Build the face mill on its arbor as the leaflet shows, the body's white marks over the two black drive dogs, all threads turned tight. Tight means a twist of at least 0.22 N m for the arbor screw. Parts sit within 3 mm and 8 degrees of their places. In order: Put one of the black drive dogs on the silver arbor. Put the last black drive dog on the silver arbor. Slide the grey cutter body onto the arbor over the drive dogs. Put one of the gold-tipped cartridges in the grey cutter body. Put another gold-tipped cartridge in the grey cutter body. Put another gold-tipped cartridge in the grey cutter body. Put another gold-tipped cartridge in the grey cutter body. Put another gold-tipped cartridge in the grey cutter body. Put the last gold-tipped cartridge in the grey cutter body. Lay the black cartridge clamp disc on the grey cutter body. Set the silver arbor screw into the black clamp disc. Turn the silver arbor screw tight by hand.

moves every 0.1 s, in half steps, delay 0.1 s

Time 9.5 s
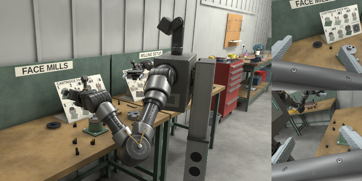C515 R495592657476514404403506525110e577594733 L426586535449517584583534543110e501613448

hold
R500496500 L500496500
R500486500e500486500 L500486500e500486500
R500470500e500470500 L500470500e500470500
R500456500e500456500 L500456500e500456500
R502446499e500452500 L502446499e497448497
R502444499e498452501 L500444500e497448497
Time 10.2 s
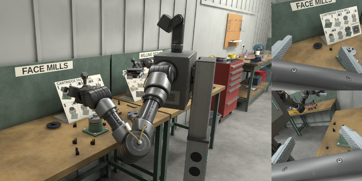C515 R495586657477514404403506525110e576589733 L426581535449517584583534543110e500608448

R500446500e500452500 L500446500e497448497
R500452500e500452500 L500452500e500452500
R500454500e500452500 L500454500e500454500
R500456500e500454500 L500454500e501456502
R500452500e500454500 L500452500e500454500
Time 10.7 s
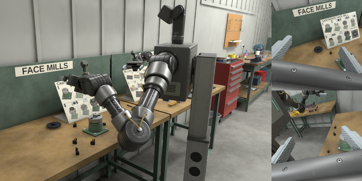C515 R495574657477514404403506525110e576577733 L426569535449517584583534543110e500596448

R500454500e500452500 L500454500e500454500
R500456500e500454500 L500456500e502456499
R500456500e500456500 L500458500e503456501
R500454500e500454500 L500454500e501454502
R500460500e502454499 L500460500e503460503
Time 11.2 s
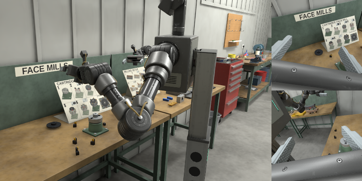C515 R495563657477514404403506525110e576566733 L426557535449517584583534543110e500585448

R500474500e502464499 L500472500e506470504
hold
R500498500
L500500500
hold
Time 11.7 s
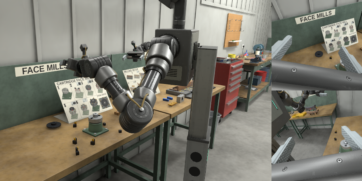C515 R495557657476514404403506525110e576560733 L426552535449517584583534543110e501579448

hold
R502498499
B500500503
B500500510
B500500521
L501500497 B500500533
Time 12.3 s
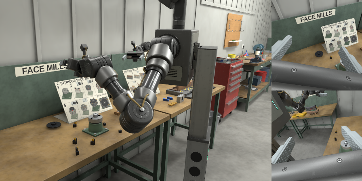C515 R494557656477514404403506524110e575559733 L426552533448517584583534544110e502578447

B500500544
R499498496 L500500496 B500500552
B500500560
L501500497 B500500568
R500500500 B500500575
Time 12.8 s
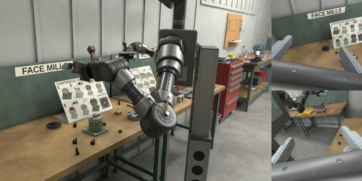C515 R482557643493514401401506508110e550560732 L435552511436517575575534557110e523578439

R500500498 B500500579
B500500582
B500500585
B500500586
B500500584
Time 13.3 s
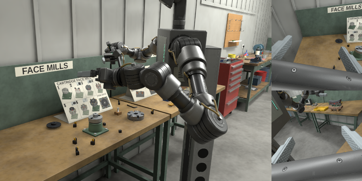C515 R466557613524514404403506477110e499560716 L462552473416517551554534577110e573579431

L502498500 B500500581
B500500578
B500500573
B500500567
B500500559
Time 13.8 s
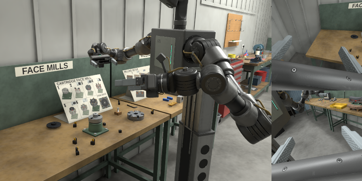C515 R460557583549514414413506451110e464560692 L495552447405517526530534589110e612578438

L497500501 B500500550
B500500541
B500500530
R498500504 B500500520
B501500509
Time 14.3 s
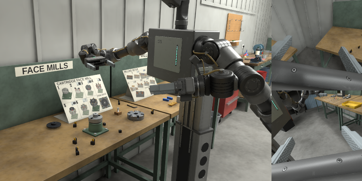C515 R460557567562514423422506438110e449560677 L515552437402517511516534593110e630579445

R500500504 L496498503 B507500502
B519500499
B534500499
B548500500
B558500500
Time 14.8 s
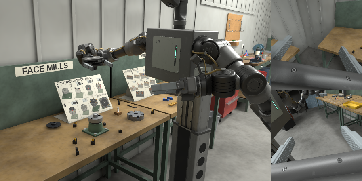C515 R456557564562514423422506438110e443559674 L512551435402516510515535593110e624578441

L490506493 B562500500
B561500500
B558500500
B548500500
B536500500
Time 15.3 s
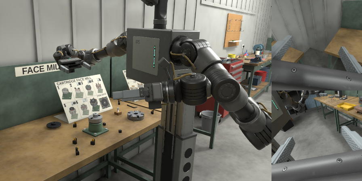C515 R426557544563514423422506438110e414559654 L482552415402517510516534593110e595578422

B521500500
B508500498
B500500492
B499500483
B499500472
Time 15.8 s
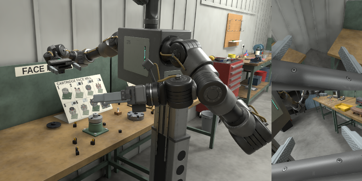C515 R420557541562514423422506438110e410559652 L475552412402517511516534593110e590578419

R494502499 B500500463
L490502497 B500500454
B501500446
R502498505 L500498504 B500500438
B500500431
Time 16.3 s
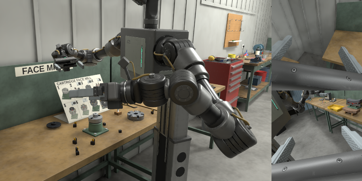C515 R420557558549514414413506451110e430559672 L453552422405517526531534589110e564578410

B500500426
B500500421
B500500417
B500500415
L502498502 B500500415
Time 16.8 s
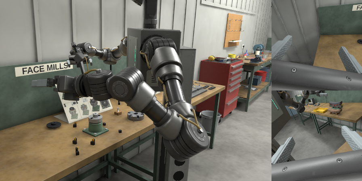C515 R425557585527514405404506474110e460559691 L424552445414517549552534579110e532578406

B500500413
B500500414
B500500416
B500500420
B500500424
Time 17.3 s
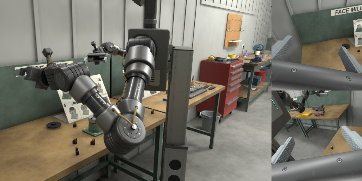C515 R440557615497514401400506504110e505559706 L397552481433517572573534560110e488578411

B500500430
B500500436
B500500444
R499500498 B500500452
L500500496 B500500460
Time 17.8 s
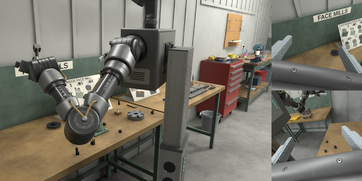C515 R458557635473514405404506528110e543559707 L384552515452517586585534540110e456578425

B500500469
R499500498 B500500479
B500500489
L501500497
hold
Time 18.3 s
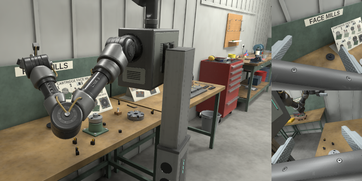C515 R467557641463514408408506538110e559559704 L382552529461517591589534531110e444578433

R499500498
hold
L500500500
hold
hold
R493514500510506496460 L504514510493502497460
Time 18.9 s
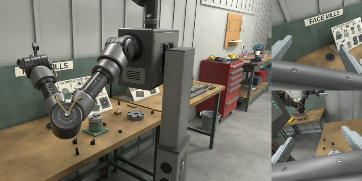C515 R467557641464514408408506538110e558559704 L382552529461517591589534531110e444578433

R485534498522514491460 L507530522486506492460
R472568497543528478460 L512560542471510485460
R460596497558540468500 L518584558460512478460
R455612500568546457500 L524606563452510473460
R456616505568548450500e367492504 L529614560450504473473e405454544
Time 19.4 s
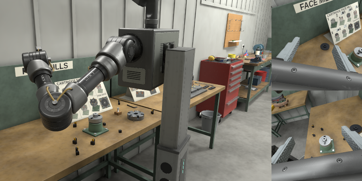C515 R461571640452545425418507557110e555557706 L385564538470539587593530519070e436570432

R458616505562552444460e332470497 L533618555451498472500e403488576
R464616504556556443460e309446486 L536616553452494473500e403504597
R473616498546560442460e305432470 L537612550455490474500e407494599
R483614492537562443470e312426451 L538606545458490475500e413478602
R493618485527570445500e327434432 L538604542458490472500e421474603
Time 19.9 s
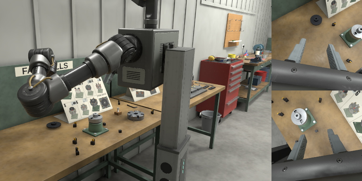C515 R452602640467592480460506591036e508546702 L394594552480576561598513515050e410564454

R502626480520578445500e346454418 L541604543460490471500e428474607
R506636472511584443500e367478409 L535592537465490475500e442474599
R508638469503586441500e390496409 L527566528474494481500e459478573
R506634465495586444500e420520418 L516538514484496489500e476484541
R506630461488584448500e449558431
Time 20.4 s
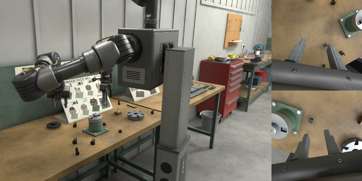C515 R452634633507600495529502596034e478542683 L400613559492592539598500519050e398559474

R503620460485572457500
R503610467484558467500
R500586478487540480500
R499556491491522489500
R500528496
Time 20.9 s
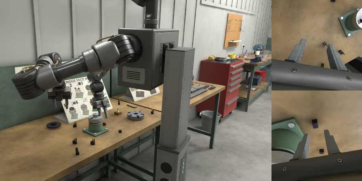C515 R452657627526594477566499575034e475558674 L401613559492592538598500520050e398559475

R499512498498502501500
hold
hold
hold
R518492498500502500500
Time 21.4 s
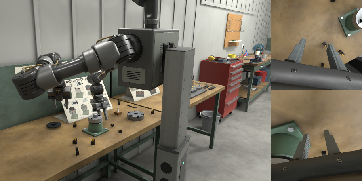C515 R452659626526593475568500574034e475561673 L401613559492592538598500520050e398559475

R536486494502504499500
R556488488502506499500
R561494485500506500500
R550506489
R527512495500502500500
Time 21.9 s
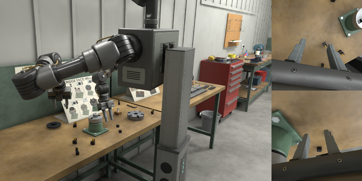C515 R462657624525593475570500571034e480561678 L401613559492592538598500520050e398559475

hold
R502504499
hold
hold
hold
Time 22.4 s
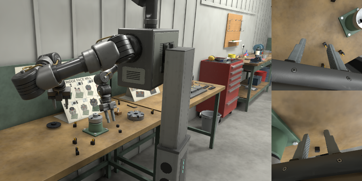C515 R464659623525593475571500571034e482563679 L401614559492592538598500520050e398559475

hold
R507498500508498509500
R518494498517492520500
R535490495534486538500
R543486494545482552500
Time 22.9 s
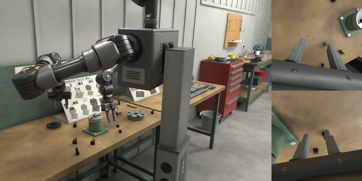C515 R466658623518597483568500573034e483563680 L401614559492592538598500520050e398559475

R541492490543482553500e467516455
R532502491533484545500e455518436
R517514494521490529500e461514442
R508516497510494515500e476506463
hold
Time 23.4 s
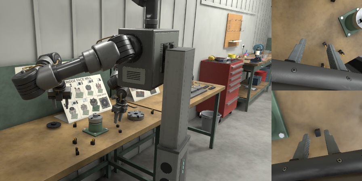C515 R474658621484598511559500581034e476566670 L401613559492592538598500520050e398559475

R501504502
hold
hold
hold
R498508501
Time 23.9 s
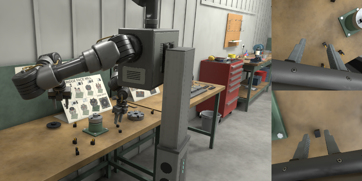C515 R474659621483598512559500581034e475566669 L401613559492592538598500520050e398559475

R499518503503498501500
R500524504
R501522502
L500500500
R500504500
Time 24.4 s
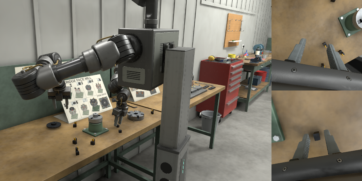C515 R474664622483598513558499581034e476568668 L401613559492592538598500520050e398559475

R500500500
R500500500500498500466
hold
hold
hold
hold
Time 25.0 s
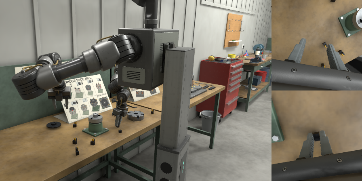C515 R474664622483598513557499582014e477569669 L401614559492592538598500520050e398559475

hold
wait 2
R499486498
R493466497500494500500
R481434488500480500500
R465406482500466500500e446408489
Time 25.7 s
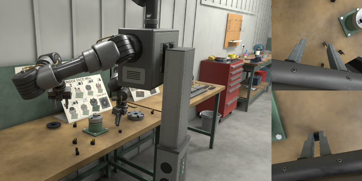C515 R473660622482598512555500583013e476567669 L401614559492592538598500520050e398559475

R448384474500448500500e437372486
R434376466500432500500e450362492
R427382459499422498500e474378504
R423394454499418498500
R420428449500412500500
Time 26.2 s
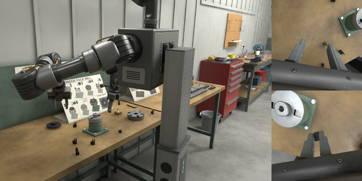C515 R457630613479598501501500600013e464536667 L401614559492592538598500520050e398559475

R418464441498404501500
R415506433498400501500
R416528430498402501500
R433534443498420501500
R456526461498444501500
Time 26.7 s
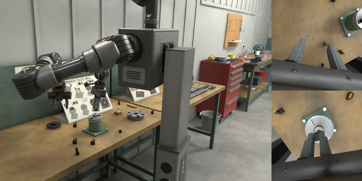C515 R439629600484598486436500577013e463535665 L401614559492592538598500520050e398559475

R479514482500472500500
hold
hold
hold
hold
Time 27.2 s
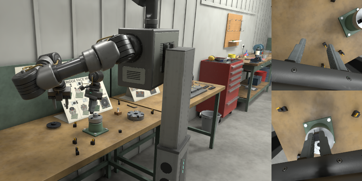C515 R435632597487598484423501564013e461537661 L401614559492592538598500520050e398559475

R502504499501498502500
R503508498
R505520497
R503532498
R502538499500498500500
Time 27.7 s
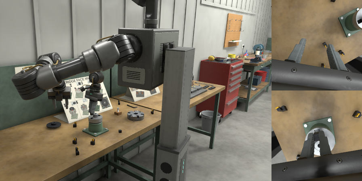C515 R436634596487598484422500563013e460539660 L401614559492592538598500520050e398559475

R498536501
R500528500
R500518500
R502510499
hold
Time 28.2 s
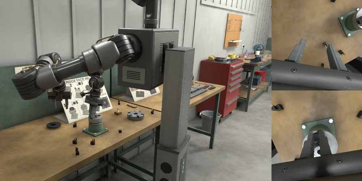C515 R436641596487598484422500562013e461545659 L401614559492592538598500520050e398559475

hold
R500500500500500500511
hold
hold
hold
hold
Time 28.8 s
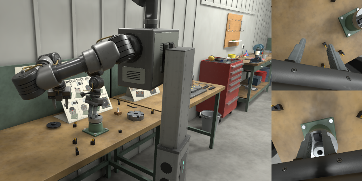C515 R436641596487598484422500562024e461545659 L401614559492592538598500520050e398559475

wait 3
R500492500
R500480500
R505464504500502500500 L509504506500504500484
R513448513500504500500 L523512514500512500500e495496510
R527448528502510499476 L552526529500524500500e489490524
R546464549503518498500 L581538546497540499500e479482549
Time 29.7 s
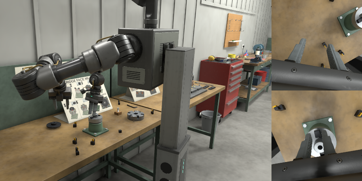C515 R437634597486598484423499564024e462538663 L403615561494592538599500515042e397558477

R567490569504526495500 L610550561497552499500e477488576
R582512588506530494500 L618556567497556499500e485512592
R593526598505534492500 L621560568497558499500
R598532601505536492500 L623562567497560499500
R598534599505536492500 L623560564498560501500
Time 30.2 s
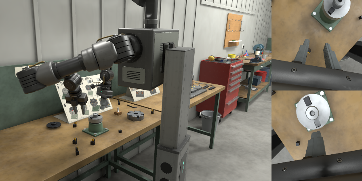C515 R452633613487599490437500578000e470538674 L427626573508593536597500477034e395560494

R594532596505534492500 L622560565498558501500
R597532597505536492500 L622560565498558501500
R595530598505536492500e597516574 L620560566497558502500
R598532599504536491500e606510570 L618558563498558504500
R597532597504534491500 L615560562499556503500
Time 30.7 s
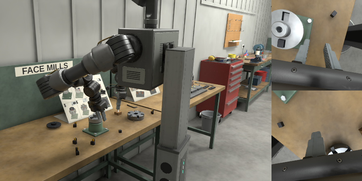C515 R476641636491600497464500593000e491544693 L456641588523594526575500433034e404574523

R596532595502534492500 L603560553498550501500
R592534589502534492500 L583560542498540501500
R581536579502530492500e633518541 L556552528501528502500
R564540564501524494500 L530540517501516502500
R541538543501516497500 L510526505
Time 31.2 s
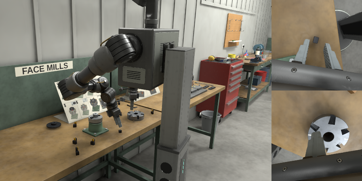C515 R501650660499600500493500600000e527548708 L480657600529595514543500410034e421583545

R521530522501508497500
R507520507
hold
hold
hold
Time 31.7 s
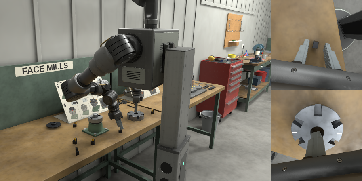C515 R505656664500600500498500600000e532550708 L480659601529595513542500409034e421584546

hold
hold
L500508500
L500516500
L501522502502500499500
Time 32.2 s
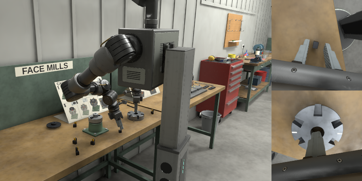C515 R505655664500600500498500600000e532550708 L480660601529595513542500409034e422584545

L501520502
hold
L500504500
hold
L498500501500500500466
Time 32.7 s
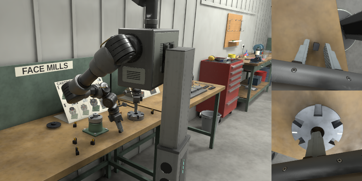C515 R505655664500600500498500600000e532550708 L481663601530594514542501409034e422586545

L500500500
hold
hold
L500500500
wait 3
L500488500
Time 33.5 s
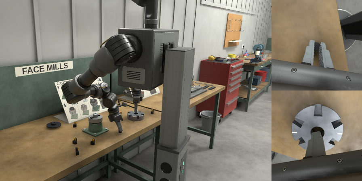C515 R505655664500600500498500600000e532550708 L481663601530594514542500409012e422586545

L498472501
L492448503500496500500
L481430503499492498500
L458420508499484498500e457440506
L433424514498476501500e446426501
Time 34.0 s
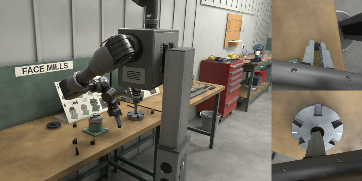C515 R505655664500600500498500600000e532550708 L478653602530594515545500411012e419581546

L407430518498466501500e443426489
L394436523500460500500
L389442523499456498500
L395446522500460500500
L420460515498468501500e470454483
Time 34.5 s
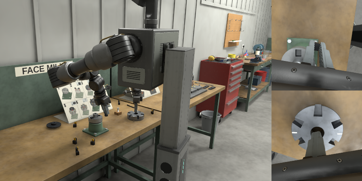C515 R505655664500600500498500600000e532550708 L453636607523594523572499430012e405564541

L445474511500480500500e478454495
L475488506500490500500
hold
L500498500
hold
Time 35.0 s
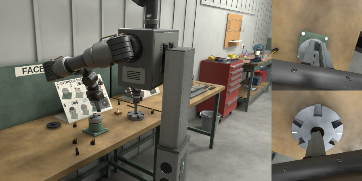C515 R505655664500600500498500600000e532550708 L446632609521595525578500438012e402558540

hold
R500504500 L500508500
R498508501 L502516499
R498516501 L502528499
R498522501 L502534499
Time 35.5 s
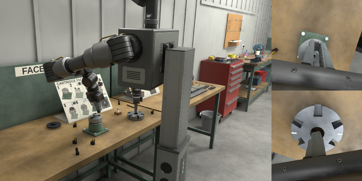C515 R505656664500600500498500600000e531550708 L446634609521595525578500437012e402559540

R498524501 L499534498501500502500
R500520500 L500528500
R500512500 L500520500
R500506500501500502530 L500514500
hold
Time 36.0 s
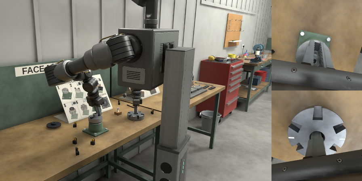C515 R505661664500600500498500600000e531553707 L446641609520595526578500437012e404563539

hold
hold
hold
hold
hold
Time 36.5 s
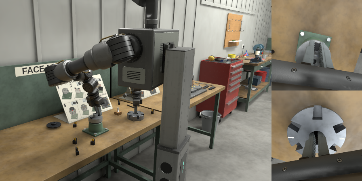C515 R505661664500600500498500600008e531553707 L446641609520595526578500437012e404563539

hold
R499500498
hold
hold
hold
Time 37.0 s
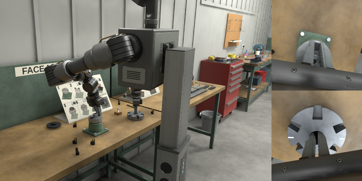C515 R505661664500600500498500600008e531553707 L446641609520595526578500437012e404563539

hold
hold
hold
hold
hold
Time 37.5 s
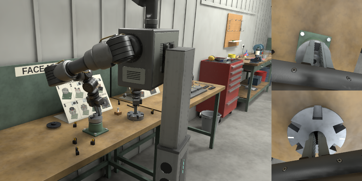C515 R504661664500600500498500600008e531553707 L446641609520595526578500437012e404563539

hold
hold
hold
hold
hold
hold
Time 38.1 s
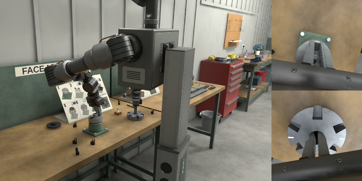C515 R504661664500600500498500600008e531553707 L446641609520595526578500437012e404563539

hold
hold
hold
hold
hold
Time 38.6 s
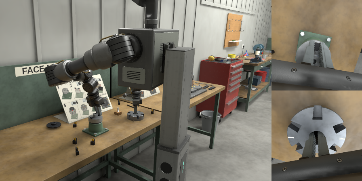C515 R504661664500600500499500600008e531553707 L446641609520595526578500437012e404563539

hold
hold
hold
hold
hold
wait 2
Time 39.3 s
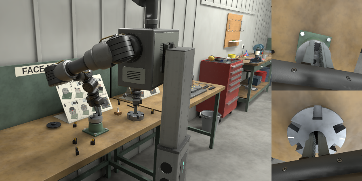C515 R505661664500600500498500600008e531553707 L446641609520595526578500437012e404563539

hold
hold
hold
hold
hold
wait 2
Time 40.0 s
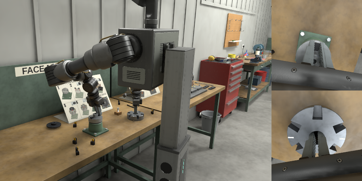C515 R504661664500600500498500600008e531553707 L446641609520595526578500437012e404563539

hold
hold
hold
hold
hold
hold
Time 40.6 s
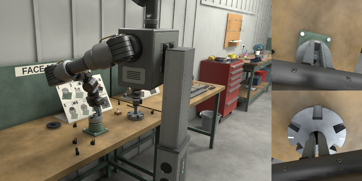C515 R505661664500600500498500600008e531553707 L446641609520595526578500437012e404563539

hold
hold
hold
hold
hold
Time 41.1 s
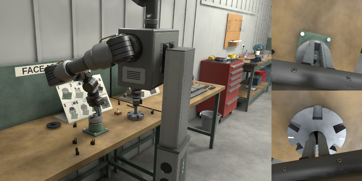C515 R505661664500600500498500600008e531553707 L446641609520595526578500437012e404563539

hold
hold
hold
hold
hold
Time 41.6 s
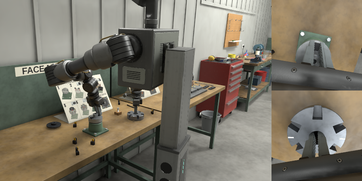C515 R505661664500600500498500600008e531553707 L446641609520595526578500437012e404563539

hold
hold
hold
hold
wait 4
R499494498 L501504497500500500511
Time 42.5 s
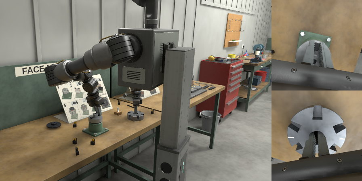C515 R505661664500600500498500600008e531553707 L446641609520595526578500437012e404563539

R499484498
R499462498
R498436497 L502500499
R496404493 L500486496500500500500
R491392486 L495474489500496500526
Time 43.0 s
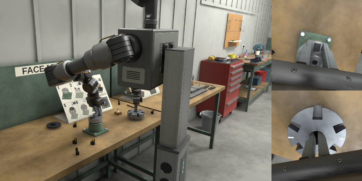C515 R505654665500600500498500600008e532549708 L446641610520595525578500437023e404563539

R479398475500504500500e468440509 L481460470502488499500
R465418463500506500500e434450497 L462458451502478499500
R447440446500510500500 L437468426503466498500
R431454432501512502500 L421486406503456498500
R425462422501514502500 L409498390503448498500
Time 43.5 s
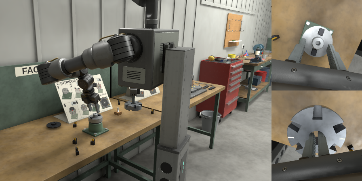C515 R496639656500600500505500600008e516541706 L435633598515594530589500455049e397559523

R422464419501514502500 L408502385503446498500
R425466420500514500500 L405502385504446500500
R426466421500514500500 L405502385504446500500
R427466423501512502500e395472432 L408504388504446500500
R427468423499512503500e406470427 L415504395504450500500
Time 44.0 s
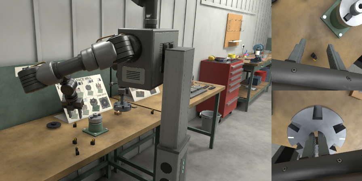C515 R479635640501600500516500599008e492541695 L414634574503593537600499494049e394559494

R427468423499512503500e418474427 L434502419503462501500
R427468423500514500500e425476427 L457500444501474502500
R427466423500514500500 L480498472501486502500
R427466426500514500500e434462421 L495500489
R428466425499514503500e438450416
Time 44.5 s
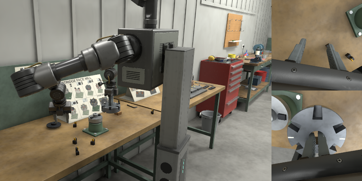C515 R461632622501600500527500596008e472538677 L401634559493592538598500519049e398557474

R428466425499514503500e445454417
R431466425499514503500
R433466429501512502500
R450472447501510502500
R468476464
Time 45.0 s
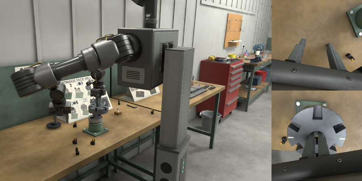C515 R444628605500600501538499592008e459532659 L401634559493592538598500519049e398557473

R488480484498504501500
R498480494
hold
hold
hold
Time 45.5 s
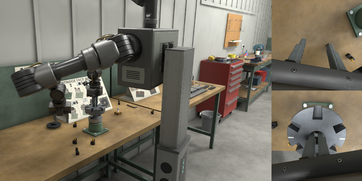C515 R440627602500600500540500591008e457531654 L401634560493592538598500519049e398557473

hold
hold
L506496498
hold
hold
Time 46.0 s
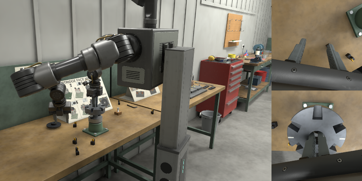C515 R440627602500600500540500591008e457531654 L401634559493592538598500519049e398557473

hold
hold
hold
L503498498
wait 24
R504484500
R506488501
R506496501
R506500501502500499500
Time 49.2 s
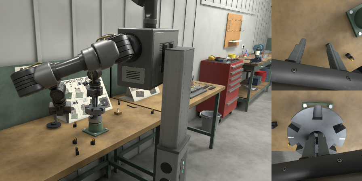C515 R441628602500600500540500591008e457532654 L401634559493592538598500519049e398557473

R503504501
R502506499
R501508497
R503506498
R502506499
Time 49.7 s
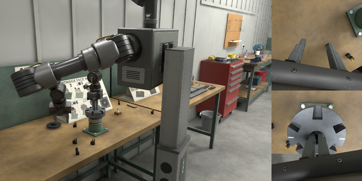C515 R441633603501600500540499592008e457536653 L401634559493592538598500519049e398557473

R504506500
R503502498
R503502498
hold
R503504498
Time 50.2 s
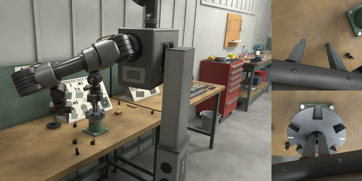C515 R441636603500600500540500592008e457538653 L401634559493592538598500519049e398557473

hold
hold
hold
hold
hold
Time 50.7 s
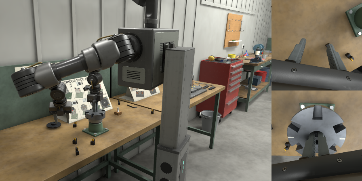C515 R441636603500600500540500591008e457538653 L401634559493592538598500519049e398557473

hold
hold
hold
hold
hold
hold
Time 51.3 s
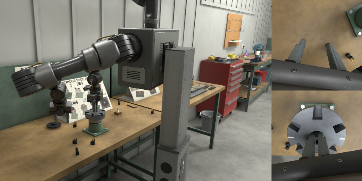C515 R441636603500600500540500591008e457538653 L401634559493592538598500519049e398557473

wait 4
R504504500500500500495 L514504500500506500486
L533510500500516500500
L567522500500532500500
L593530500500544500500
L617538502498554501500
R500496500 L623542503498558501500e507540526
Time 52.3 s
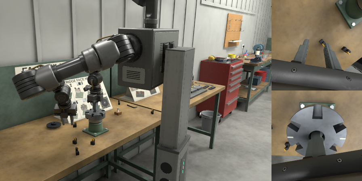C515 R441637602500600500540500591000e457539653 L412638559500592538600500501035e399560473

R500484500 L623544503500558500500e509542532
R498470501 L612546500500554500500
R490456504500496500500 L592546499500544500500
R475452506500492500536 L568546499500532500500
R447470510500484500500e494462490 L538536500500518500500
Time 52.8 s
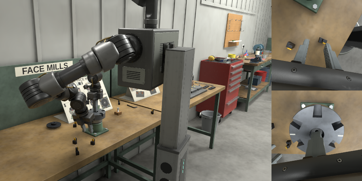C515 R441632603500600500540500592000e457535654 L439648559515593534591501458035e402570480

R423502516500476500500 L516526499
R401538523500466500500 L504512500499502498500
R391562529500460500500 L500506500
R396578538500456500500
R407586545500454500500
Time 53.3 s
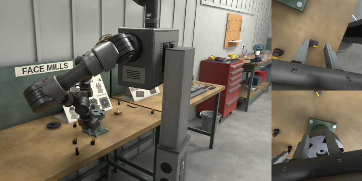C515 R419636608501600500515500599036e454536645 L444654559519593532587500450035e404574482

R430588542501458502500
R449582535499466503500e502572451
R472562523499478503500e503562467
R487542513499488503500e503546482
R496520505e504522495
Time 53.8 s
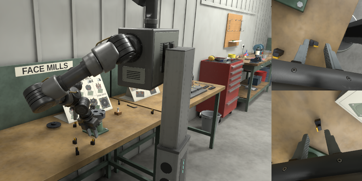C515 R406653616501600500489500599036e454548635 L444654558519593532587500450035e404575482

hold
hold
hold
hold
hold
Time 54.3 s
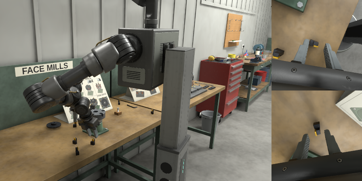C515 R406655617500600500487500599036e454551635 L444654559519593533587500450035e404575482

hold
L499500503
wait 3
L500506500
L500514500
L502524499
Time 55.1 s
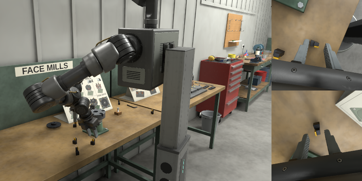C515 R406655617500600500487500599036e454551635 L444654559519593533587500450035e404575482

L503530501501502502500
L502528499
L500520500
L500510500
hold
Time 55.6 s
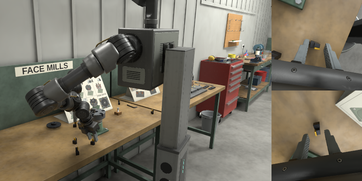C515 R406655617500600500487500599036e454551635 L444660559518593533586501450035e406578481

hold
L500500500500500500464
hold
hold
hold
hold
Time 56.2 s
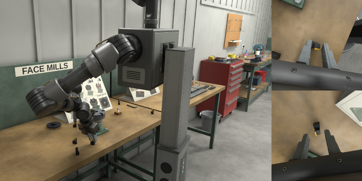C515 R406655617500600500487500599036e454551635 L444661559519593533586501450017e407578481

hold
hold
hold
L502484499
L501466502
L502434511500502500500
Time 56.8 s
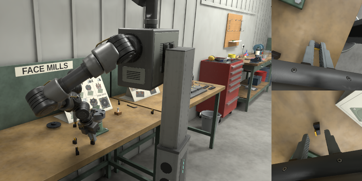C515 R406655617500600500487500599036e454551635 L444658559518593533586501450013e406577481

L502410522
L503392543500506500500
L505388561497508499500e447430600
L510394583497510499500e453428627
L516408599497512499500e466430640
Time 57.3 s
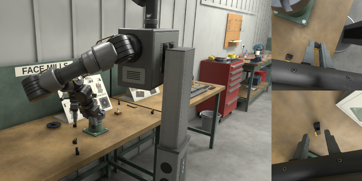C515 R406655617500600500487500599036e454551635 L445637567520593532584500446013e398567493

L524434613500514500500
L530458614500514500500
L528480593500510500500
L519492564500506500500
L512500530
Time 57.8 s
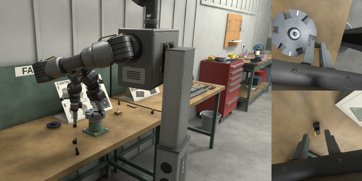C515 R406655617500600500487500599036e454551635 L451625592523593529579500438013e396556524

L505500511
hold
hold
hold
R501504502 L499502498
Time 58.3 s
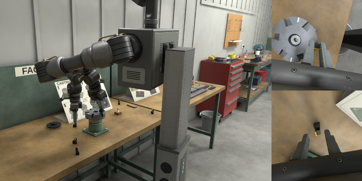C515 R406655617500600500487500599036e454551635 L452625594523593529578500438013e397557529

R500512500 L498506497
R500522500501502497500e508532479 L498514497
R498528501e508536471 L499520498
R501526502 L499526498
R499518503500502500464 L500526500
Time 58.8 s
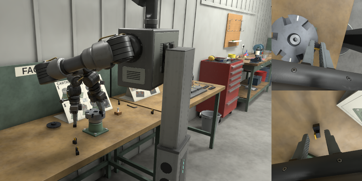C515 R405660617501600500488500599036e455556631 L452628594523593529578500438013e398558528

R500510500 L500522500
L500514500
L500506500
hold
hold
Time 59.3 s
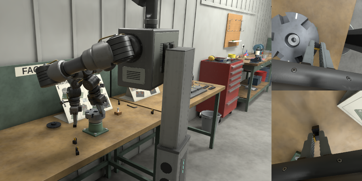C515 R405662617501600500488500599013e455558629 L452632594523593529578500438013e399562527

hold
hold
L500502500500502500511
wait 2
L500500500
R500492500
R500478500
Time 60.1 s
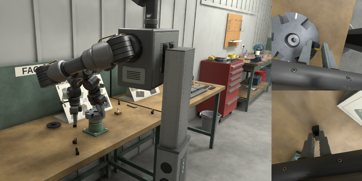C515 R405662617501600500488500599012e455558629 L452632594523593529578500437024e399562526

R500452500501498502500 L500494500500498500500
R503422501500496500500 L499484498
R515400502500486500500 L493476493500488500512
R535392506500470500500 L481474481500474500500
R560396509500448500500 L467488467500450500500
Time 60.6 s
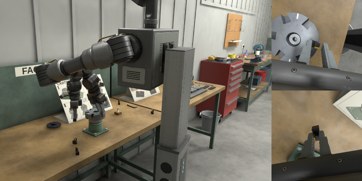C515 R406649618500600500485500599012e454547639 L451629594523593529579500439024e398560526

R586402512499426498500 L453510452502430499500
R602418511501408497500 L440532439502414499500
R607436508501398497500 L432546430502406499500
R602462497501398497500 L429552429501402502500
R597484488499398498500 L428556425501400502500
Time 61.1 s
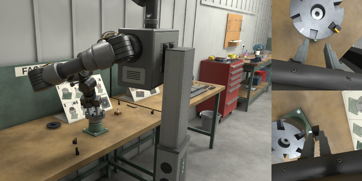C515 R428626619499600501425499566012e460523661 L437634580500592538600499501036e397565506

R579500486499412498500e505476508 L430556426501402502500e512524455
R557504490499436498500 L430556426501404502500
R533504493501462497500 L439558434500416500500
L452558447500432500500
R503500498500496500500 L470550464500456500500
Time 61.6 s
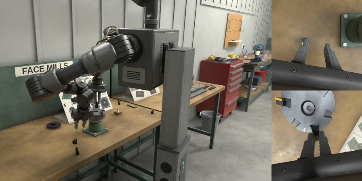C515 R443626617500600501401500516012e461520662 L421647564473592528571499570036e400572497

R500500500 L483536480499476503500
L493522493499490503500
R501500502500500500500 L499510498
L500502500500500500500
hold
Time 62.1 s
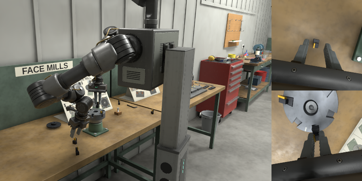C515 R443626617500600500401500515012e461520662 L418654560468592523559500581036e402575495

hold
R500502500 L501504502
R500506500 L503512501
R502514499 L503522501
R502520499 L502528499
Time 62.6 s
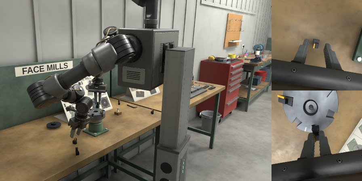C515 R443626617500600500401500515012e461520662 L418655560468592523559500581036e402575495

R502526499 L502526499
R500526500 L500518500500498500464
R500522500 L500510500
R500514500
R500508500
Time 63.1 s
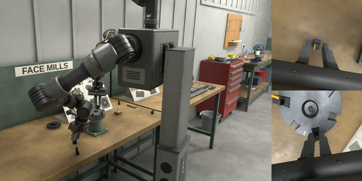C515 R443632617500600500401500515012e460525662 L418660560468592523559500581019e404578493

L502500499
hold
hold
hold
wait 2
R500502500500500500512 L501486502500502500500
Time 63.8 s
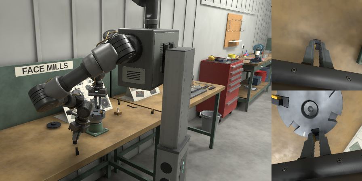C515 R443633617500600501401500515012e460526661 L418660560468592523558500581012e404578492

L503468505502506499500
L507434519502518499500
R501498502 L513406532500530500500e457432556
R502486503498502501500 L523384552498548501500e439390586
R506476510497506499512 L532380562498562501500e443376586
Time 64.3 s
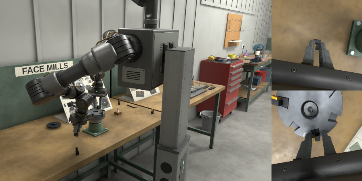C515 R443633616500600501401500515024e460526661 L420647564472592528569499572012e400572497

R518468529496518500500 L543392572497574499500e462398567
R534468550496532500500 L553410576499582498500e480432543
R551482577494552502500 L560438580500588500500e492468536
R566502600492568503500 L565464580502590499500e501490535
R574520617489578505500 L555486564502574499500
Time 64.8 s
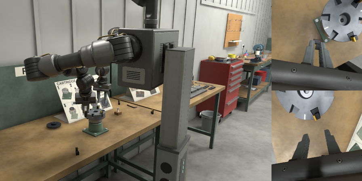C515 R452627630498600496411500546036e472522679 L433625583497592539600500508012e392551514

R578526623490580506500 L539494546502552499500
R578528623491580508500e655542617 L521498525502526499500
R577528622494580509500e668544604
R578526619495582510500e676536587 L501500497
R581526617496584509500
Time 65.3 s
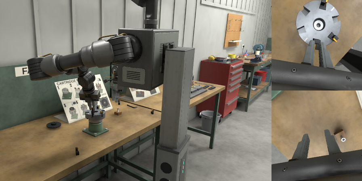C515 R469633656488599493453500588036e502530702 L439624589507592539599499484012e393552517

R593528602498586511500e678536546
R605530587499588513500
R622530565501592513500
R634528550504596514500
R640528537506596513500
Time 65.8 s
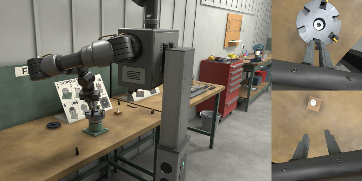C515 R494640677478597505525501597036e544537711 L439625589507592539599499484012e393552517

R641530536508596512500
R641532536509594511500
R637534536510590508500
R616538530509576506500
R590540523508560505500
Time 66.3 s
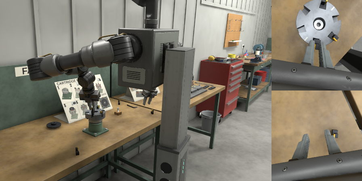C515 R528648685483594529586500551036e574539706 L439624589507592539599499485012e393552517

R555536512506536501500e507522493
R525528506503518501500
R506516501
hold
hold
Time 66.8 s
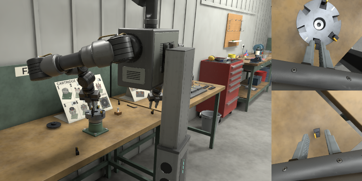C515 R538654688489593535595500530036e577543704 L438625589507592539599499485012e393552517

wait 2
R499506498 L500502500501500502500
R497512499 L499506503503500501500
R498522501503498501500 L501514502504500500500
R498526501 L498520501
R500526500 L499526498
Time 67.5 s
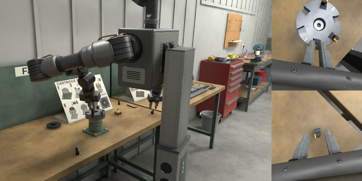C515 R538656688489593535595500530036e576544704 L439626589507591540599500485012e393554516

R497518499500500500464 L500526500
R500510500 L500522500
L500516500
L500508500
L502504499
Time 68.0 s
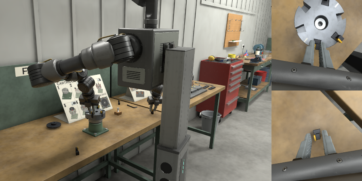C515 R538661688489593536595500531013e573548704 L438631589507591541599500485012e395559514

hold
hold
hold
hold
R500486500 L502504499500500500512
R497470499
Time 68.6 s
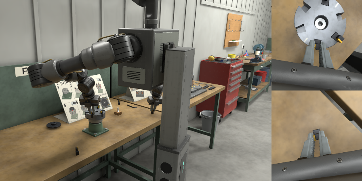C515 R538660688489593536595500531012e573548704 L438631589506591541599500485012e395559514

R488444496500496500500
R472426489500488500500 L500498500
R447420479500478500500 L499488498
R420426470500466500500 L497480492500498500512
R394438460500456500500 L495476477500494500500
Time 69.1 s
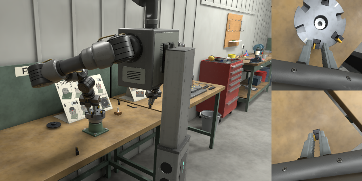C515 R531646685485593534592500540012e578540704 L439631589506591541599500485031e395559514

R378446457500450500500 L489480457500488500500
R370450455500446500500 L486498429497478499500
R370448455502446499500 L479522404497472499500
R374448450502446499500 L478542386497466499500
R377452445502446499500 L478552379497464499500e525534368
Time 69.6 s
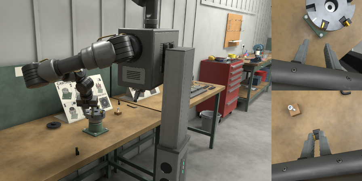C515 R498631674470593524563501577012e546542710 L434631572499591540600500503036e394559497

R388460431502446499500 L477556375497464499500e539530357
R400470417502448499500 L478558376497464499500e551526349
R416482394500448500500 L477558382497464499500
R427492378500448500500e341500444 L479558388497466499500
R437496367498448501500e345490431 L483556409498472501500
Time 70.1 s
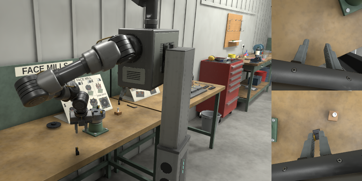C515 R474625653464593510525500597012e510540704 L428645543488593536594499533036e405565463

R440498365500448500500 L488554429498480501500
R443500366500448500500 L491544460500488500500
R443500366500448500500 L495528482
R446500371497450499500 L498514497
R449498378497454499500
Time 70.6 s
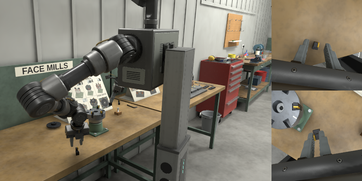C515 R461625624463593495485499599012e483540688 L426654533485593534591500542036e413566451

R462498406498466501500e451510441 L501500502
R474498436498476501500e469502458
R490500469500488500500
R496500490
L501498502
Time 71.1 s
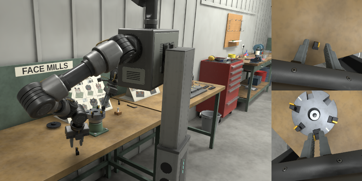C515 R453625607465593487464500593012e471543676 L426655533485593534591499542036e414567451

hold
hold
R500502500 L500506500
R501506502 L500512500
R501514502498500501500 L501520502
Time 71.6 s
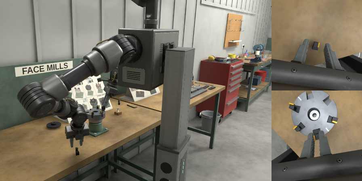C515 R453625607465593487464500593012e471543675 L426655533485593534591499542036e414567451

R502520503 L502526503499498503500
R501524502 L502524503
R499526503 L501518502500498500464
R498522501 L498510501500500500500
R498516501
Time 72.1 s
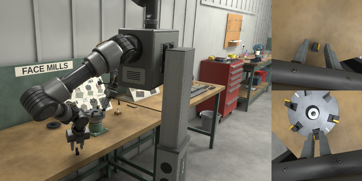C515 R453631608465593486464501593012e475549677 L426660533484593534590500543023e415571452

hold
R501504502
R501502502
hold
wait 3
R501502502500500500512 L500484500
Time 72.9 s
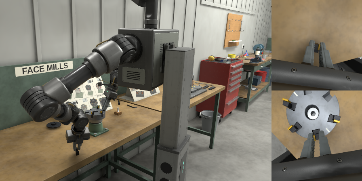C515 R453631608465592486464500593012e475550677 L426661533484593534590501543012e415571452

L500464500
L499434503
R500498500 L500414512
R500484500 L500408533e439456557
R501470502 L497414559499498498500
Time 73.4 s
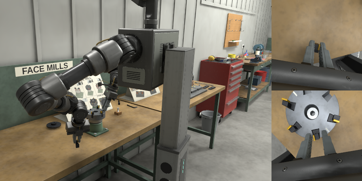C515 R453632608465592486464500593024e475550678 L427648535484593534590500543012e412566452

R500452514500504500500 L492432592
R503446534500512500512 L488446619497496499500
R503458564500524500500 L488454638498496501500
R508484594500536500500 L491456646498494501500e454448714
R511512621500546500500 L493458646498494501500e469426697
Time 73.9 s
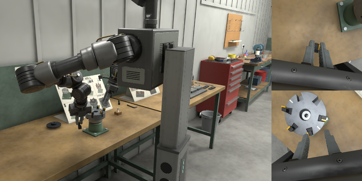C515 R454622618463592491477500597036e478539683 L425632563483593534589500545012e393555498

R512528639501552502500 L493458646498494501500e493426680
R512536646501554502500 L497462644500488500500e512422668
R512538646501554502500 L502468641500478500500e526432661
R512538646501556502500 L511480637500462500500e550428676
R515538647501556502500 L521492626500448500500e572434677
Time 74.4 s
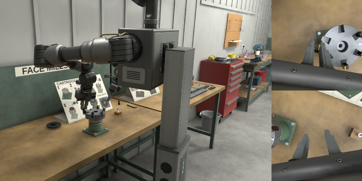C515 R457629649462592506517500599036e498542699 L425624594480593531584500555012e394540532

R515536647501556502500 L523498599501450502500e574456643
R515536647501556502500 L519500564501462502500e557484589
R514536645501556502500 L509502530503478501500
R513534641502556503500e556502514 L502502506
R514534641504556502500
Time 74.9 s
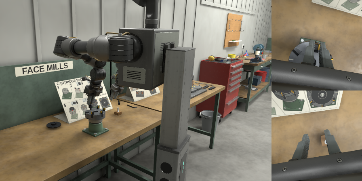C515 R462638685468592524560500580036e521544707 L429625612471593523562500578012e409532561

R515536642503554501500
R517538643503554501500
R517536646501556502500
R518536640501556502500
R515534632503552501500e477518491
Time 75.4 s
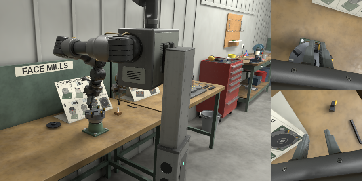C515 R466647719482591537589500545036e528546708 L429624612471593524562500578012e409532561

R512530608503542501500e469518489
R507526581503532501500
R504518547500520500500
R502512522500510500500
R502504506
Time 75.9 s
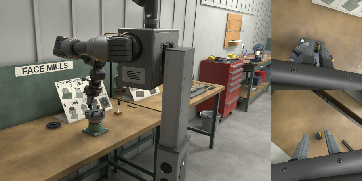C515 R469653740493591541598500518036e522550706 L429625612471593524563500578012e409532561

hold
hold
hold
hold
R499506498 L500502500
R499514498 L497506499498500501500
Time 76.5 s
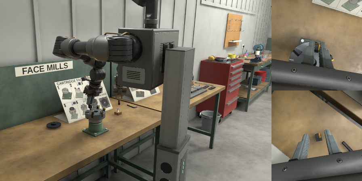C515 R469654741493591541599500517036e522551706 L429624612471593524563500578012e409532561

R501524497500502500500 L496512498
R500530500501504502500 L496518498
R502528499 L499524498
R500520500500502500464 L499526498
R499510498500500500500 L500522500
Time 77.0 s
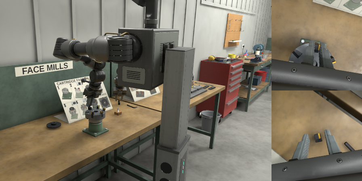C515 R469659741493591542599500515036e520555704 L428628612470593523562501578012e409534561

L500514500
hold
L502502499
hold
hold
hold
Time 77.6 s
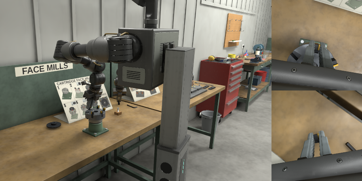C515 R469661741493591542599500516012e520556704 L429631612470593523563501578012e409537561

hold
R500484500 L500500500500500500512
R501468497
R496442486500496500500
R490428469500490500500 L501498497
R479424440500482500500 L499488498
R469434411500472500500 L492478498501502502536
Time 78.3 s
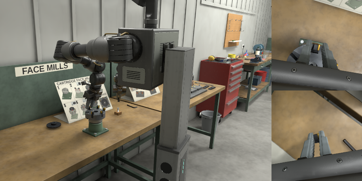C515 R468651738492591542598500518012e523550706 L429631612470593523563501578024e409537561

R459446384500464500500e490472504 L472476501501504502500
R455456370499460498500e476478499 L450484503501508502500
R450460361499456498500e460482492 L421508505501514502500
R450462361499456498500 L398534508503518501500
R452462360500456500500 L382556508503520501500
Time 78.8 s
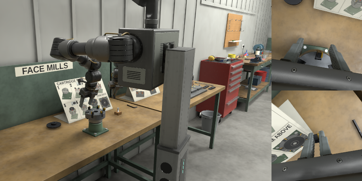C515 R459638712481591538589500545012e521543707 L420628613470592525566501575060e405534556

R452462357500456500500 L375566508504522502500e474534443
R453462359500456500500 L375568508505522504500
R454462364499458498500 L375568508505522504500
R454462361499458498500e409484458 L378566509504522502500
R454462361500456500500e401468445 L382564508504522502500
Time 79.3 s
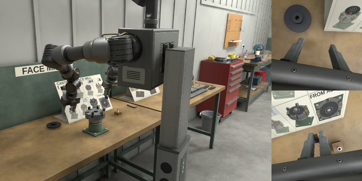C515 R445628675468591527564500577012e500541700 L388645616474591532579501561060e400545544

R453460359500456500500e398456439 L403556507506518501500e516562499
R457462361500456500500e404460435 L427546504504512502500
R458464359499454498500e411464426 L456530502504508502500
R464470357499452498500e416462423 L481516503
R468480357500446500500e427476423 L497506502
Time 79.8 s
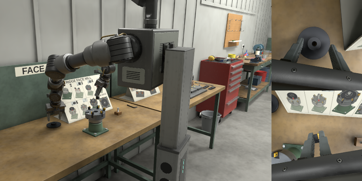C515 R434619642460591514532499595012e477531684 L369656618478590538586500551060e404555545

R474492351498438501500e442494428 L500504500
R478504353498434501500e458530441
R484514359497434499500
R489524382500442500500
R492530408498454501500
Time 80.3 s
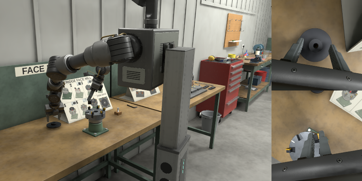C515 R428619610459591495486500599012e466534671 L369656618478590538586500551060e404556545

R495530444498472501500
R499524472
R500512493500496500500
hold
hold
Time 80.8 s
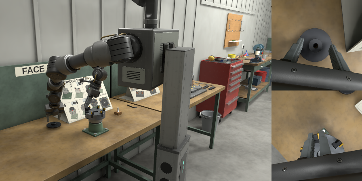C515 R426625597461591485464500593012e464541665 L369656618477590538586500551060e404556545

hold
R501502502 L502504499
R501506502 L502512499
R501512502498502501500 L500520500
R501518502 L500526500
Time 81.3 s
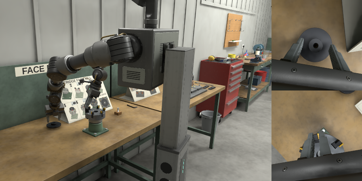C515 R426626597461591485464500593012e464541665 L369658618477590538586500551060e405557546

R503522501 L500522500
R503524501 L502518499500498500460
R501522502 L499508498500498500460
R500516500 L499504498500500500460
R500508500 L500500500500500500460
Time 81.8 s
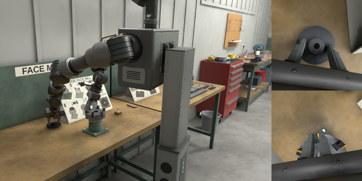C515 R427631597460591485464500593012e465546666 L369662617477590538586500551036e407561547

L500500500500500500464
R500500500
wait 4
R500500500500500500512
hold
hold
hold
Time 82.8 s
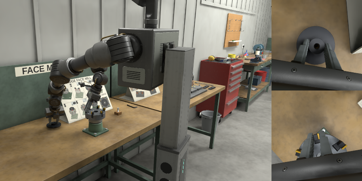C515 R427632597460590485464500593022e465547666 L369662617477590538586500551035e407561547

L502494499
L504482500
R501492502 L513456501
R504480502 L527426502
R512468516502504499516 L551402498
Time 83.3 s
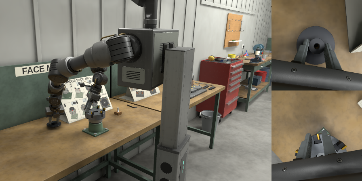C515 R426631598460591485465500593024e465546666 L370658617477590537586500551035e403555544

R524460534503508493500 L575392495
R541466564504516488500 L589390495
R556480592505524482500 L598390497
R568498615506528480500e542468566 L599392499
R574508624507526477500e552474571 L602396500
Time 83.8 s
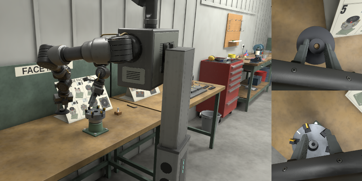C515 R435624611467594492476500597040e470537676 L389633616477590538586500551035e396536538

R574518628505518478500e570486581 L604408493
R569528624503508479500 L609430485e506444525
R565538625504498481500 L615462476e513466535
R559544623505488482500 L624494468e519492545
R559550626505484485500 L628520459499502498500
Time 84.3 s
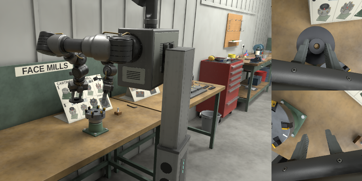C515 R451629638481598497486500599040e486536691 L411616613477590538586500551035e397525541

R556548626503482486500 L625530458
R556548626505482485500 L607528463
R554548619505480485500 L580520473
R548550605504482488500e551510520 L546512483
R537554585504486491500e534510512
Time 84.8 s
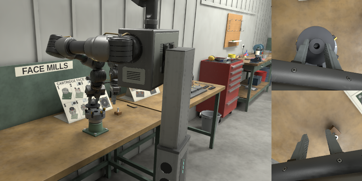C515 R465641668494600498471500596040e507539703 L438622604478590538586500551035e404530554

R524546556503492493500e517514504 L503500498
R514538529502496496500
R506522510502498499500
hold
hold
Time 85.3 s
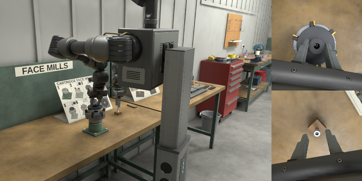C515 R471651681500600500465500594040e512543705 L440623603478590538586500551035e405531556

hold
hold
hold
hold
R500504500 L502500499
R500510500 L501504497
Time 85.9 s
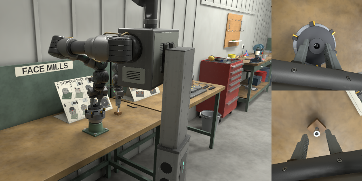C515 R471651681500600500465500593040e512543705 L440623603478590538586500551035e405531556

R500518500 L501512497501500502500
R500524500 L501518497
R502522499502500499500 L502524499e507518503
R502516499502500499460 L502524499
R499508498 L501520497
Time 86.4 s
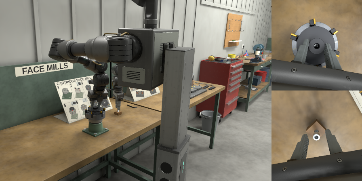C515 R471656681500600500465500593040e511546704 L440628603478590538586500551035e405535556

L502512499
L499506498
hold
hold
R500500500
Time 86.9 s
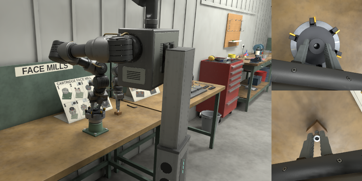C515 R471657681500600501465499593015e511546703 L440630603477590538586500551035e405537555

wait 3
R500486500 L500504500497500499514
R500468500
R499440498
R497418495500496500500 L500500500
R487406480500482500500 L499490498
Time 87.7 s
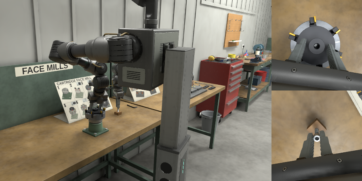C515 R471649680500600501464499593015e513541705 L440630603478590537586500551049e406537556

R475408461499464498500 L496478493
R458418434499442498500e439444479 L483468480500504500500
R444428415500426500500 L468468464500508500500
R435434397500412500500 L447482439499512498500
R430438390500406500500 L430500419499516498500
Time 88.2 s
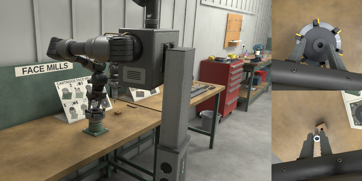C515 R464631670499600500435500576015e504530703 L437625600478590538587501549049e402533551

R434446385502402499500 L420516404498520497500
R440452384500402500500 L417524399496522498500e453520310
R451464377500400500500 L414526398496522498500e472514310
R462476373500402500500 L416528402497522499500e489510322
R472490366500400500500 L417526403497522499500
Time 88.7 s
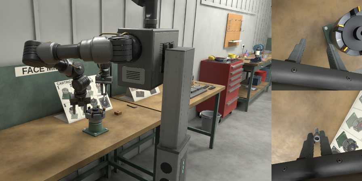C515 R447618640500600500400500497015e475520682 L416629576487592538594500533049e389536504

R479494362499398498500e418490389 L423524409497522499500
R481498365499402498500e428488390 L442518430497516499500
R482500374500408500500 L461512454497510499500
R488500406498430501500 L483504480500506500500
R494500438498452501500 L494502494
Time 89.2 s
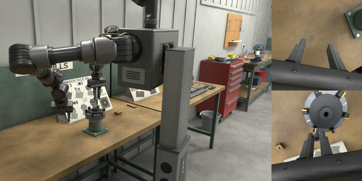C515 R441617611500600500428500431015e460518661 L402634560492592538598500521049e390536484

R496498472498476501500
R499500491
hold
hold
hold
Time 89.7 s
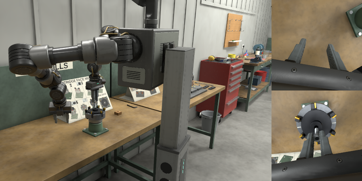C515 R440617603500600500446500416015e457518653 L401634559493592538598500519049e391536482

R502500499
R503504498
R504514500502500499500
R504526500
R502532499
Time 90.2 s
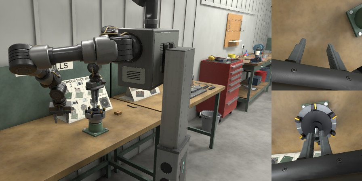C515 R441618602500600500445500416015e457519653 L401634559493592538598500519049e391536482

R502536499
R500532500
R501528502
R501518502
R501512502
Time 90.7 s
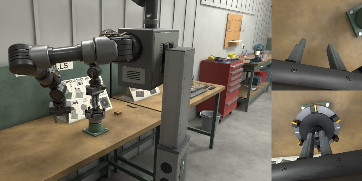C515 R441626602500600500445501416015e456525652 L401634559493592538598500519049e391536482

hold
hold
hold
R500504500500546500500 L500500500
R500506500500590500500
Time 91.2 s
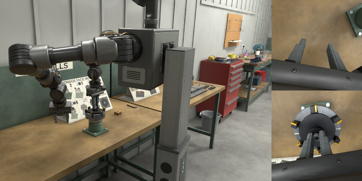C515 R441627602500600500444500417015e456526652 L401634559493592538598500519049e391536482

R501506502500618500500
R501506502500622500500
R503506501500622500500
R503506501500624500500
R503506501500622500500e501506502
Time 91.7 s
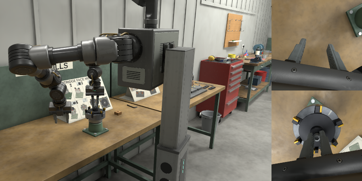C515 R441627602500600500400500508015e457533655 L401634559493592538598500519049e391536482

R504506502500622500500e499498498
R504506502500622500500
R506506501500624500500e500502500
R506506501500624500500
R506506501499624498500e501504502
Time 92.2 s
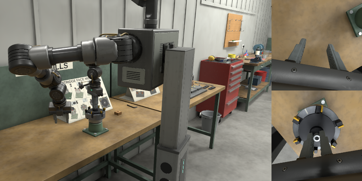C515 R440627602499600500445500583015e457532655 L401634559493592538598500520049e391536482

R507506500499624498500e500500500
R507506500499622498500
R506506498501622497500e498506494
R506506498499622498500e498498497
R506506498499622498500
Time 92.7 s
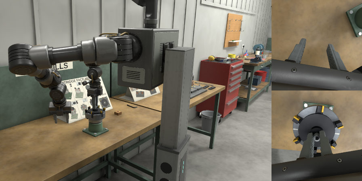C515 R440627603500600500542500591015e457532655 L401634559493592538598500519049e391536482

R506504498499622498500e501510502
R505504497499624498500e498506494
R505504497499624498500
R505504497499624498500e500504500
R504504495499622498500e499498498
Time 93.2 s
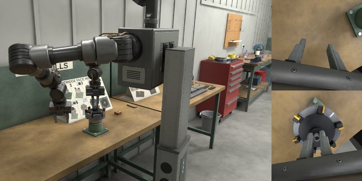C515 R441627603499600501599500513015e457532655 L401634559493592538598500519049e391536482

R504504495499622498500
R504504495500622500500e502508503
R502504496498624501500e500500500
R502504496498622501500
R502504496498622501500e503514505
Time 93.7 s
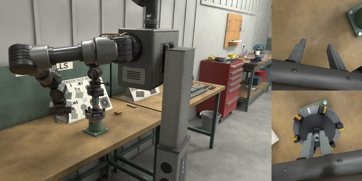C515 R441627603500600501564501423015e457532654 L401634559493592538598500519049e391536482

R501506497499608498510
R501504497499532498508
R501504497499448498500
R502502499498392501500e495476492
R500500500500378500500
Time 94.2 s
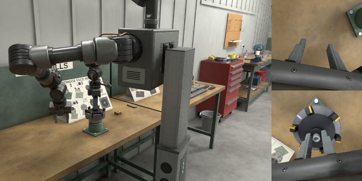C515 R441628602500600500540500408023e457534655 L401634559493592538598500520049e391537482

R501498502500376500500
R502498499500376500500
R501498502500376500500
R500500500500374500500e494472487
R500500500500376500500
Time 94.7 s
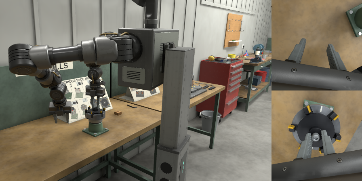C515 R441628603500600500599500487023e456528653 L401634559493592538598500519049e391536482

R500500500500376500500
R500498500500376500500e496472486
R500500500500376500500
R500498500499376498500
R500500500499376498500e496474483
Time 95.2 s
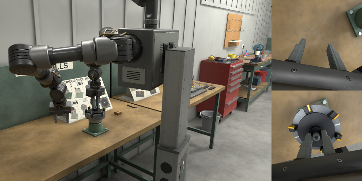C515 R441628602500600500562500578023e455521649 L401634559493592538598500519049e391537482

R500500500500378500500
R500500500500376500500e498492494
R502498499500376500500
R501500502500376500500e502508511
R501500502500376500500
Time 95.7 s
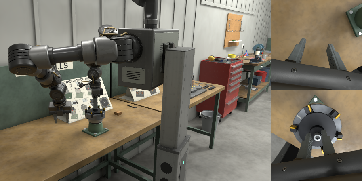C515 R441628602500600500465500594023e454518647 L401634559493592538598500519049e391536482

R500500500500376500500e500506504
R500498500500376500500
R502500499500376500500e500496500
R502500499499376498500e501504502
R500500500499378498500
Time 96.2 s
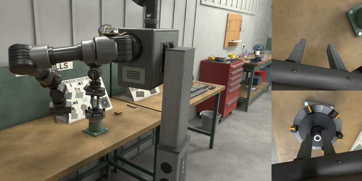C515 R441628602500600501402500518023e454517646 L401634559493592538598500519049e391536482

R498500501500378500500e500502500
R500498500500376500500e499498498
R502500499500374500500
R501500502500382500500
R500500500500420500500
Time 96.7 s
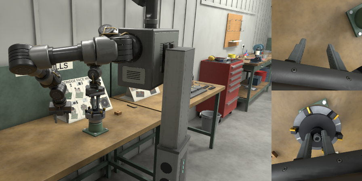C515 R441628602500600500441500420023e454516646 L401634559493592538598500519049e391536482

R500498500
hold
hold
R499500503500546500477
R499500503500590500500
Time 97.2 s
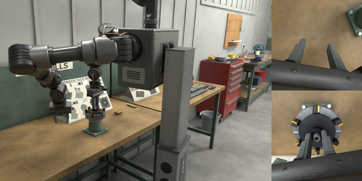C515 R441627602500600500453500412023e454515645 L401634559493592538598500519049e391536482

R499500503500620500500
R499500503500622500500
R499500503500622500500
R500500504500622500500
R502500503500622500500e503522512 Le500502500
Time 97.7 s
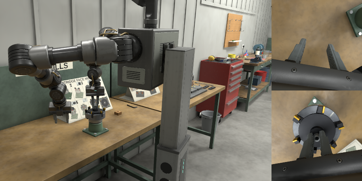C515 R441628602500600500401500489015e455521650 L401634559493592538598500520049e391536482

R502500503502622499500
R502500503502624499500
R502500503502624499500
R502500503500622500500
R504500502500622500500
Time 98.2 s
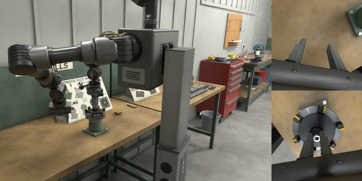C515 R440628602500600500438500579015e456527653 L401634559493592538598500519049e391537481

R504500502500622500500
R504500502502622499500e503518505
R504500502502624499500
R506500501502622499500e499496498
R504500500500622500500
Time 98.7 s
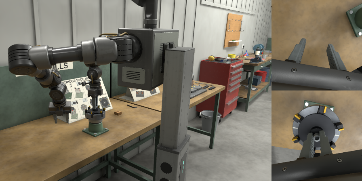C515 R440628603500600500535500594015e457533655 L401634559493592538598500519049e391537482

R504500500500622500500e500498500
R504500500500622500500e499494498
R504500500499620498500
R503500498499622498500e499496498
R502500499500622500500e500496500
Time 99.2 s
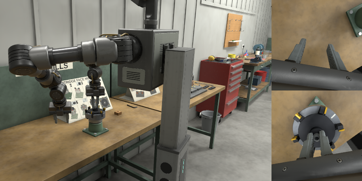C515 R441628603500600500599500511015e457533655 L401634559493592538598500519049e391537481

R502500499500622500500
R502500499500622500500e501504502
R502500499500622500500e500498500
R502500499500622500500
R500500500500622500500e502512503
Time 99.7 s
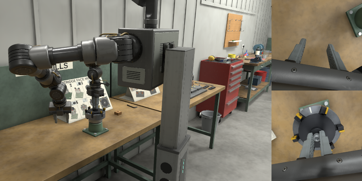C515 R441628603500600500569500428015e457532655 L401634559493592538598500519049e391537482

R500500500500608500510
R500500500500534500508
R500500500500446500500
R500500500500390500500
R500500500500376500500e495472492
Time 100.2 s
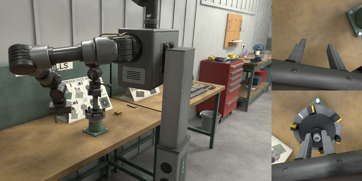C515 R441628603500600500547500411023e457534655 L401634559493592538598500519049e391537482

R500500500500376500500
R500498500500376500500
R500500500500378500500
R500498500500376500500e494472490
R501500502499376498500
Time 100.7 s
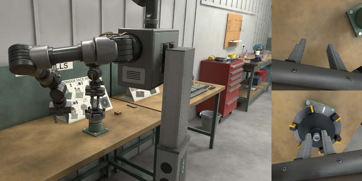C515 R441628603500600500600500494023e456529653 L401634559493592538598500519049e391537482

R500498500500376500500
R500500500500376500500e495470484
R502498499500376500500
R500500500500378500500
R500500500500376500500
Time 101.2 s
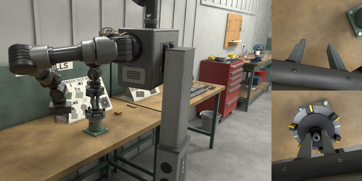C515 R441628603500600500556500583023e455522650 L401634559493592538598500519049e391536482

R501500502500376500500
R500498500500376500500e500488496
R500498500500376500500
R502500499499376498500e500500500
R500498500500376500500e500500500
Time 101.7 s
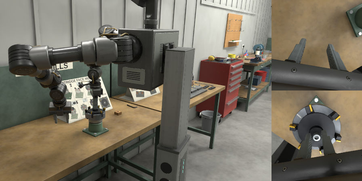C515 R441628603500600500459500591023e454518647 L401634559493592538598500519049e391537481

R500500500500376500500
R501500502500376500500e500502500
R502500499500376500500
R500500500499378498500e500504504
R500500500500376500500e500500500
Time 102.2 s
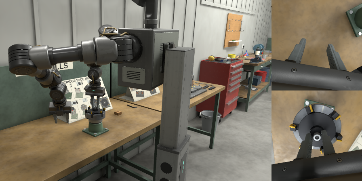C515 R441628603500600500401500512023e454518647 L401634559493592538598500519049e391537482

R500500500500376500500
R500500500500376500500e500500500
R500498500500376500500
R501500502500384500500
R501500502500422500500
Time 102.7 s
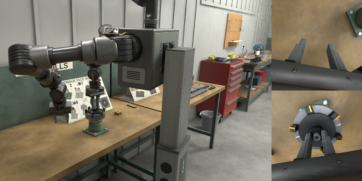C515 R441628603500600500439500421023e454517647 L401634559493592538598500519049e391537482

R500498500500464500500
hold
hold
hold
R502500499500546500477
R502500499500592500500
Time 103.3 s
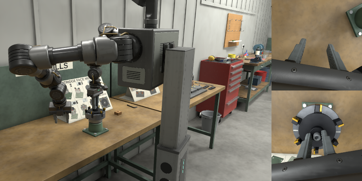C515 R441627603500600500453500411019e454516646 L401634559493592538598500519049e391537482

R502500499500622500500
R500500500500624500500
R500500500500624500500
R501500502500624500500
R501500502500624500500
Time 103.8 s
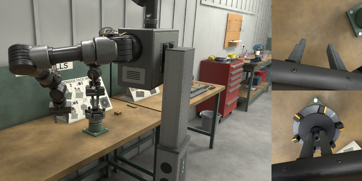C515 R441627603500600500401500483015e455521649 L401634559493592538598500519049e391537482

R503500501500624500500
R503500501500624500500
R503500501500624500500e503520508
R503500501500624500500
R503500501500624500500
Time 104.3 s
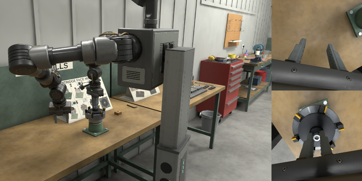C515 R441628603500600500443500582015e456528653 L401634559493592538598500520049e391537482

R503500501500624500500
R503500501500624500500
R503500501500624500500e502512503
R503500501500624500500e499496498
R502500499500622500500
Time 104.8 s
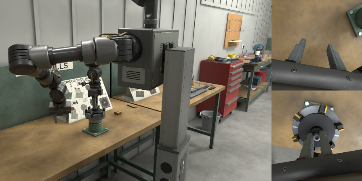C515 R441628603500600500541500591015e457533655 L401634559493592538598500519049e391537482

R502500499500622500500e498492497
R502500499500624500500
R502502499500624500500e501504502
R502502499500626500500e500500500
R502500499500626500500e499496498
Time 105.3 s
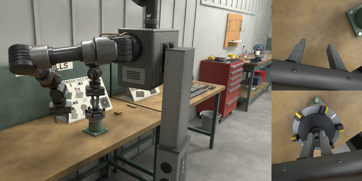C515 R441628603500600500599500512015e457533655 L401634559493592538598500519049e391537482

R502500499500624500500e500500500
R502502499500624500500e500498500
R502500499500624500500
R502500499500624500500e502510503
R502502499500624500500e500500500
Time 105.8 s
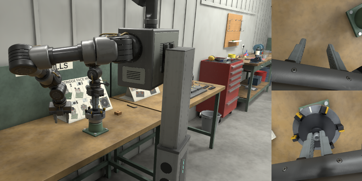C515 R441628603500600501569500428015e457532654 L401634559493592538598500519049e391537482

R502500499500608500510
R502500499500532500508e498488497
R502500499500446500500
R500500500500390500500
R500500500500378500500e495474492 Le500500500
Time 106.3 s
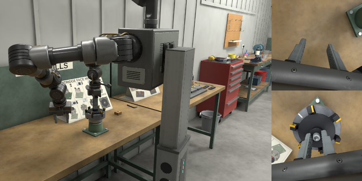C515 R441628603500600501555500416023e457531653 L401634559493592538598500519049e391537481

R500500500500376500500
R500498500500376500500
R500498500499376498500e495472489
R500498500499376498500
R500500500500376500500
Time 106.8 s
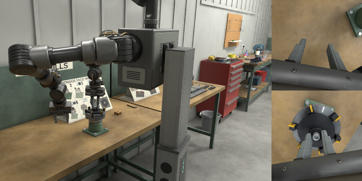C515 R441628603500600500600500494023e456526651 L401634559493592538598500520049e391537481

R501500502500376500500e496472486
R500500500500376500500
R500500500500376500500
R502500499500376500500
R501498502500376500500e500490496
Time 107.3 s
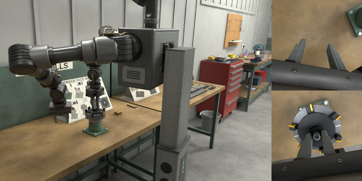C515 R441628603500600501548499588023e454518647 L401634559493592538598500519049e391537482

R500498500499376498500
R501500502499378498500e502504506
R500500500500376500500
R500500500498378501500e502506506
R500500500500376500500e500502500
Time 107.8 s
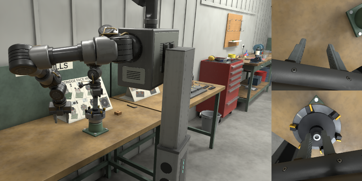C515 R441628603500600501459500591023e454518647 L401634559493592538598500519049e391537482

R500500500500376500500
R500500500500376500500e500500500
R500498500500376500500
R500498500499376498500e502504506
R501498502500374500500e501502502
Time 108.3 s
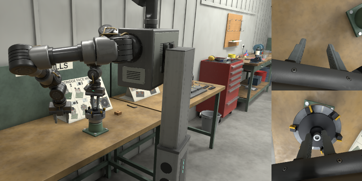C515 R441628603500600500400500502023e454517646 L401634559493592538598500519049e391537482

R501500502500376500500
R500500500500376500500
R502500499500376500500
R502500499500384500500
R500500500500422500500
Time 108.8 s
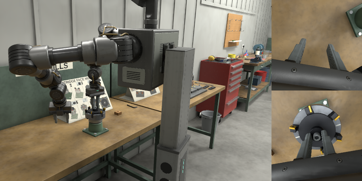C515 R441628603500600500446500416023e454514644 L401634559493592538598500519049e391537481

R500498500500466500500
hold
hold
R500500500
R500500500500524500477
R500500500500568500500
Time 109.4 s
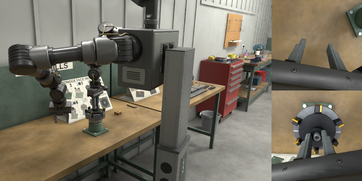C515 R441627603500600500459500409023e454513644 L401634559493592538598500519049e391537481

R500500500500604500500e501518513
R500500500500622500500
R501500502500624500500
R501500502500624500500
R501500502500624500500
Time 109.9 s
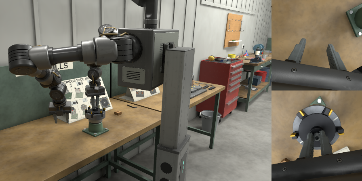C515 R441628602500600500407500464015e454518647 L401634559493592538598500520049e391537481

R501500502500622500500
R502500503500622500500e504522514
R504500502500622500500
R504500502500624500500
R504500502500624500500
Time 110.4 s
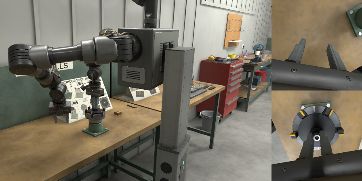C515 R440628602500600500420500560015e455524651 L401634559493592538598500519049e391536482

R504500502500624500500
R506500501500624500500e505522511
R506500501500622500500
R504500500500622500500
R504500500499622498500
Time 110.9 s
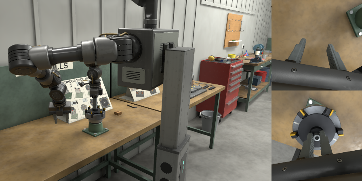C515 R440628603500600500510500599015e457530654 L401634559493592538598500520049e391537481

R504500500499622498500e501504502
R504500500499622498500e500498500
R503500498500624500500e500498500
R503500498500624500500e499496498
R503500498500622500500
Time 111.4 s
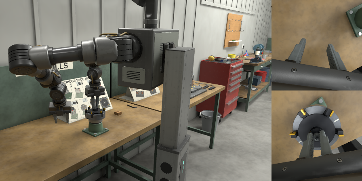C515 R441628603500600500590500543015e457533655 L401634559493592538598500519049e391537482

R503500498500622500500e501504502
R502500496500624500500e500498500
R502500496500624500500e499494498
R501500497500622500500
R501500497500622500500e500500500
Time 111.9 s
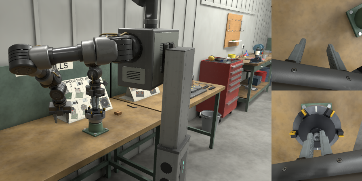C515 R441628603500600501583500445015e457532654 L401634559493592538598500519049e391537482

R501500497498624501500e500500500
R499500498498576501510
R499500498500492500508
R500500500500418500500
R500500500500388500500
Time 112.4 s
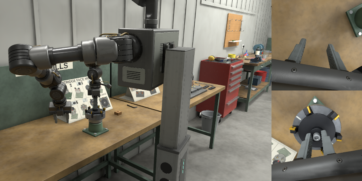C515 R441628603500600500530500405025e457533654 L401634559493592538598500519049e391537481

R501500502500384500500e496474493 Le500500500
R500498500500384500500
R501498502500382500500
R502500499500384500500e495476489
R500500500500384500500
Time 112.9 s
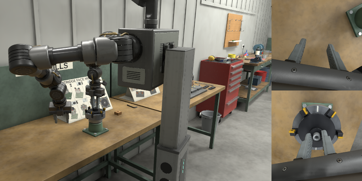C515 R441628603500600500598500479023e456526652 L401634559493592538598500519049e391537481

R500500500500384500500
R500498500500384500500e496472486
R500500500500382500500
R500500500500382500500
R500500500499384498500e496474483
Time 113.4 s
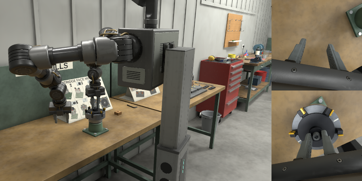C515 R441628603500600500579500561023e455521649 L401634559493592538598500519049e391537482

R500498500499384498500e498488494
R501498502500384500500
R503500501500384500500
R500500500500384500500e500500500
R500500500500384500500
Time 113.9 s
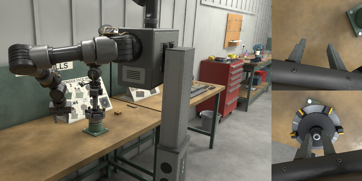C515 R441628603500600500495500600023e454517647 L401634559493592538598500519049e391537482

R500500500500384500500e502504506
R500498500500428500477e502514511
R502500499500512500500
R500500500500582500500
R503502501500612500500
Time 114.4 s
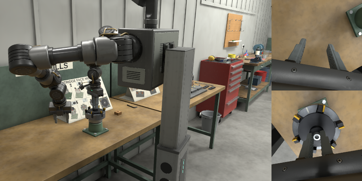C515 R441628603500600501436500577015e455520648 L401634559493592538598500519049e391537481

R503502501500618500500e504522517
R503502501500620500500
R502502499500620500500
R502502499500618500500
R502502499500616500500
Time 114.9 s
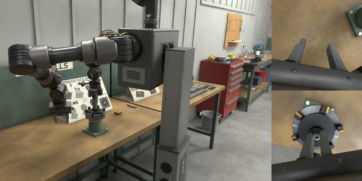C515 R441628603500600500526499597015e456526652 L401634559493592538598500519049e391537481

R502502499500618500500e506522513
R502502499500618500500
R502502499500618500500
R502502499500618500500e504520507
R502502499500618500500e501500502
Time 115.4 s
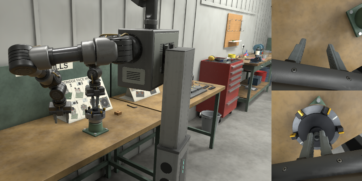C515 R441628603500600500594500534015e457532654 L401634559493592538598500519049e391537481

R502502499500616500500
R502502499500616500500e501504502
R502502499500616500500e499496498
R502502499500618500500
R502502499500616500500e502510503
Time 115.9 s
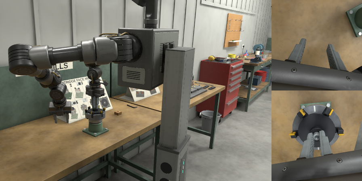C515 R441628603500600500581500441015e457532654 L401634559493592538598500519049e391537481

R502502499500616500500
R502502499500594500500
R503500501500554500500
hold
hold
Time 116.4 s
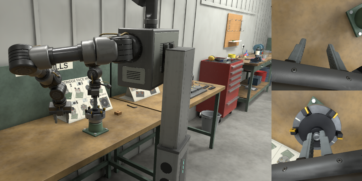C515 R441628603500600500514500401015e458535655 L401634559493592538598500519049e391537481

hold
R500500500500502500510
R500500500500502500509
hold
R500500500500500500500
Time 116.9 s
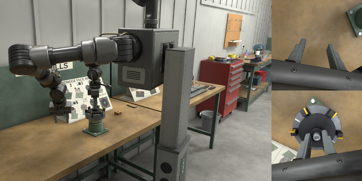C515 R441628603500600500513500401025e458536655 L401634559493592538598500519049e391537481

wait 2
R501494502e498488497
R502482503500498500500e497474499
R506472517500490500506e503462512
R516470537500480500500
R527480568500468500500
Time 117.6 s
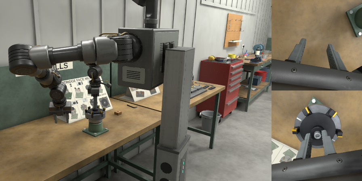C515 R441625604500600500515500401024e458532656 L401634559493592538598500519049e391537482

R541504597500454500500
R548522621500442500500
R553532628500436500500
R555538631500436500500e583508604
R554538629500436500500e591506599
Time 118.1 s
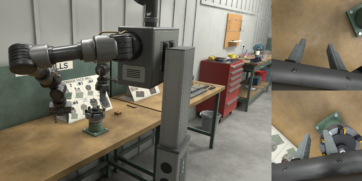C515 R452627629500600500556500417030e475530681 L401634559493592538598500519049e391536482

R551538629500436500500e595504589
R551536629500434500500
R553540632502434499500
R553540632500434500500
R553538632500434500500e613518559
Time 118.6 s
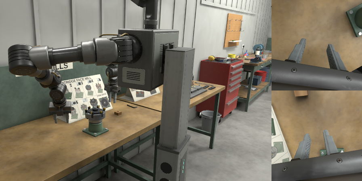C515 R464636657500600500588500453030e494531698 L401634559493592538598500520049e391537481

R555538631500434500500e608520547
R554538629502434499500e608522540
R552540630501434502500e596524529
R553540632501432502500e589526521
R553538632501432502500e573518515
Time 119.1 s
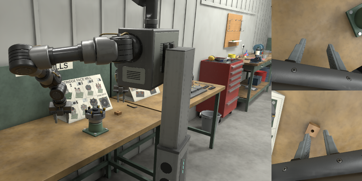C515 R478645688500600500600500505030e520536708 L401634559493592538598500520049e391537481

R551538629500434500500e558518509
R549538625500436500500e543522504
R545542611502444499500e523526499
R535544589503454501500e502524496
R524544560501468502500
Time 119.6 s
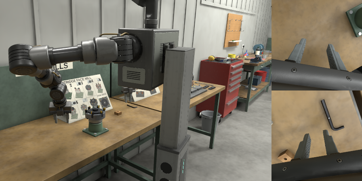C515 R491655719500600499584500554030e533541710 L401634559492592538598500519049e391537481

R513534532501482502500
R503522512
hold
R500502500
R502500499500498500500
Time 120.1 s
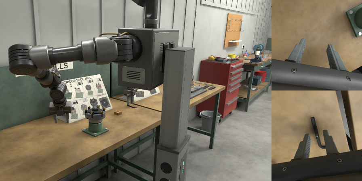C515 R494662727500600500575500566030e531546709 L401634559493592538598500519049e391537481

hold
R500500500
hold
R497504499
R498510501
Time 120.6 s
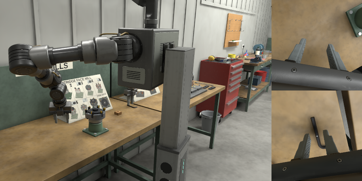C515 R494662727500600500574500567030e531546709 L401634559493592538598500519049e391537481

R498518501
R497524502
R496522500
R498518501
hold
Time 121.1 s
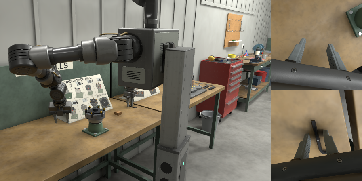C515 R493667728500600500574500567030e528550707 L401634559493592538598500519049e391537481

hold
R498502501500498500470
hold
hold
hold
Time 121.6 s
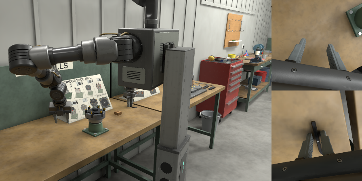C515 R493667728500600500574500568009e528550707 L401634559493592538598500519049e391537481

hold
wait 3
R502488499
R501472497
R492444488497500502500
R485428472493500507500
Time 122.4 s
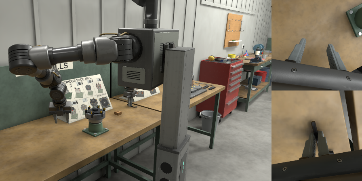C515 R493665728500600500574500568008e529548708 L401634559493592538598500519049e391537481

R469424444485498514500
R456436416478494521500
R440446391471492528500
R432454375467492533500e529490505
R427458366463492535500
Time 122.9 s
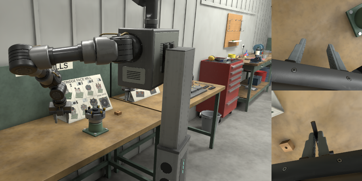C515 R485650713487598487570518569008e539539711 L401634559493592538598500519049e391537481

R428458364460490535500
R429458365460490535500
R430456367462492534500
R429456365461492532500
R430454364459492533500e477530493
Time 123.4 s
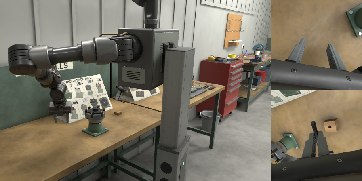C515 R465638678461581456553559561008e542543710 L401634559493592538598500519049e391537481

R430454364458490531500e470538490
R431454366458492531500e465546486
R431452366458492531500
R432452368458492531500
R434452366458492531500
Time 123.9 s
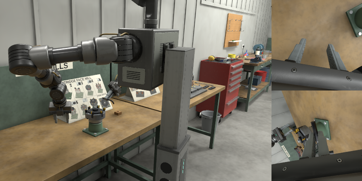C515 R450628650449553433533585542008e535551708 L401634559493592538598500519049e391537481

R435452368459492528500
R436454373458492527500
R440458379459492526500e434578445
R451474401466494521500
R464488425475496516500
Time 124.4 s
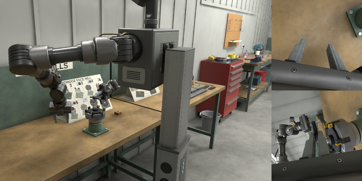C515 R434617620446515417508599512008e521569698 L401634559493592538598500520049e391537481

R479502456485498510500
R491506478
R497506495498500501500
hold
hold
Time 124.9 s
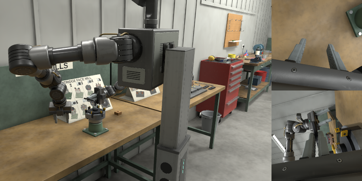C515 R428616609447500415500600500008e515578691 L401634559493592538598500519049e391537481

hold
R498500501
R499502506
R499504506498500501500
R499508506
R499510503
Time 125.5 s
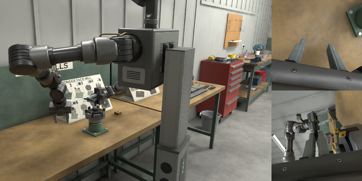C515 R428617610447500415500600500008e515578691 L401634559493592538598500519049e391537481

R499510503
R500510500
R500510500
hold
hold
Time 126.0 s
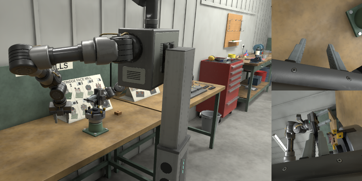C515 R428618610447498415500600498008e515579690 L401634559492592538598500519049e391537481

R503502501
R503494501
R502490499
R500486500
hold
R500494500
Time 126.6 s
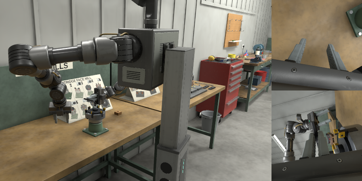C515 R428617610447500415500600500008e515578691 L401634559493592538598500519049e391537481

hold
hold
hold
R502500496
R503502493500498500500
R503506493
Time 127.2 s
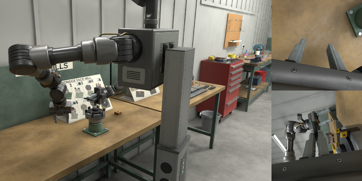C515 R428616610447500415500600500008e515578691 L401634559493592538598500519049e391537481

R501510494
R502512496
R502512499498500501500
R500510500
R500508500
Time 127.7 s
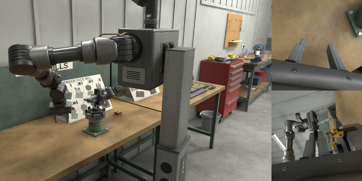C515 R428618609448499415500600499008e515579690 L401634559493592538598500519049e391537481

R500504500
hold
hold
hold
R501500502500502500500
R501500502500506500500
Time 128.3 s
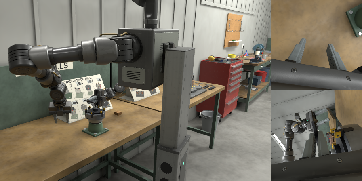C515 R428619609448499415499600499008e515580689 L401634559493592538598500519049e391537481

R503500505500510500500
R504500507500514500500
R505500508500518500500
R505500508500518500500
R505500508500520500500
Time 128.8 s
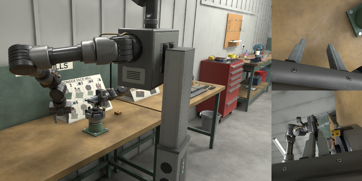C515 R429619610439499421499600499008e519582690 L401634559493592538598500519049e391537481

R506500510500520500500
R506500510500518500500
R508500512500516500500
R506500510500512500500
R505500508500510500500
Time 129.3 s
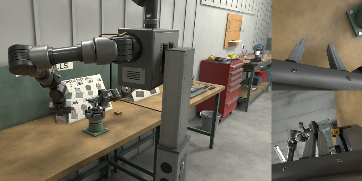C515 R430619611428499430499600500008e526585689 L401634559493592538598500520049e391537481

hold
hold
hold
R503500505499498498500
R502500503499494498500
R501500502500490500500
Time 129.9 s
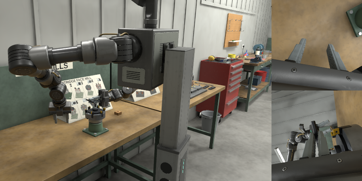C515 R430619611427499431499600499008e526585689 L401634559493592538598500520049e391537481

R501500502500488500500
R501494502
R501488502
R502478506e497480514
R505470511502498499500e500472522
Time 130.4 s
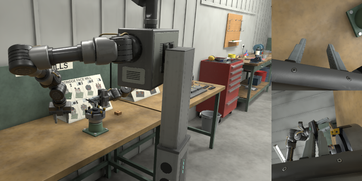C515 R430619611431500427500600501008e524583690 L401634559493592538598500519049e391537482

R514472534506500494500
R530498554515500486500
R544524584524502478500
R552542604529502472500
R561554618533502467500
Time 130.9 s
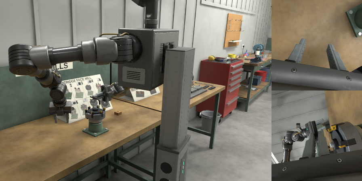C515 R436618623432516429511599511008e529573698 L401634559493592538598500519049e391537481

R563558621535502466500e547422541
R566558622535502466500e540426534
R565560625536502468500
R566560626537502465500
R566560626537502465500
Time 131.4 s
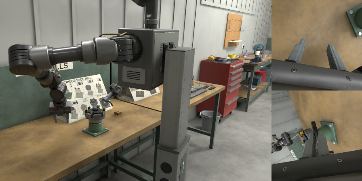C515 R452632653440553440537585537008e541556707 L401634559493592538598500519049e391537481

R566558626535502466500
R568558630535502466500
R567556628534502464500e493470507
R567554628536502463500
R567554628536502463500
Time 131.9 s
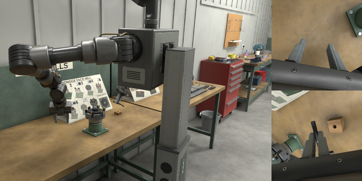C515 R469646683459582460559557557008e545547709 L401634559492592538598500519049e391537481

R568554630536502463500
R570554629536502463500
R570552629535502466500
R566550622533502467500e449508494
R559548612530502469500e444516490
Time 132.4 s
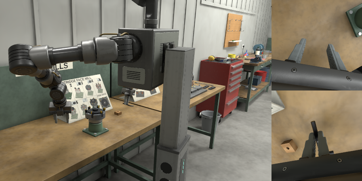C515 R487659714486598486572520566008e540546710 L401634559493592538598500519049e391537481

R541540583523500476500
R524532546515500486500
R507522519507500493500
R503514505
hold
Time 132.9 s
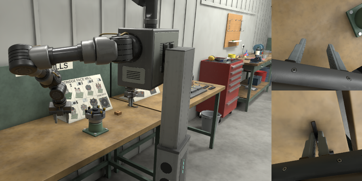C515 R495667728500600500574500567008e531550708 L401634559493592538598500519049e391537481

hold
hold
R500504500500500500516
hold
hold
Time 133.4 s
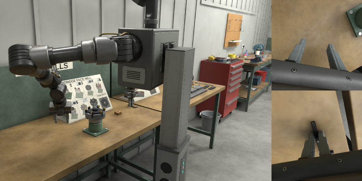C515 R495667728500600500574500567018e530550707 L401634559493592538598500519049e391537481

hold
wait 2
R498498497
R496484498
R496464498504506502526
R489428493511518510500
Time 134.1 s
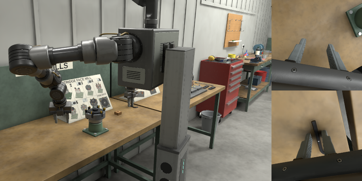C515 R495666728500600500574500567024e530550708 L401634559493592538598500519049e391537481

R483400485523534518500
R474376478537552524500
R471376473545562526500
R472396478542554521500
R479430485532538513500
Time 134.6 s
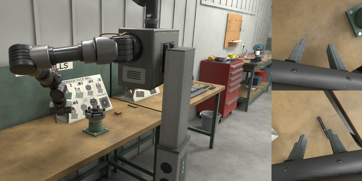C515 R490643724490597524591499541050e545538711 L401634559492592538598500519049e391537481

R487466494518520505500
hold
R501500502500502500500
hold
hold
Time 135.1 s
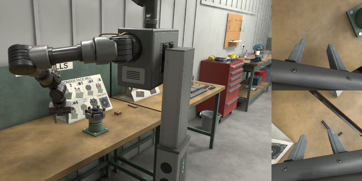C515 R487634723490591539597500524050e544536711 L401634559493592538598500519049e391537481

hold
hold
hold
hold
R502500499
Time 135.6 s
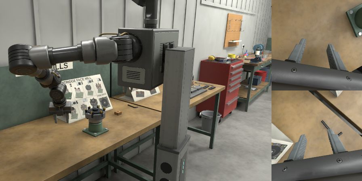C515 R487634723490592539597500524050e544536711 L401634559493592538598500519049e391537481

hold
hold
R500500500
hold
hold
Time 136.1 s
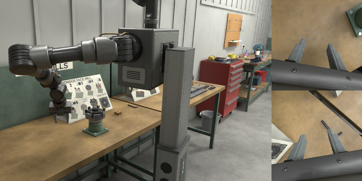C515 R487634723490592539597500524050e544536711 L401634559493592538598500519049e391537481

hold
hold
hold
hold
hold
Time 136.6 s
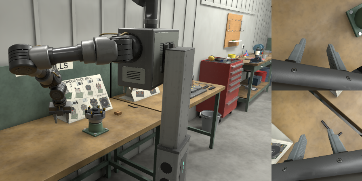C515 R487634723490592539597500524050e544536711 L401634559493592538598500519049e391537481

done
